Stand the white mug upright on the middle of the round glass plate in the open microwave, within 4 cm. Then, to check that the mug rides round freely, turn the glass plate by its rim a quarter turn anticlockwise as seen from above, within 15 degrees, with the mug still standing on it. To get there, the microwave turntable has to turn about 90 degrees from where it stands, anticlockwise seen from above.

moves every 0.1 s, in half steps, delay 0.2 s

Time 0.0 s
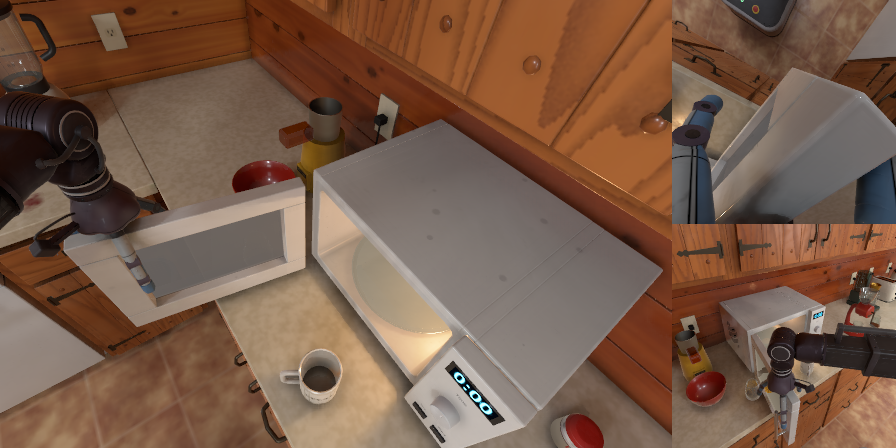C550 R422620333500600500442500581142t500418647i571541647m429541647e418559309

hold
R500494500
R500482500e500482500
R500462500e500464500
R500444500e500450500
R500430500e500440500
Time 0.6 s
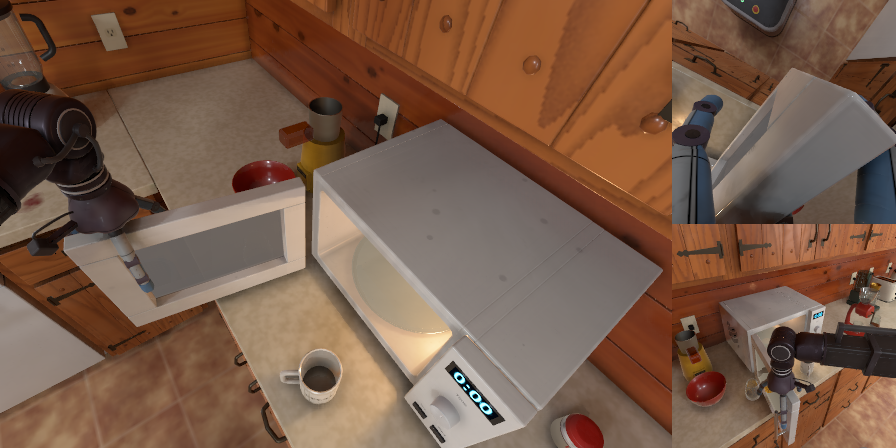C550 R422619333500600500441500581142t500418647i571541647m429541647e418558309

R500426500e500438500
R500426500e500438500
R500432500e500438500
R500446500e500446500
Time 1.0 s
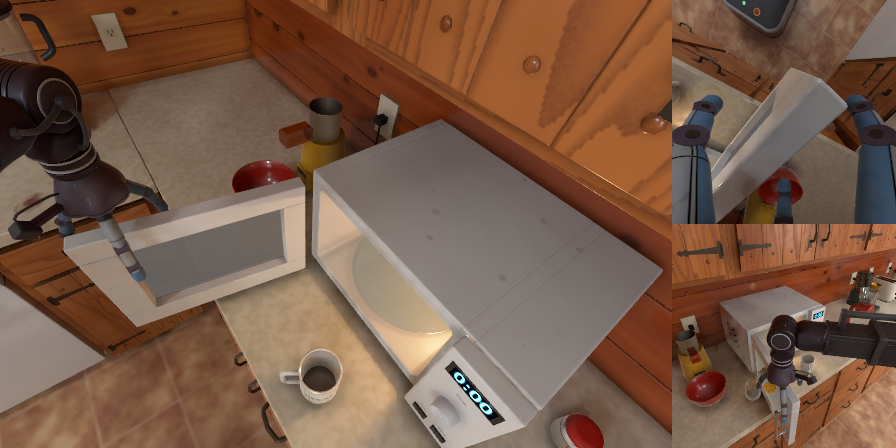C550 R422610333500600500442500581142t500418647i571541647m429541647e418549309

hold
hold
hold
hold
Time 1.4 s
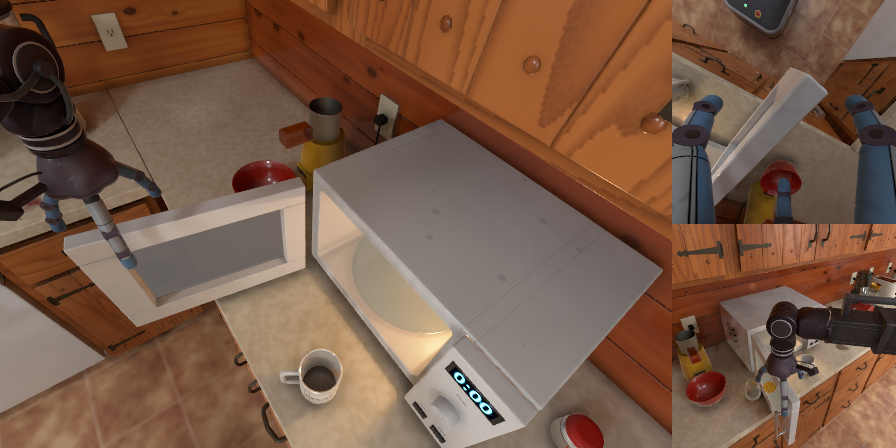C550 R422602333500600500442500581142t500418647i571541647m429541647e418541309

R496500502514512503500t500504500i496498500m504498500
R492496503528526504500t500505500
R500490504544546505500i496498500m504498500
R514482503552560501500t500504500i497498500m503498500
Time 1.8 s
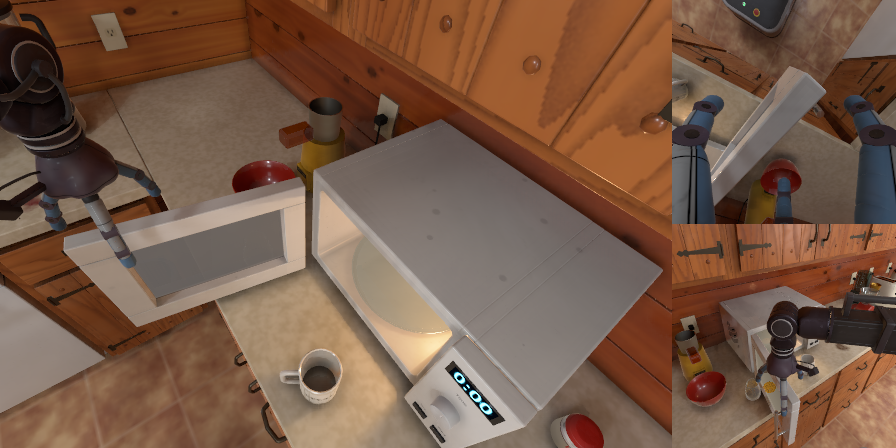C550 R422602334500600503443497582142t500420647i568539647m432540647e418540308

R540474499556574498500t500503500i497498500m503498500
R565466492555582494500t500503500
R589462484551588489500t500504501i494496501m506496501
R606458475547592487500t500500499i499500500m500500499
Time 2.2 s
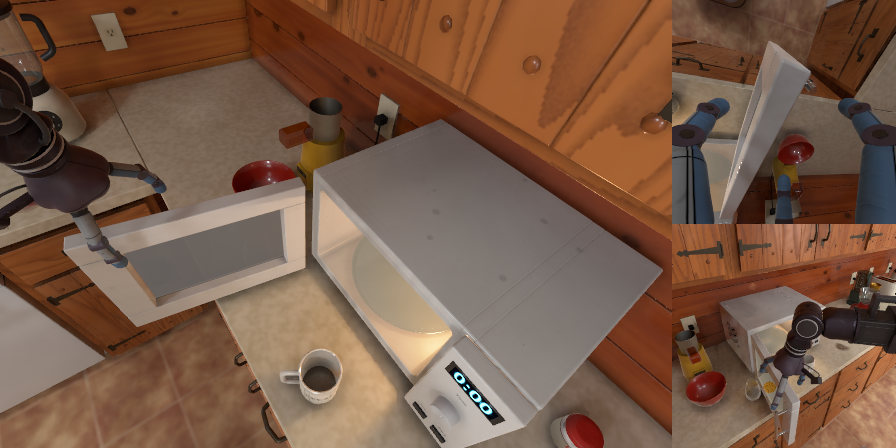C550 R424599335504596529472473592132t500426647i564537647m436537647e418540295

R617456466543592485500t500503501i495497501m505497501
R621454460541592485500t500499499i502501499m498501499
R621452454541592483500i502501499
R622448450541590483500
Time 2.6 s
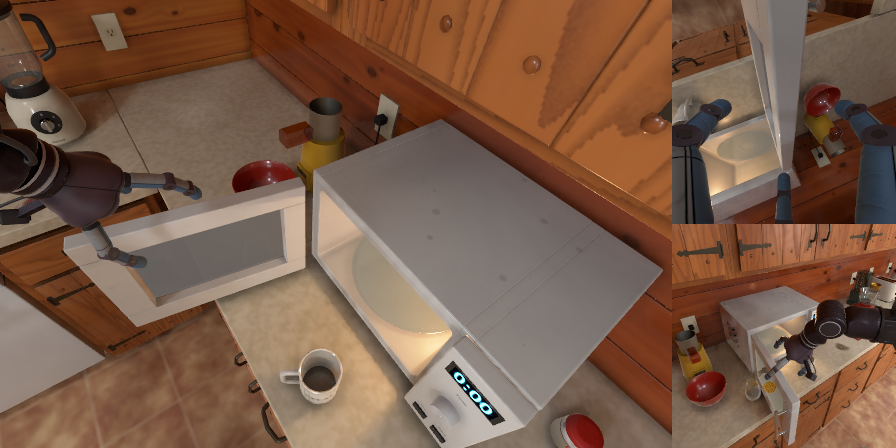C550 R441593332528585544515451586125t500428647i560535648m439535647e419540281

R618444448543588483500
R614440445545586481500
R608434443549584479500
R602430443554582478500
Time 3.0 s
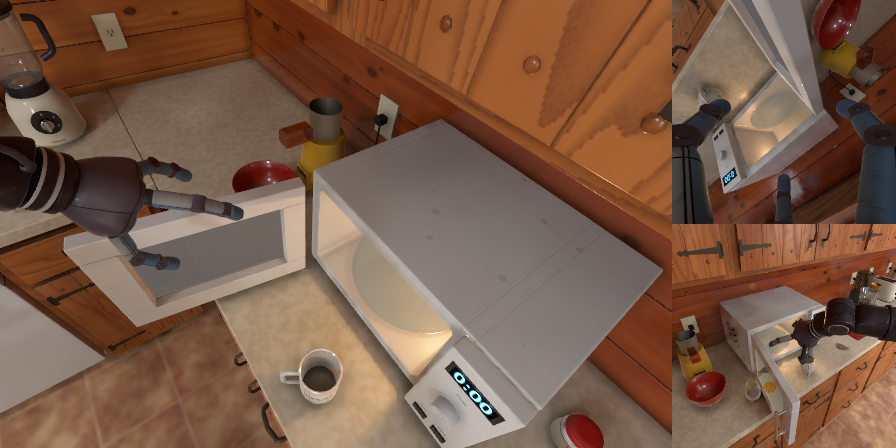C550 R461585324556572541545432558129t500427646i563536647m437536647e421540275

R594424442560578476500
R586420442564574474500
R578418441570568473500
R570416441574564471500
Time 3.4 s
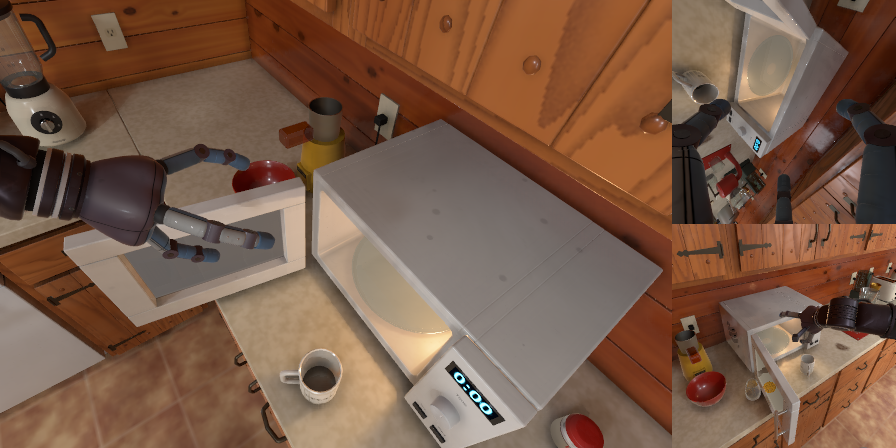C550 R478574315579554530553416513129t500427646i563536647m437536646e423540273

R560414444580558471500
R552414445584552470500
R542418447588546470500
R534422448588538472500
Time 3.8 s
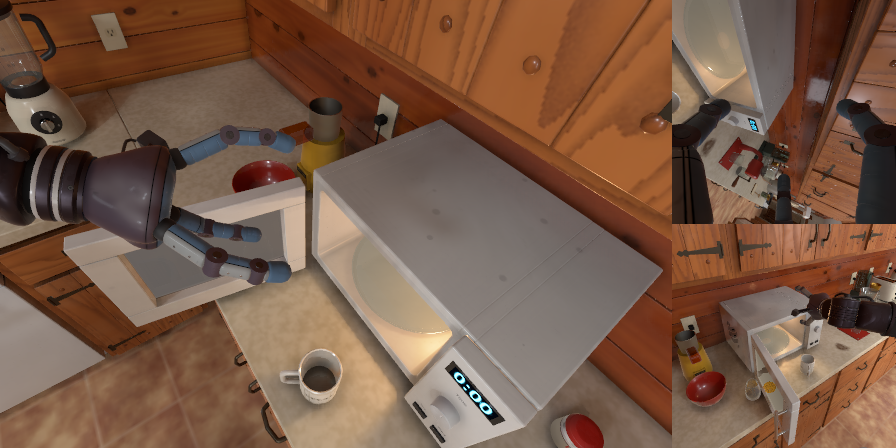C550 R488562307592535518540414469129t500427646i563536647m437536646e425540272

R523434455580530475500
R517448463568522478500
R508466476545512485500
hold
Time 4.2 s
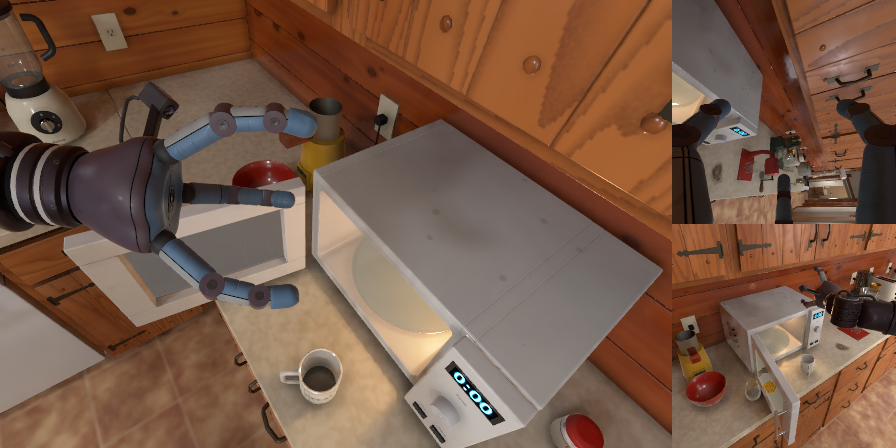C550 R495548298599513508514438423129t500427646i563536647m437536646e426540270

R500492496508502497500
hold
hold
hold
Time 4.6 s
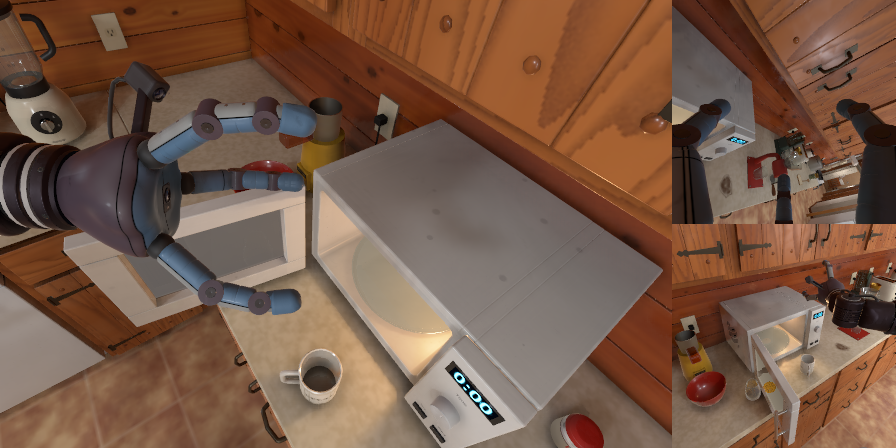C550 R496545295600508505509450414129t500427646i563536647m437536646e427540268

hold
R500506500e500506500
R500514500e500514500
R500524500e500524500
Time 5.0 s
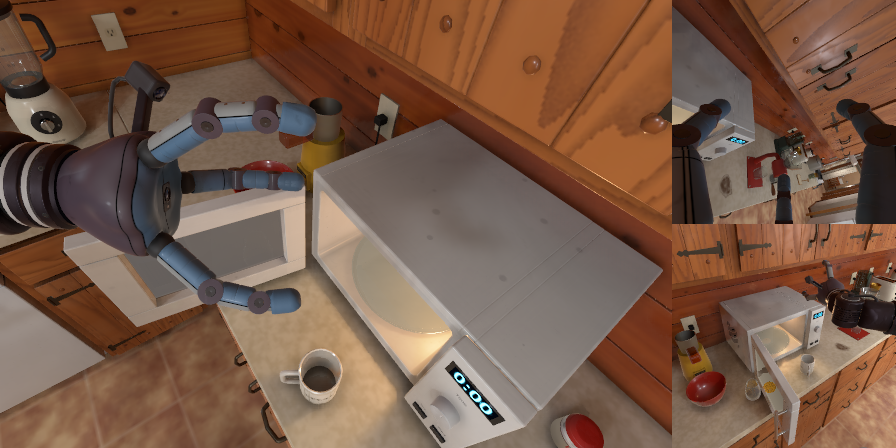C550 R496545295600508505508450414129t500427646i563536647m437536646e427540269

R500534500e500534500
R502542500e500544500
R502552500e500550500
R502560500e500556500
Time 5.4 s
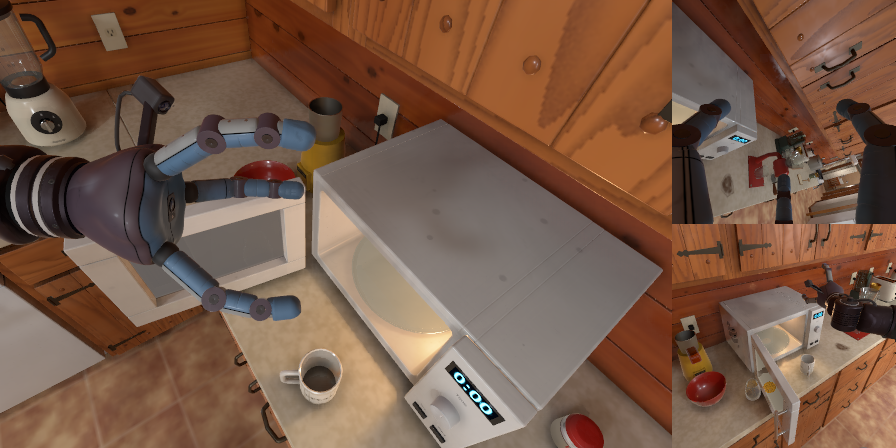C550 R496549295600508505508450414129t500427646i563536647m437536646e427543269

R500568500e500560500
R500574500e500562500
R500572500e500562500
R500570500e500562500
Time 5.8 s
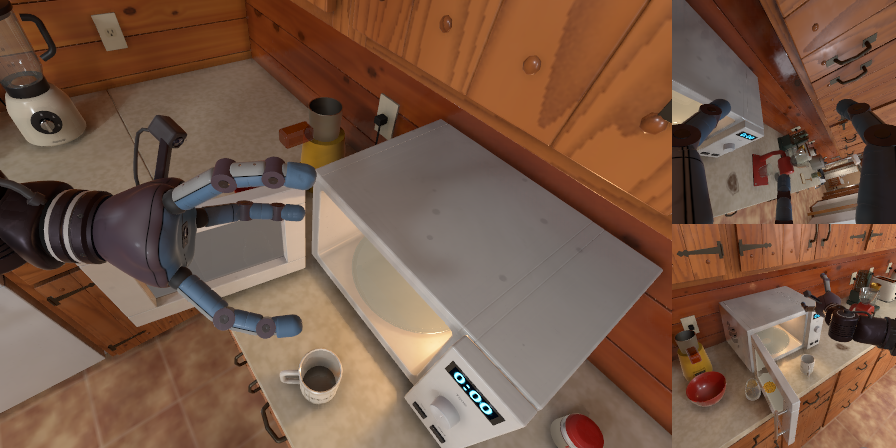C550 R496557295600508505508450414129t500427646i563536647m437536646e427552269

R500570500e500562500
R500568500e500562500
R500570500e500562500
R500568500e500562500
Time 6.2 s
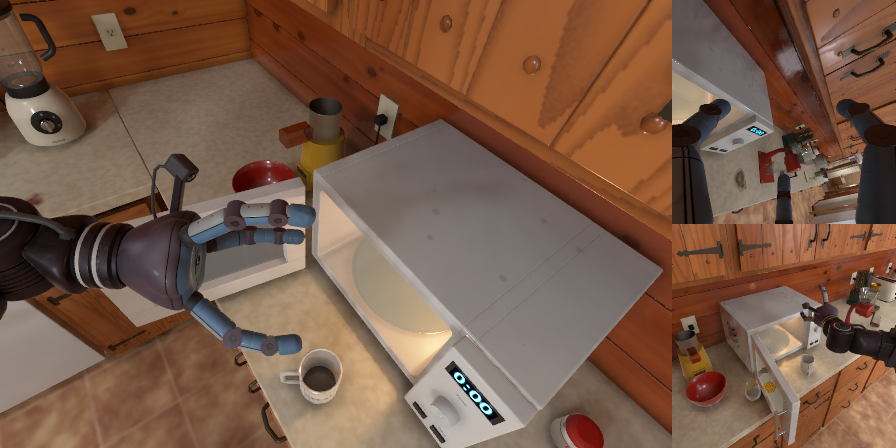C550 R496569296599509505509450414129t500427646i563536647m437536646e427562269

R500568500e500562500
R500568500e500562500
R500568500e500562500
R500566500e500562500
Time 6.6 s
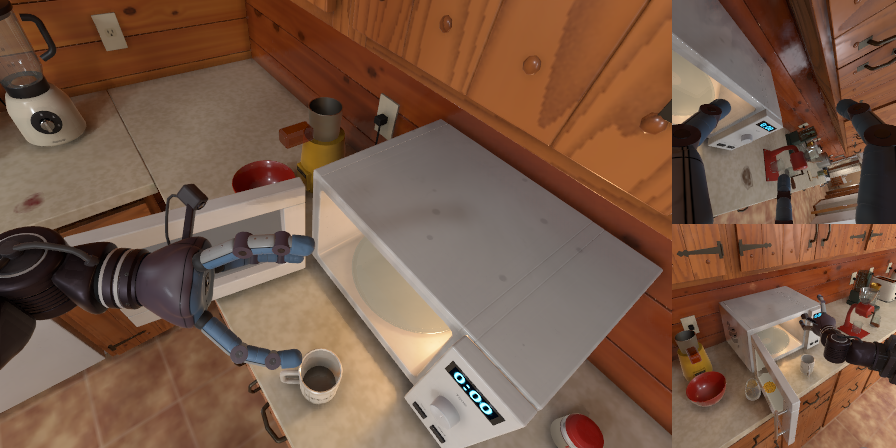C550 R496579296599510505509450414129t500427646i563536647m437536646e427572269

R500566500e500562500
R500566500e500562500
R500568500e500562500
R500568500e500562500
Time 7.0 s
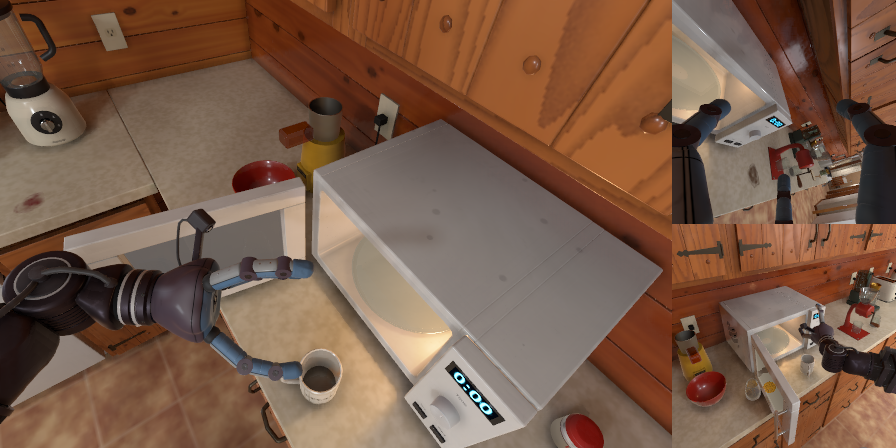C550 R496589296599509505509450414129t500427646i563536647m437536646e427582269

R500570500e500562500
R500568500e500562500
R500568500e500562500
R500566500e500562500
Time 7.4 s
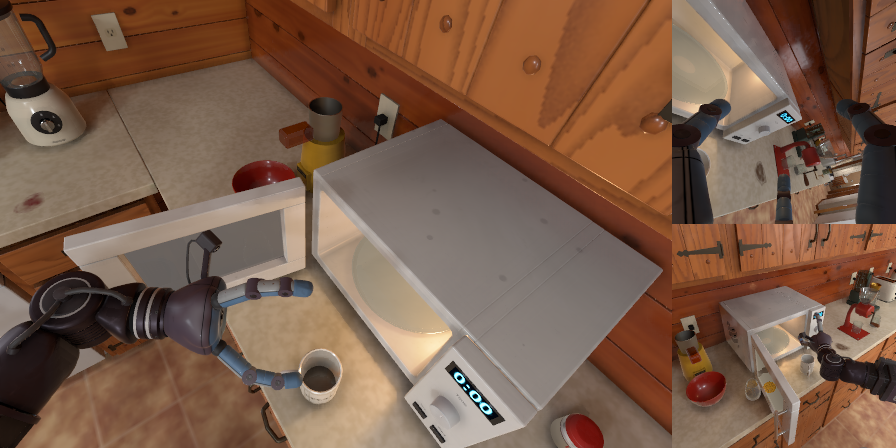C550 R496599296599510505509450414129t500427646i563536647m437536646e427592269

R500566500e500562500
R500568500e500562500
R500566500e500562500
R500566500e500562500
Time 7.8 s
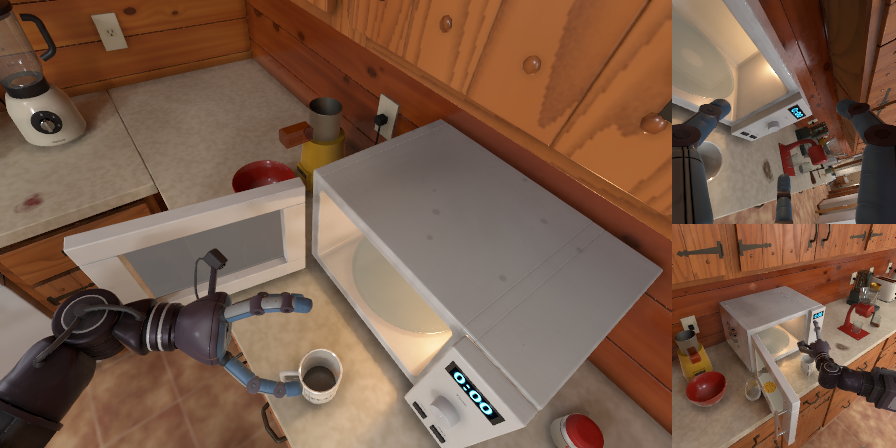C550 R496609296599509505509450414129t500427646i563536647m437536646e427602269

R500566500e500562500
R500568500e500562500
R500568500e500562500
R500568500e500562500
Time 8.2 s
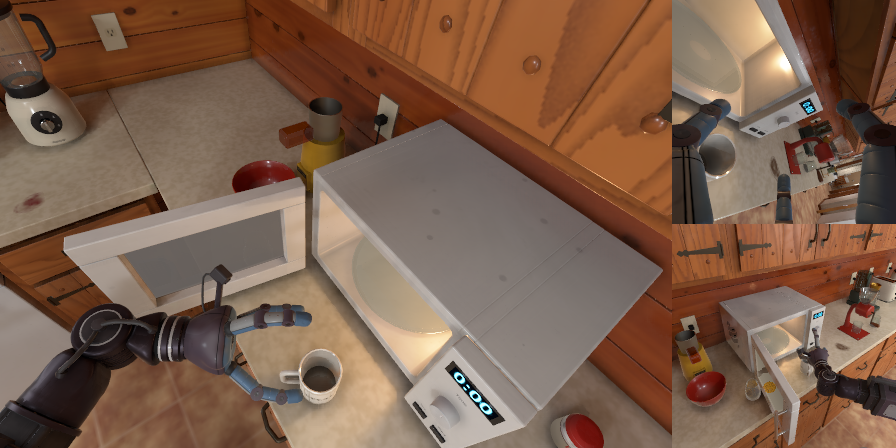C550 R496618296599509505509450414129t500427646i563536647m437536646e427612269

R500566500e500562500
R502564500e500562500
R502558500e500562500
R500550500e500558500
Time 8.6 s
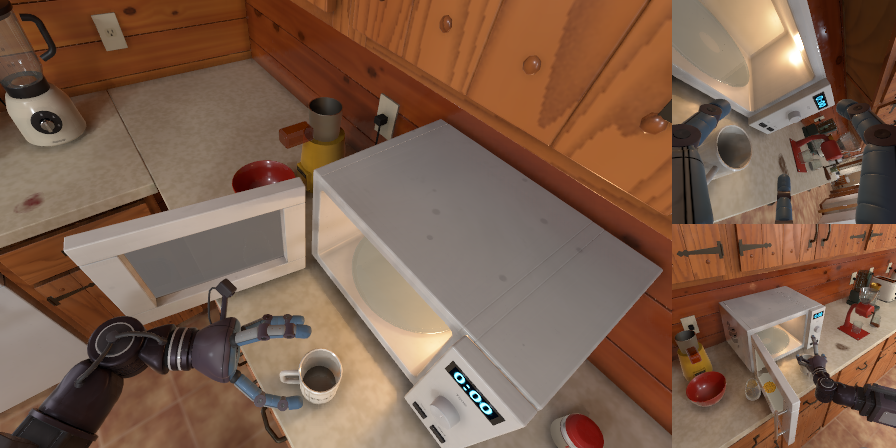C550 R496629296599509505509450414129t500427646i563536647m437536646e427622269

R500540500e500546500
R500530500e500532500
R500518498e500520500
R500510500
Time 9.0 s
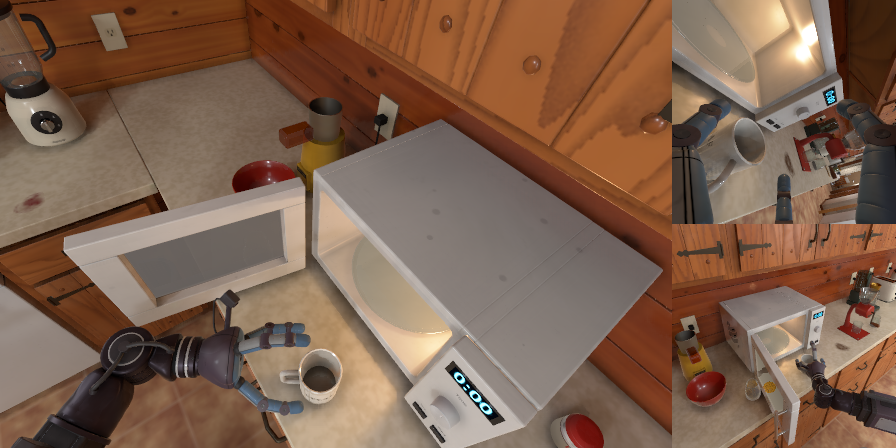C550 R496636296600508505508450414129t500427646i563536647m437536646e427631269

hold
hold
hold
R506508498500500504500
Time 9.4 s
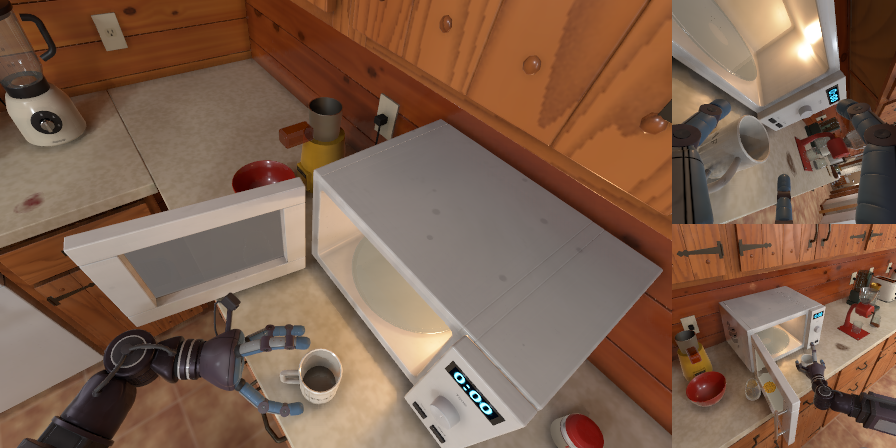C550 R496638296600508505508450414129t500427646i563536647m437536646e427633269

R512518499499500508500
R522530497501500514500
R528540500501500518500
R534546498501500522500
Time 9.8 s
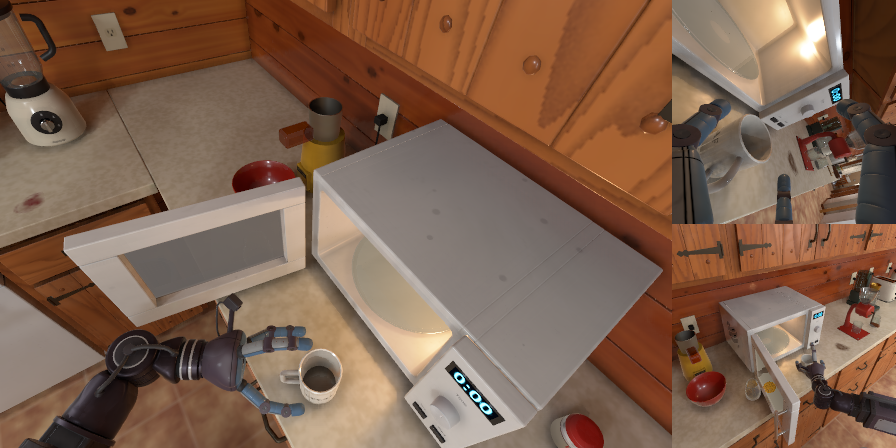C550 R497639295599510505510450414129t500427646i563536647m437536646e427633269

R534546500499500522500
R530542500499500522500
R524534500499500518500
R516522501
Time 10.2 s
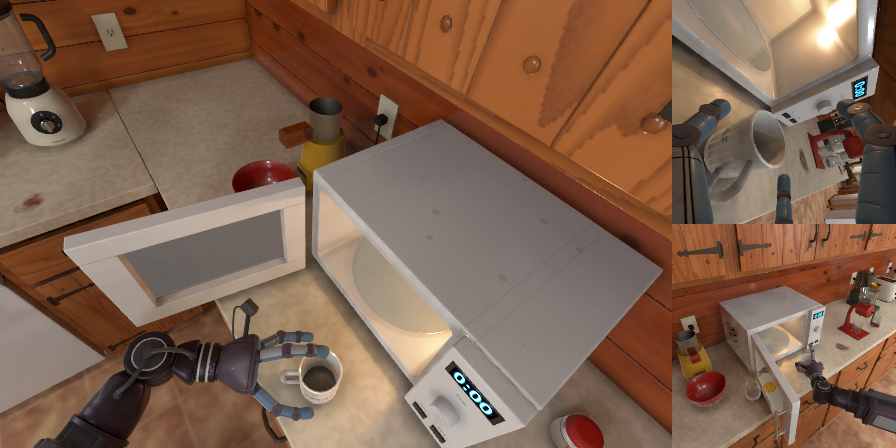C550 R502646295598521505515451414129t500427646i563536647m437536646e432634269

R508512501
R504504500500500504500
hold
hold
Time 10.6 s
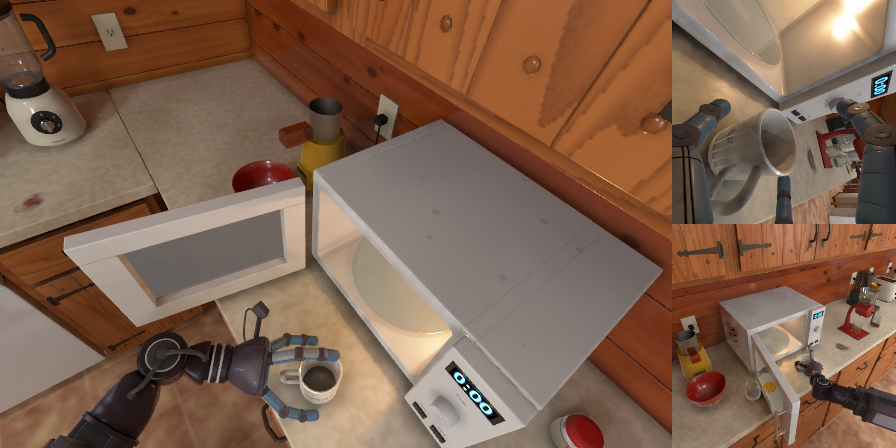C550 R504650296596527505518452414129t500427646i563536647m437536646e435634270

hold
Rt500516503i487493502m513493502
Rt500518503i484491503m516491503
Rt500515502i484491502m516491502
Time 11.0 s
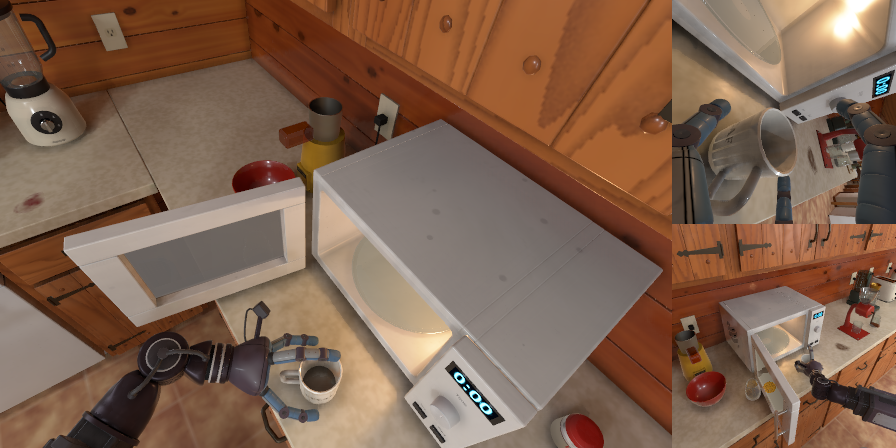C550 R504650296596528505518452414129t500427646i563536647m438536647e435633270

Rt500509499i484491500m513493500
Rt500506499i484491499m509495499
Rt500506499i485491499m507496499
Rt500505498i487492499m507496498
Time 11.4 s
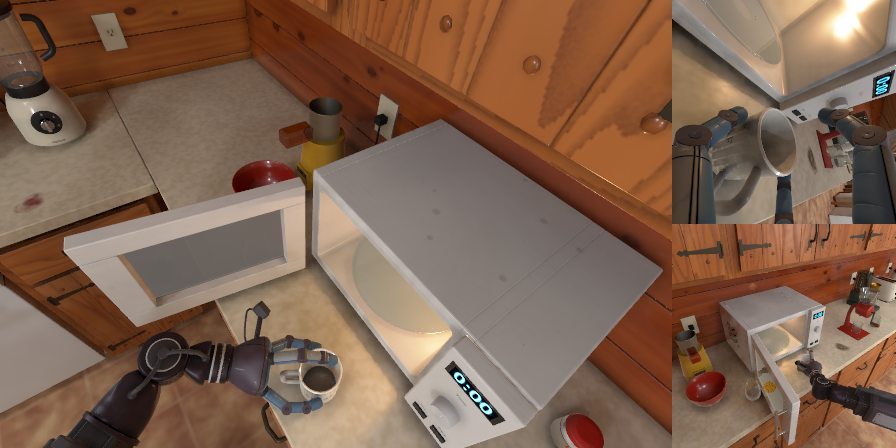C550 R504650296596528505518452414086t500447648i542524649m456526649e435633270

Rt500508497i488493499m508495498
Rt500510497i489493499m509493498
R500500500t500513496i492495499m510492498
Rt500515497m512489498
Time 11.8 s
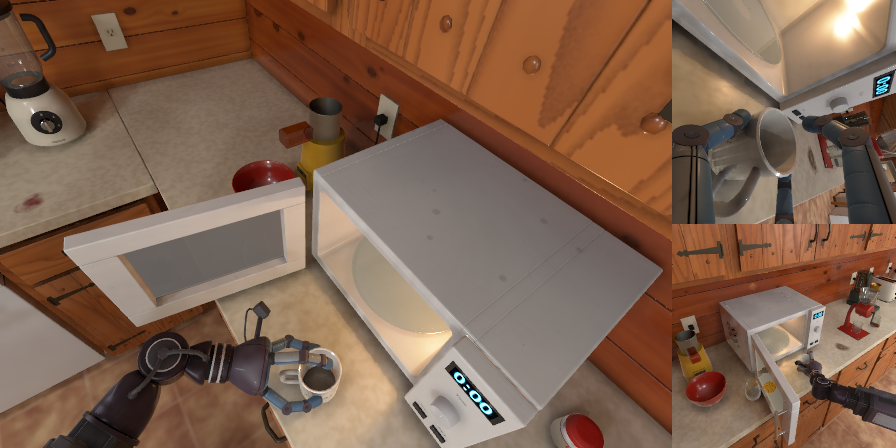C550 R504650296596528505518452414070t500450646i526515648m459525647e435633270

Rt500516498m513487498
Rt500516500m512485498
hold
R500496500
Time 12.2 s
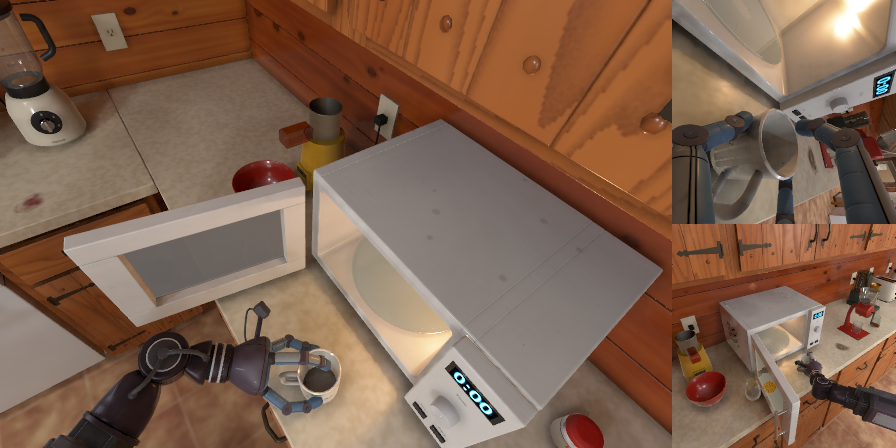C550 R504650296596528505518452414063t500454645i521511647m459526647e435633270

R500482500e500484500
R500462500e500466500
R500442500e498446500
R498432498e498438500
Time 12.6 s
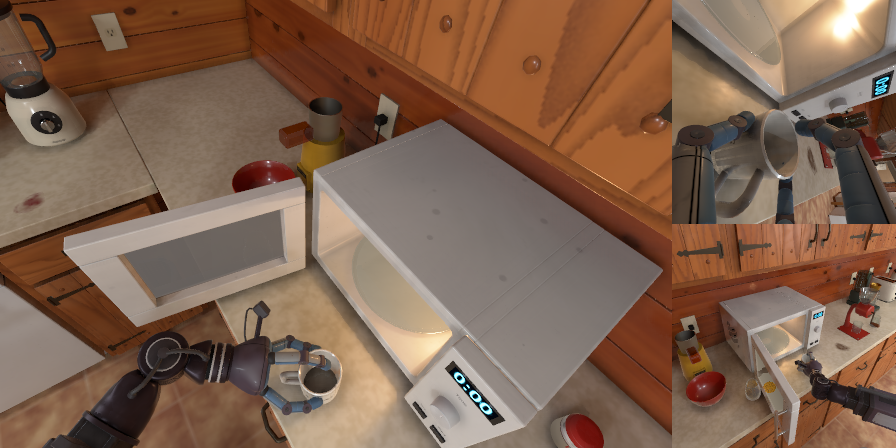C550 R504649296596528505518452414063t500455647i520511647m458527648e435633270

R498436500e498438500
R498448500e500448500
R500468500
hold
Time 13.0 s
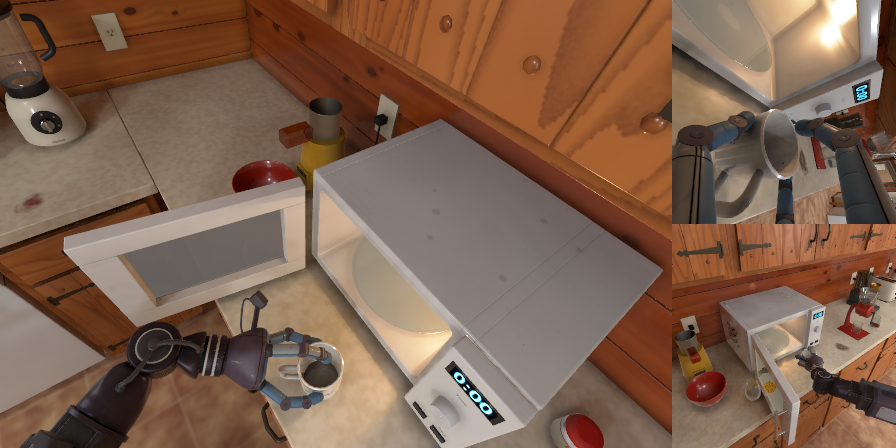C550 R504640296596527505518452414063t500455647i520511647m458527648e435624270

hold
hold
R505496516500494498500
R512492533500486496500
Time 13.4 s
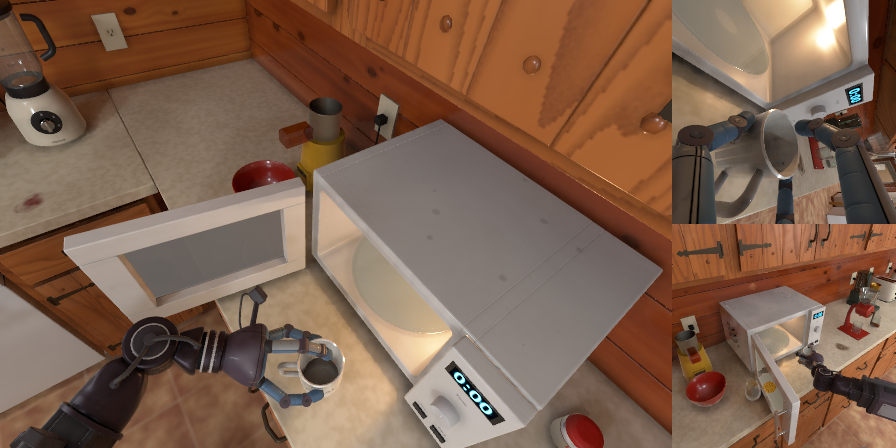C550 R504637296596528505518452414063t500455647i520511647m458527648e435620270

R527488552502474494500
R542488561502464494500
R558490568502458496500
R569492571500454496500
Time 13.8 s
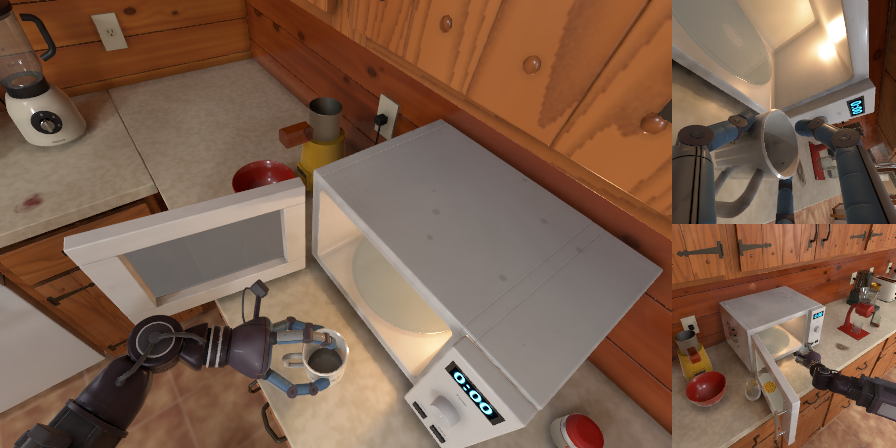C550 R506636301596526513524452416063t500455647i520511647m458527648e437620271

R577496573500454498500
R583496576500454498500
R589498580500454500500
R593500584500454500500
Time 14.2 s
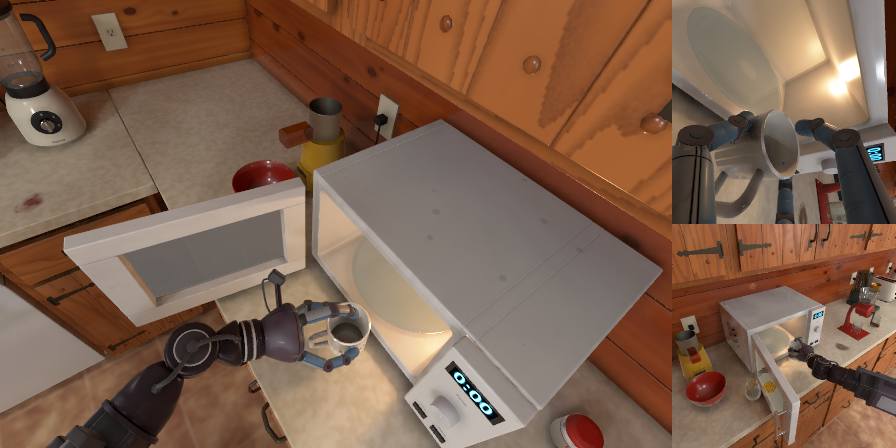C550 R517635313590524535543452424063t500455647i520511647m458527648e447620270

R593500582500458500500
R587498576500464500500
R580496569500470498500
R574496565500474498500
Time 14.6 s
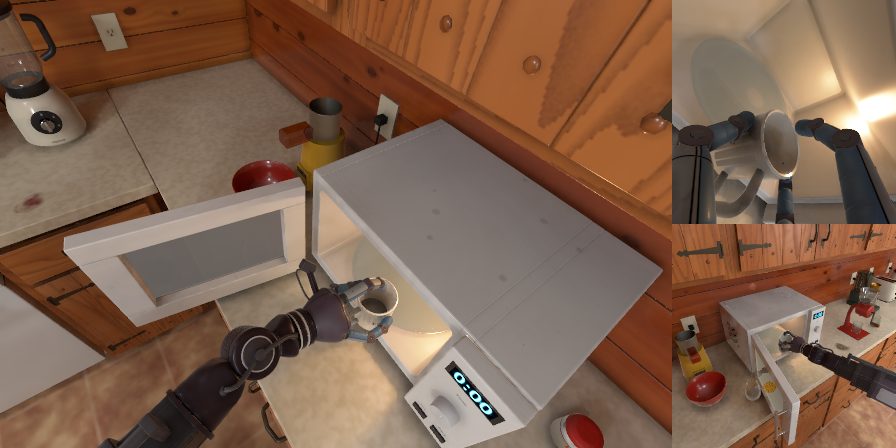C550 R530635327579525556560452436063t500455647i520511647m458527648e464620272

R570496563500478498500
R570498565500480500500
R570500567500484500500
R568500567500486500500
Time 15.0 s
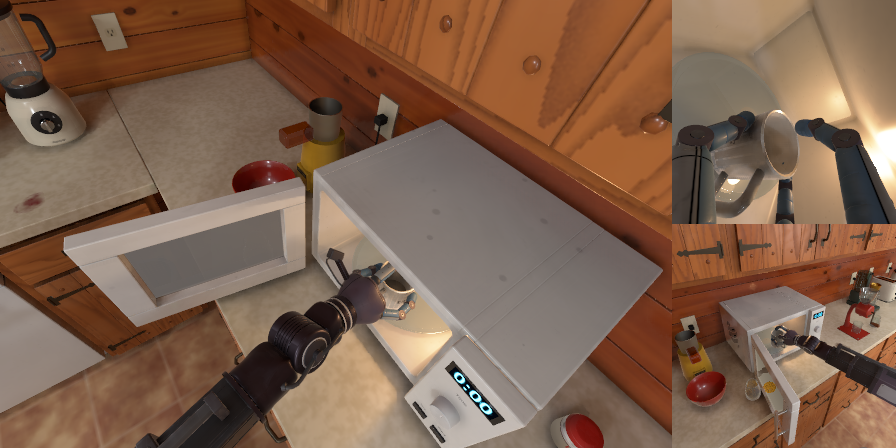C550 R542635338571524566568451445063t500455647i520511647m458527648e480620278

R560502562500490502500
R553504552498492502500
R541508543
R532510534496498504500
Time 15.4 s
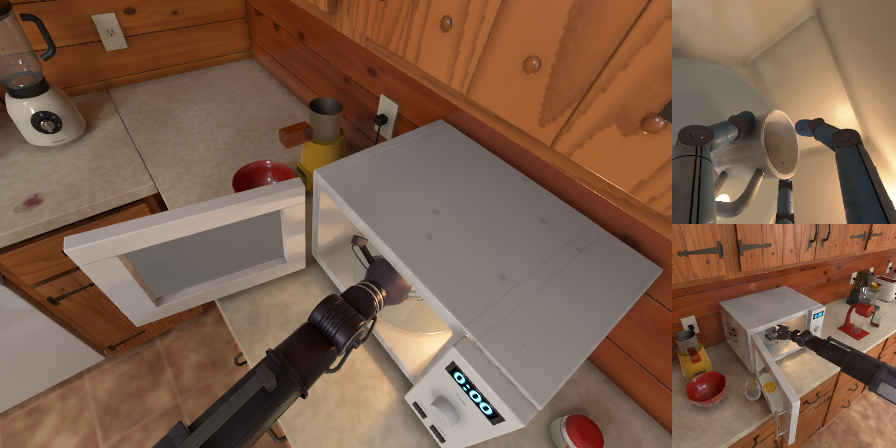C550 R552635348566524571572452450063t500455647i520511647m458527648e493620285

R522512526496500504500
R515512517496500506500
hold
hold
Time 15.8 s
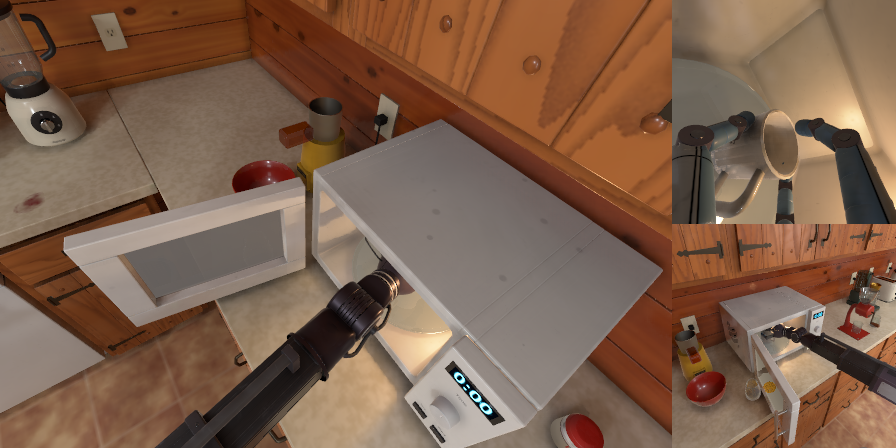C550 R557637354565527571573452452063t500455647i520511647m458527648e500620291

hold
hold
Rt500482500m488507500
Rt500487501m484509499
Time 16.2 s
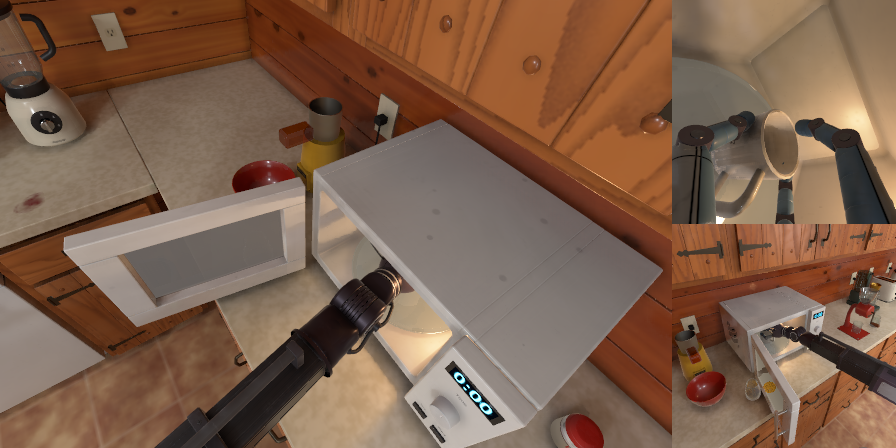C550 R558637354564529571574453452063t500455647i520511647m458527648e501620293

Rt500483499m484509498
R500502500t500491500m486508497
Rt500494501m491504499
Rt500497502m495501500
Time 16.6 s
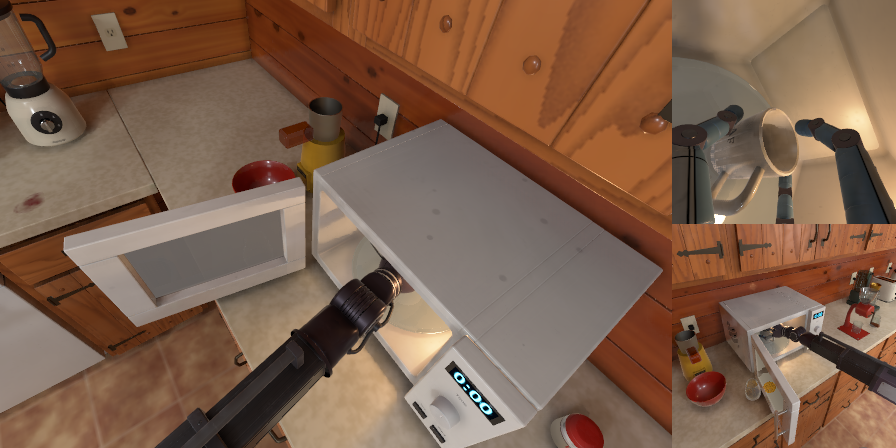C550 R558637354564529571574453452084t500439647i520511647m444535647e501620293

Rt500496501
Rt500494500
Rt500493499
Rt500493499
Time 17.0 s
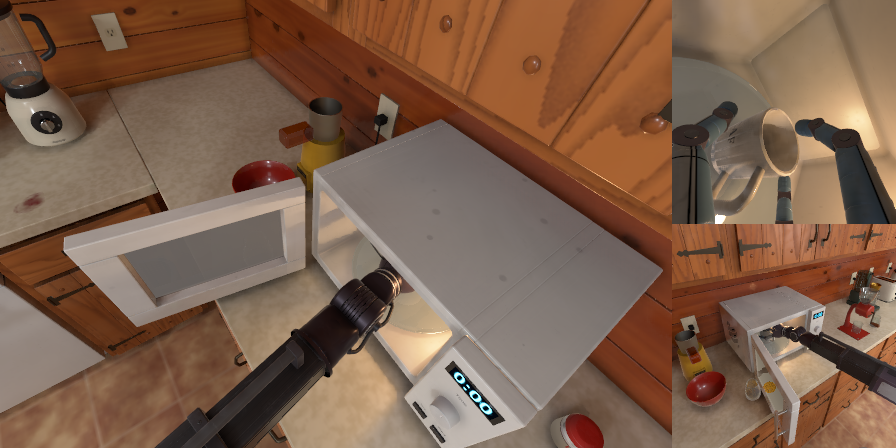C550 R558638354564529571574453452093t500433649i520511647m437537646e501620293

Rt500493499
Rt500494499
Rt500494499
Rt500494499
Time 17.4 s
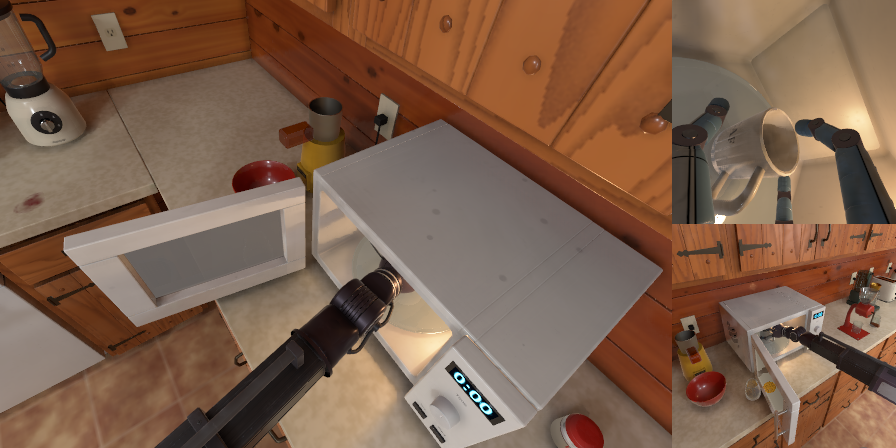C550 R558638354564529571574453452099t500425648i520511647m437537646e501620293

R492498493500500498500t500494498
R481494481500500496500t500493498
R462488469497496488500
R444482462491490477500
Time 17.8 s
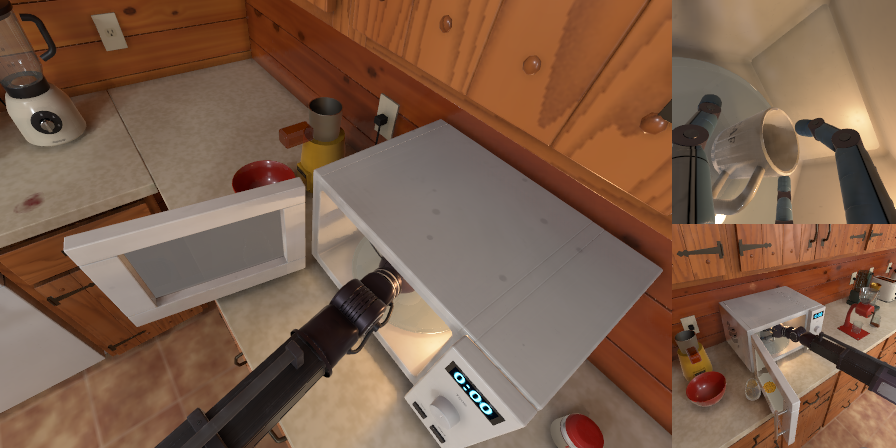C550 R557638354564529571574452452104t500416646i520511647m437537646e501620293

R436478468484484467500
R435480482481480461500t500501500
R442482498477478458500
R449486511475476458500
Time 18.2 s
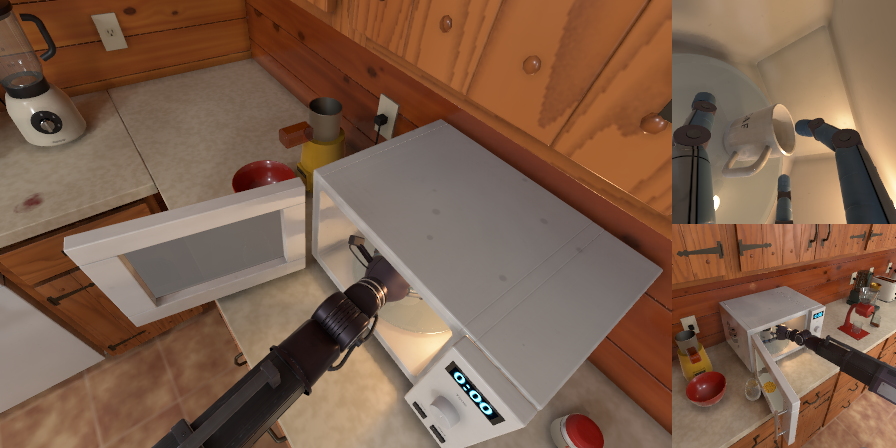C550 R549635349564524573570442459107t500412645i520511647m437537646e494620287

R453490519473476458500
R454490525473474456500
R452492531471474454500
R452494535471474454500
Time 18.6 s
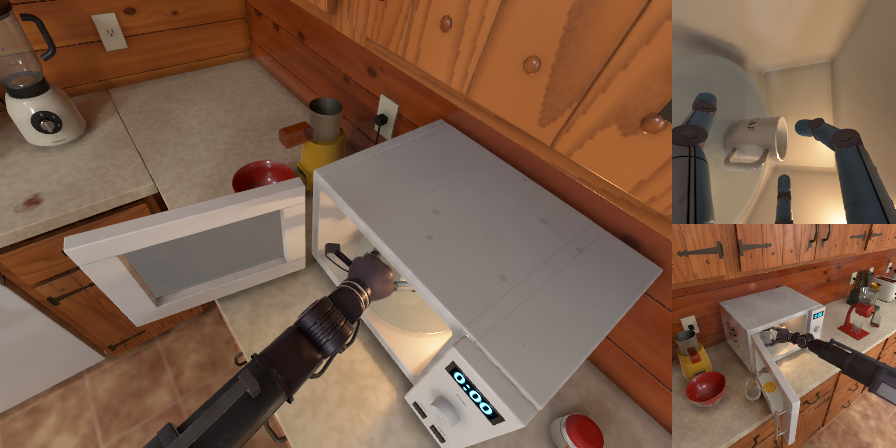C550 R541633350559521578559423476106t500413645i520511647m437537646e488620284

R449498541467472452500
R447504545465470448500
R451508547465470450500
R459514545467474456500
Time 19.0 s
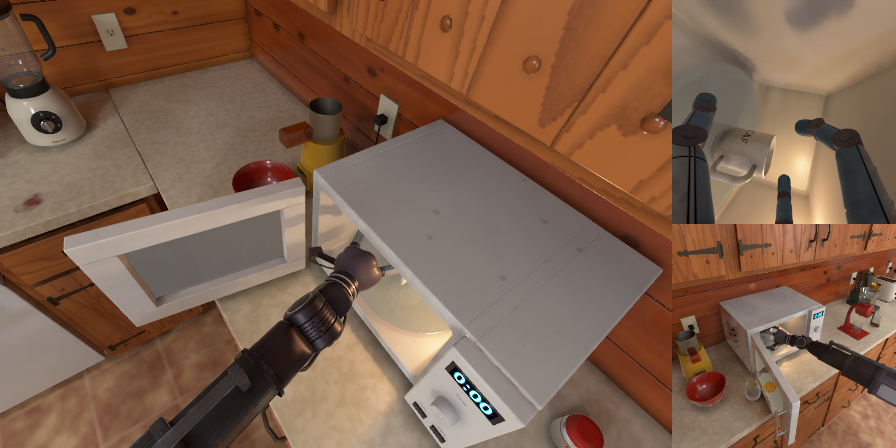C550 R533632356553519583539408497106t500413645i520511647m437537646e485620286

R472514536474482468500
hold
R493506510493494491500
hold
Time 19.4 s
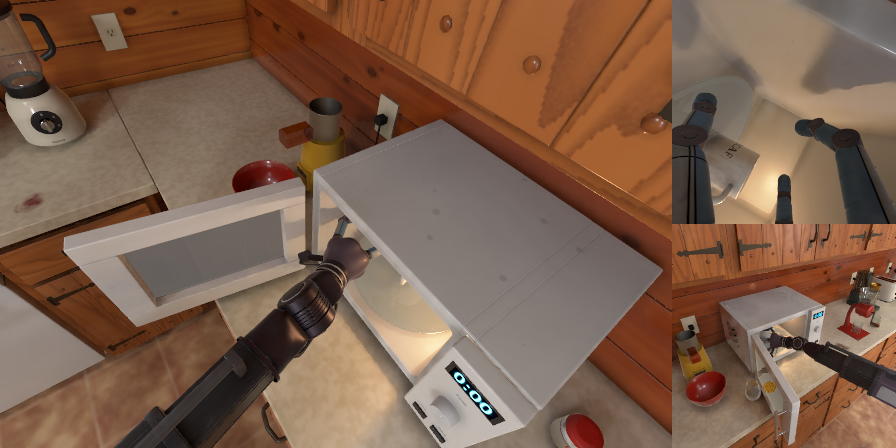C550 R527633362547522586517403515106t500413645i520511647m437537646e483620290

hold
hold
hold
R500506504498500502500
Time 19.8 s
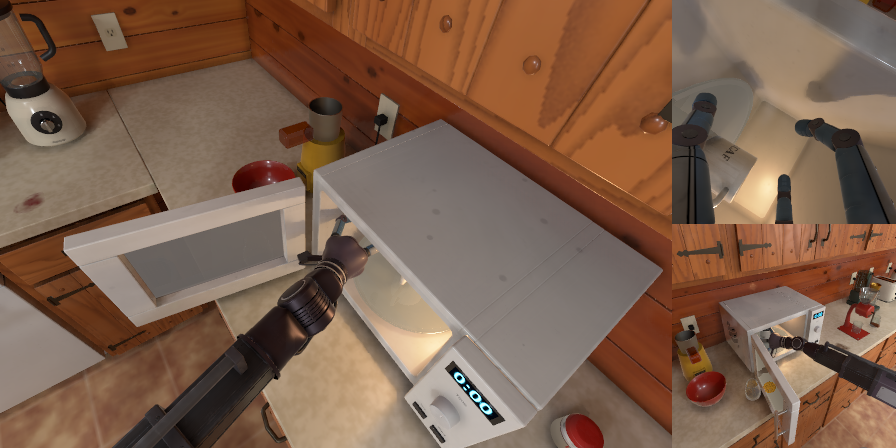C550 R526634363545523586513403519106t500413645i520511647m437537646e483620291

R502514506494500504500
R503524508490500505500
R506532506485502507500
R501526490486502503500
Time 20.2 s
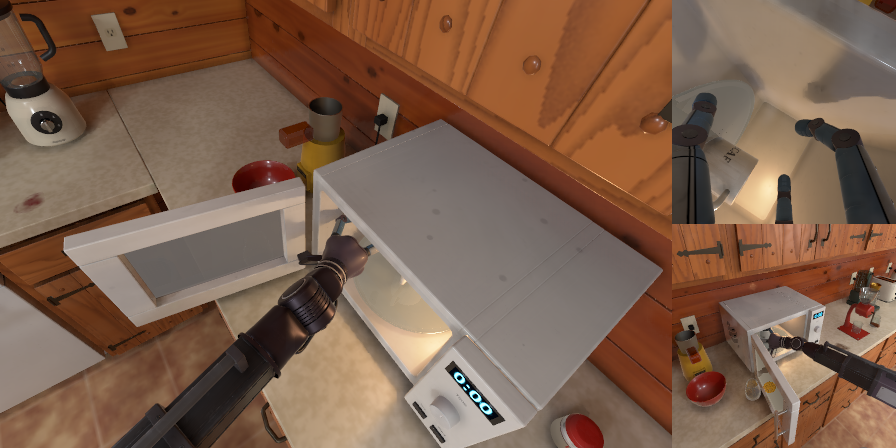C550 R526635364545524586514403520106t500413645i520511647m437537646e483620291

R496518468488502497500
R494510443491502491500t500493497
R497504426491504485500t500489495
R506504416489504483500t500486493
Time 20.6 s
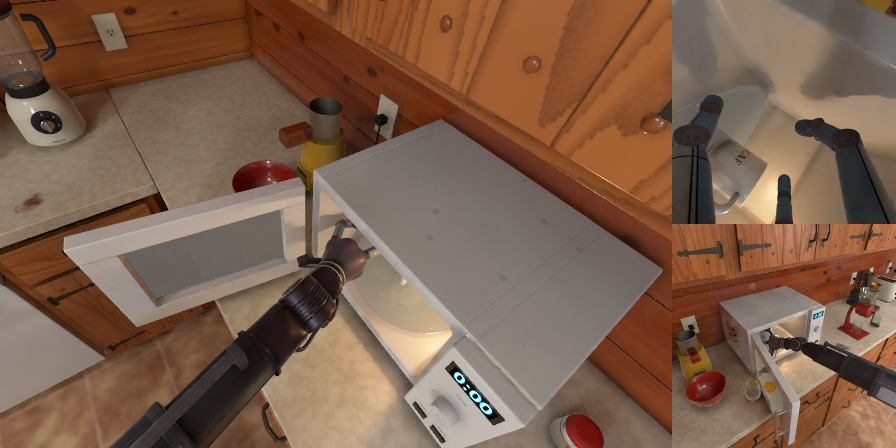C550 R526639362545531583516405527102t500419648i520511647m437537646e483620292

R516504411487504481500t500481490
R530504412487504481500t500478488
R542504417487504481500t500478488
R555504426487504481500
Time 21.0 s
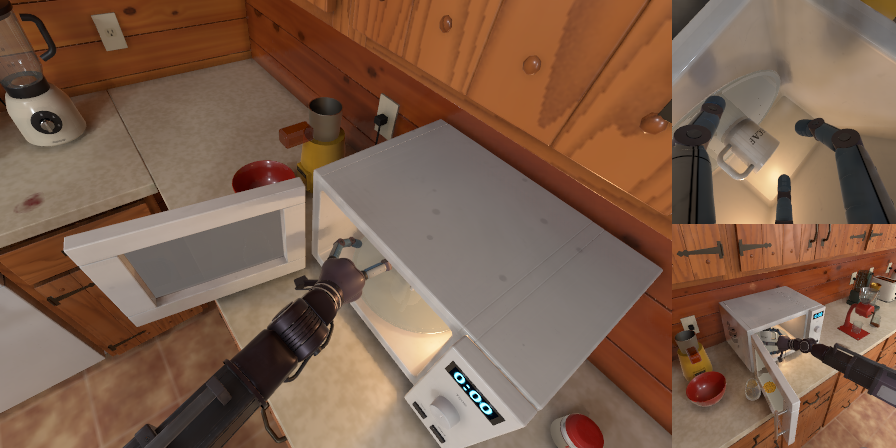C550 R526639349550532581509406532101t500421648i520511647m437537646e480620282

R565504434487504481500t500478488
R576504445487504481500t500478488
R583502455487504481500t500478489
R586502468489504483500t500481491
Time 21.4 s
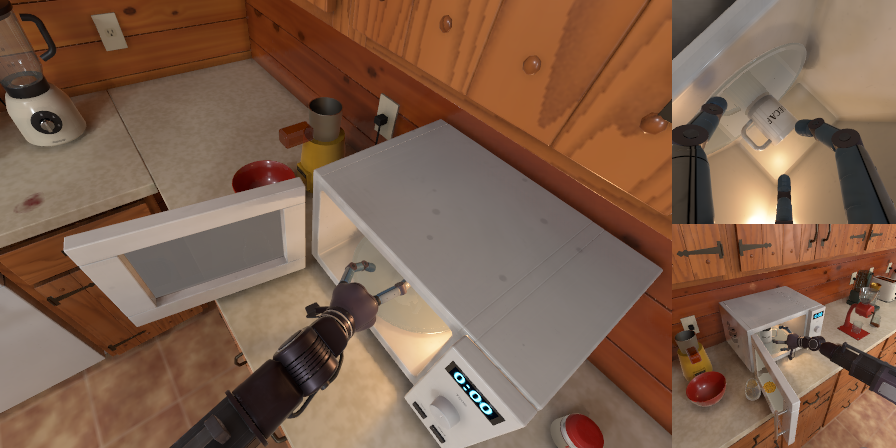C550 R534640336555534577502408539100t500423648i520511647m437537646e482620272

R584502480491502485500t500485493
R573496489495502488500t500487495
R556490496499502488500t500492498
R534478496507502488500t500498500
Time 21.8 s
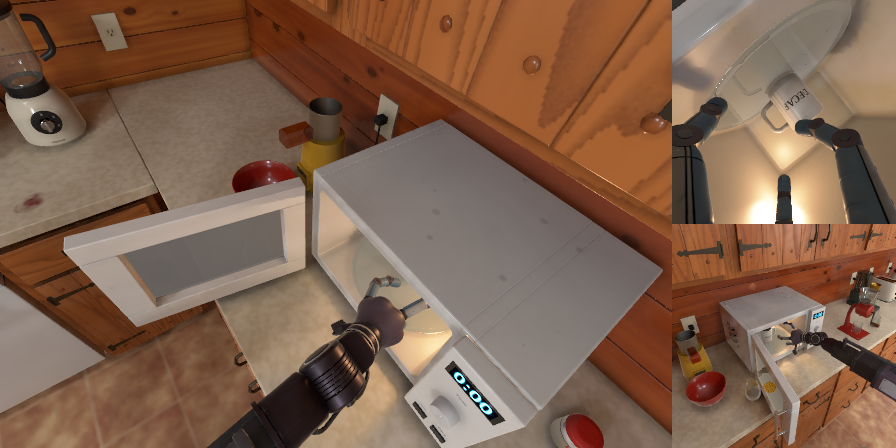C550 R546641329559535573494412547099t500423646i520511647m437537646e491620269

R513470491513500489500t500501502
R487470477513500491500t500504503
R467478460t500498501
R442488442504500496500t500492498
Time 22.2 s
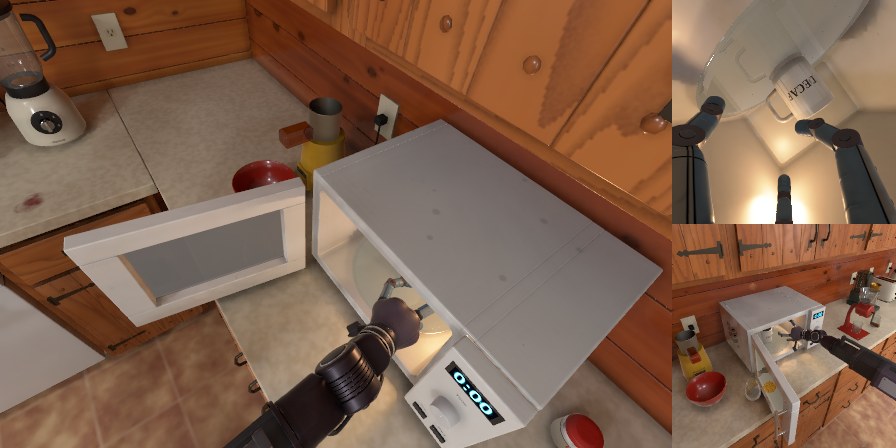C550 R552639329561531572490412546101t500421647i520511647m437537646e495620268

R420494433t500489496
R396494435502500498500t500493497
R381496450
R372496471
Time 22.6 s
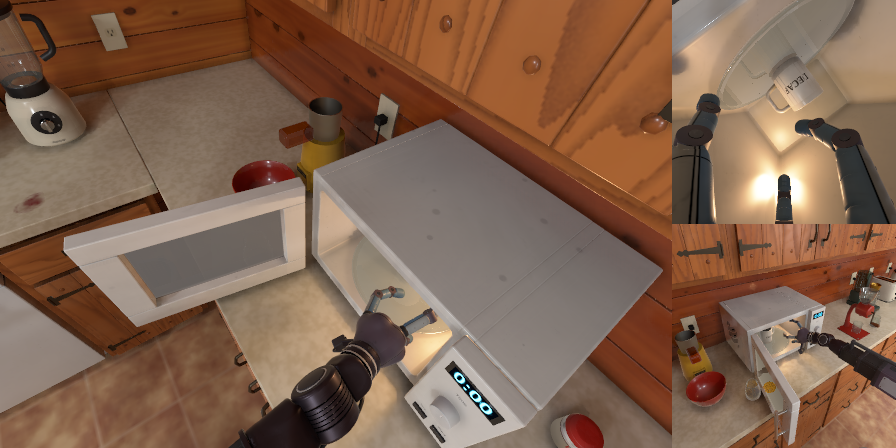C550 R543636320562527574488411543106t500413646i520511647m437537646e488620260

R370498489502500498500
R382496496t500501500
R402496495
R436498496
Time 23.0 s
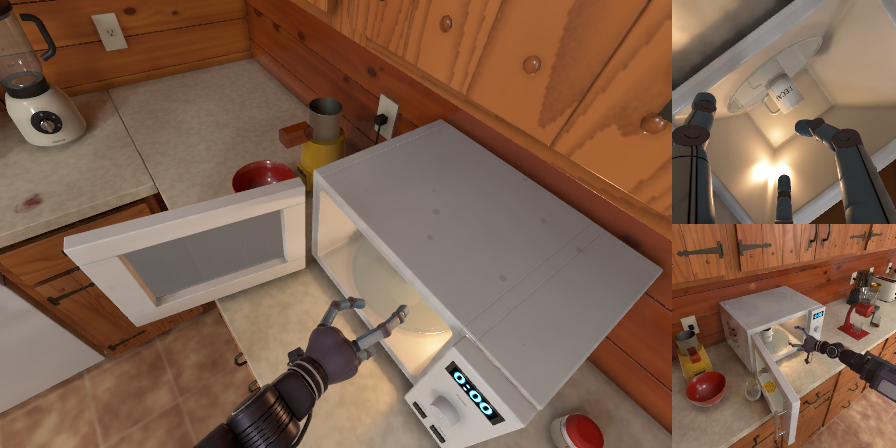C550 R523636315562526574487410542107t500412645i520511647m437537646e469620253

hold
R488500499
hold
hold
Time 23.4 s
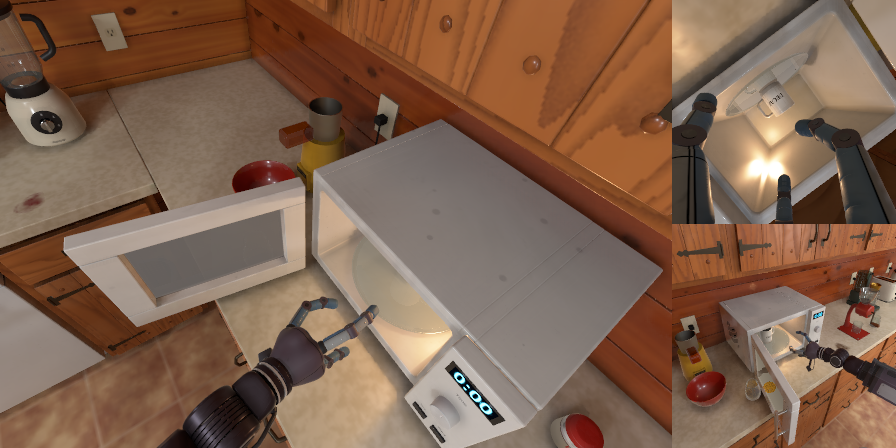C550 R513635314563525574487410542106t500413645i520511647m437537646e458620250

hold
hold
hold
hold
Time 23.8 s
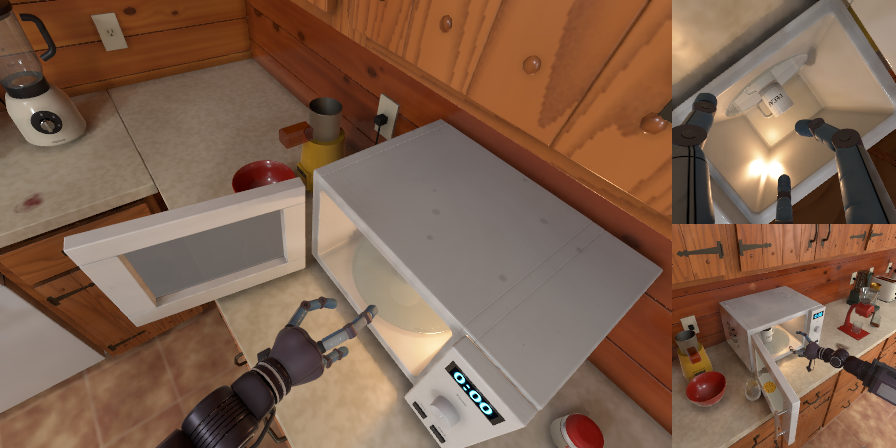C550 R513635314562525574487410542106t500413645i520511647m437537646e458620250

hold
hold
hold
hold
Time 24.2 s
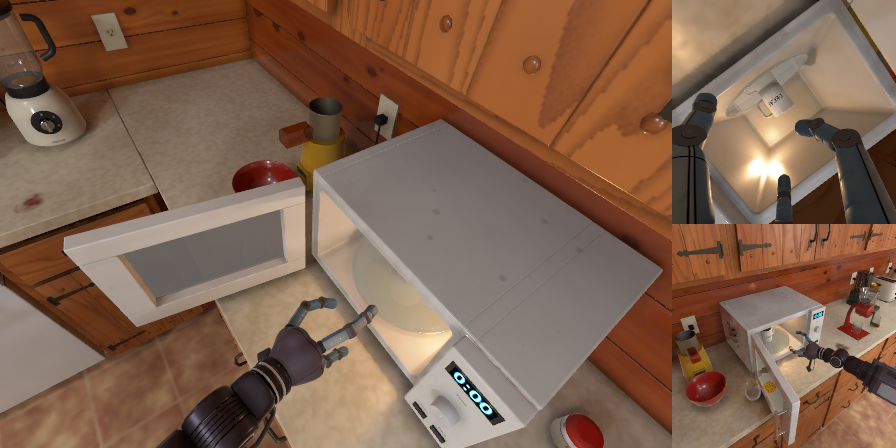C550 R513635314562525574487410542106t500413645i520511647m437537646e458620250

hold
hold
hold
hold
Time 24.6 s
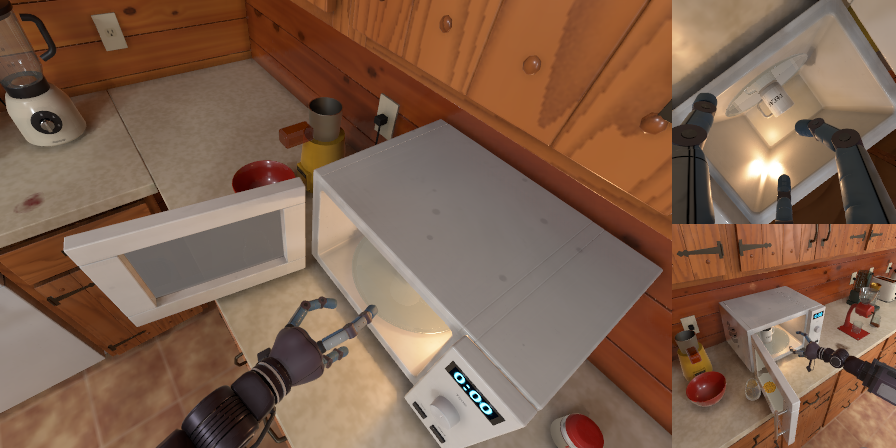C550 R513635314562525574487410542106t500413645i520511647m437537646e458620250

hold
hold
hold
hold
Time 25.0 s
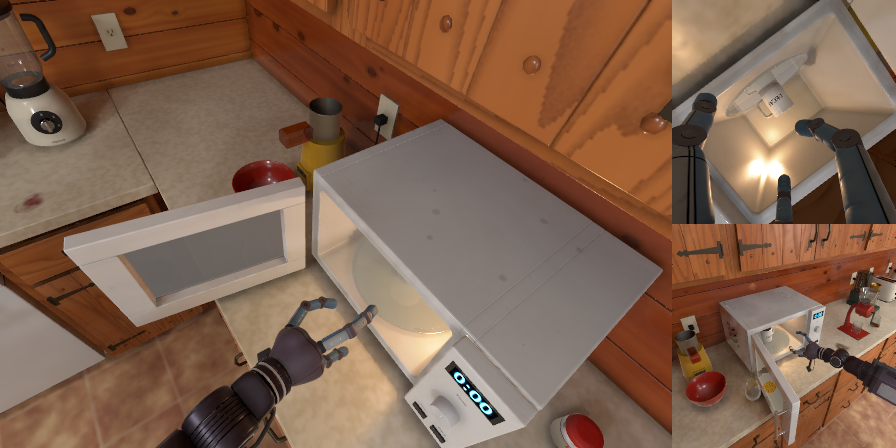C550 R513635314562525574487410542106t500413645i520511647m437537646e458620250

done
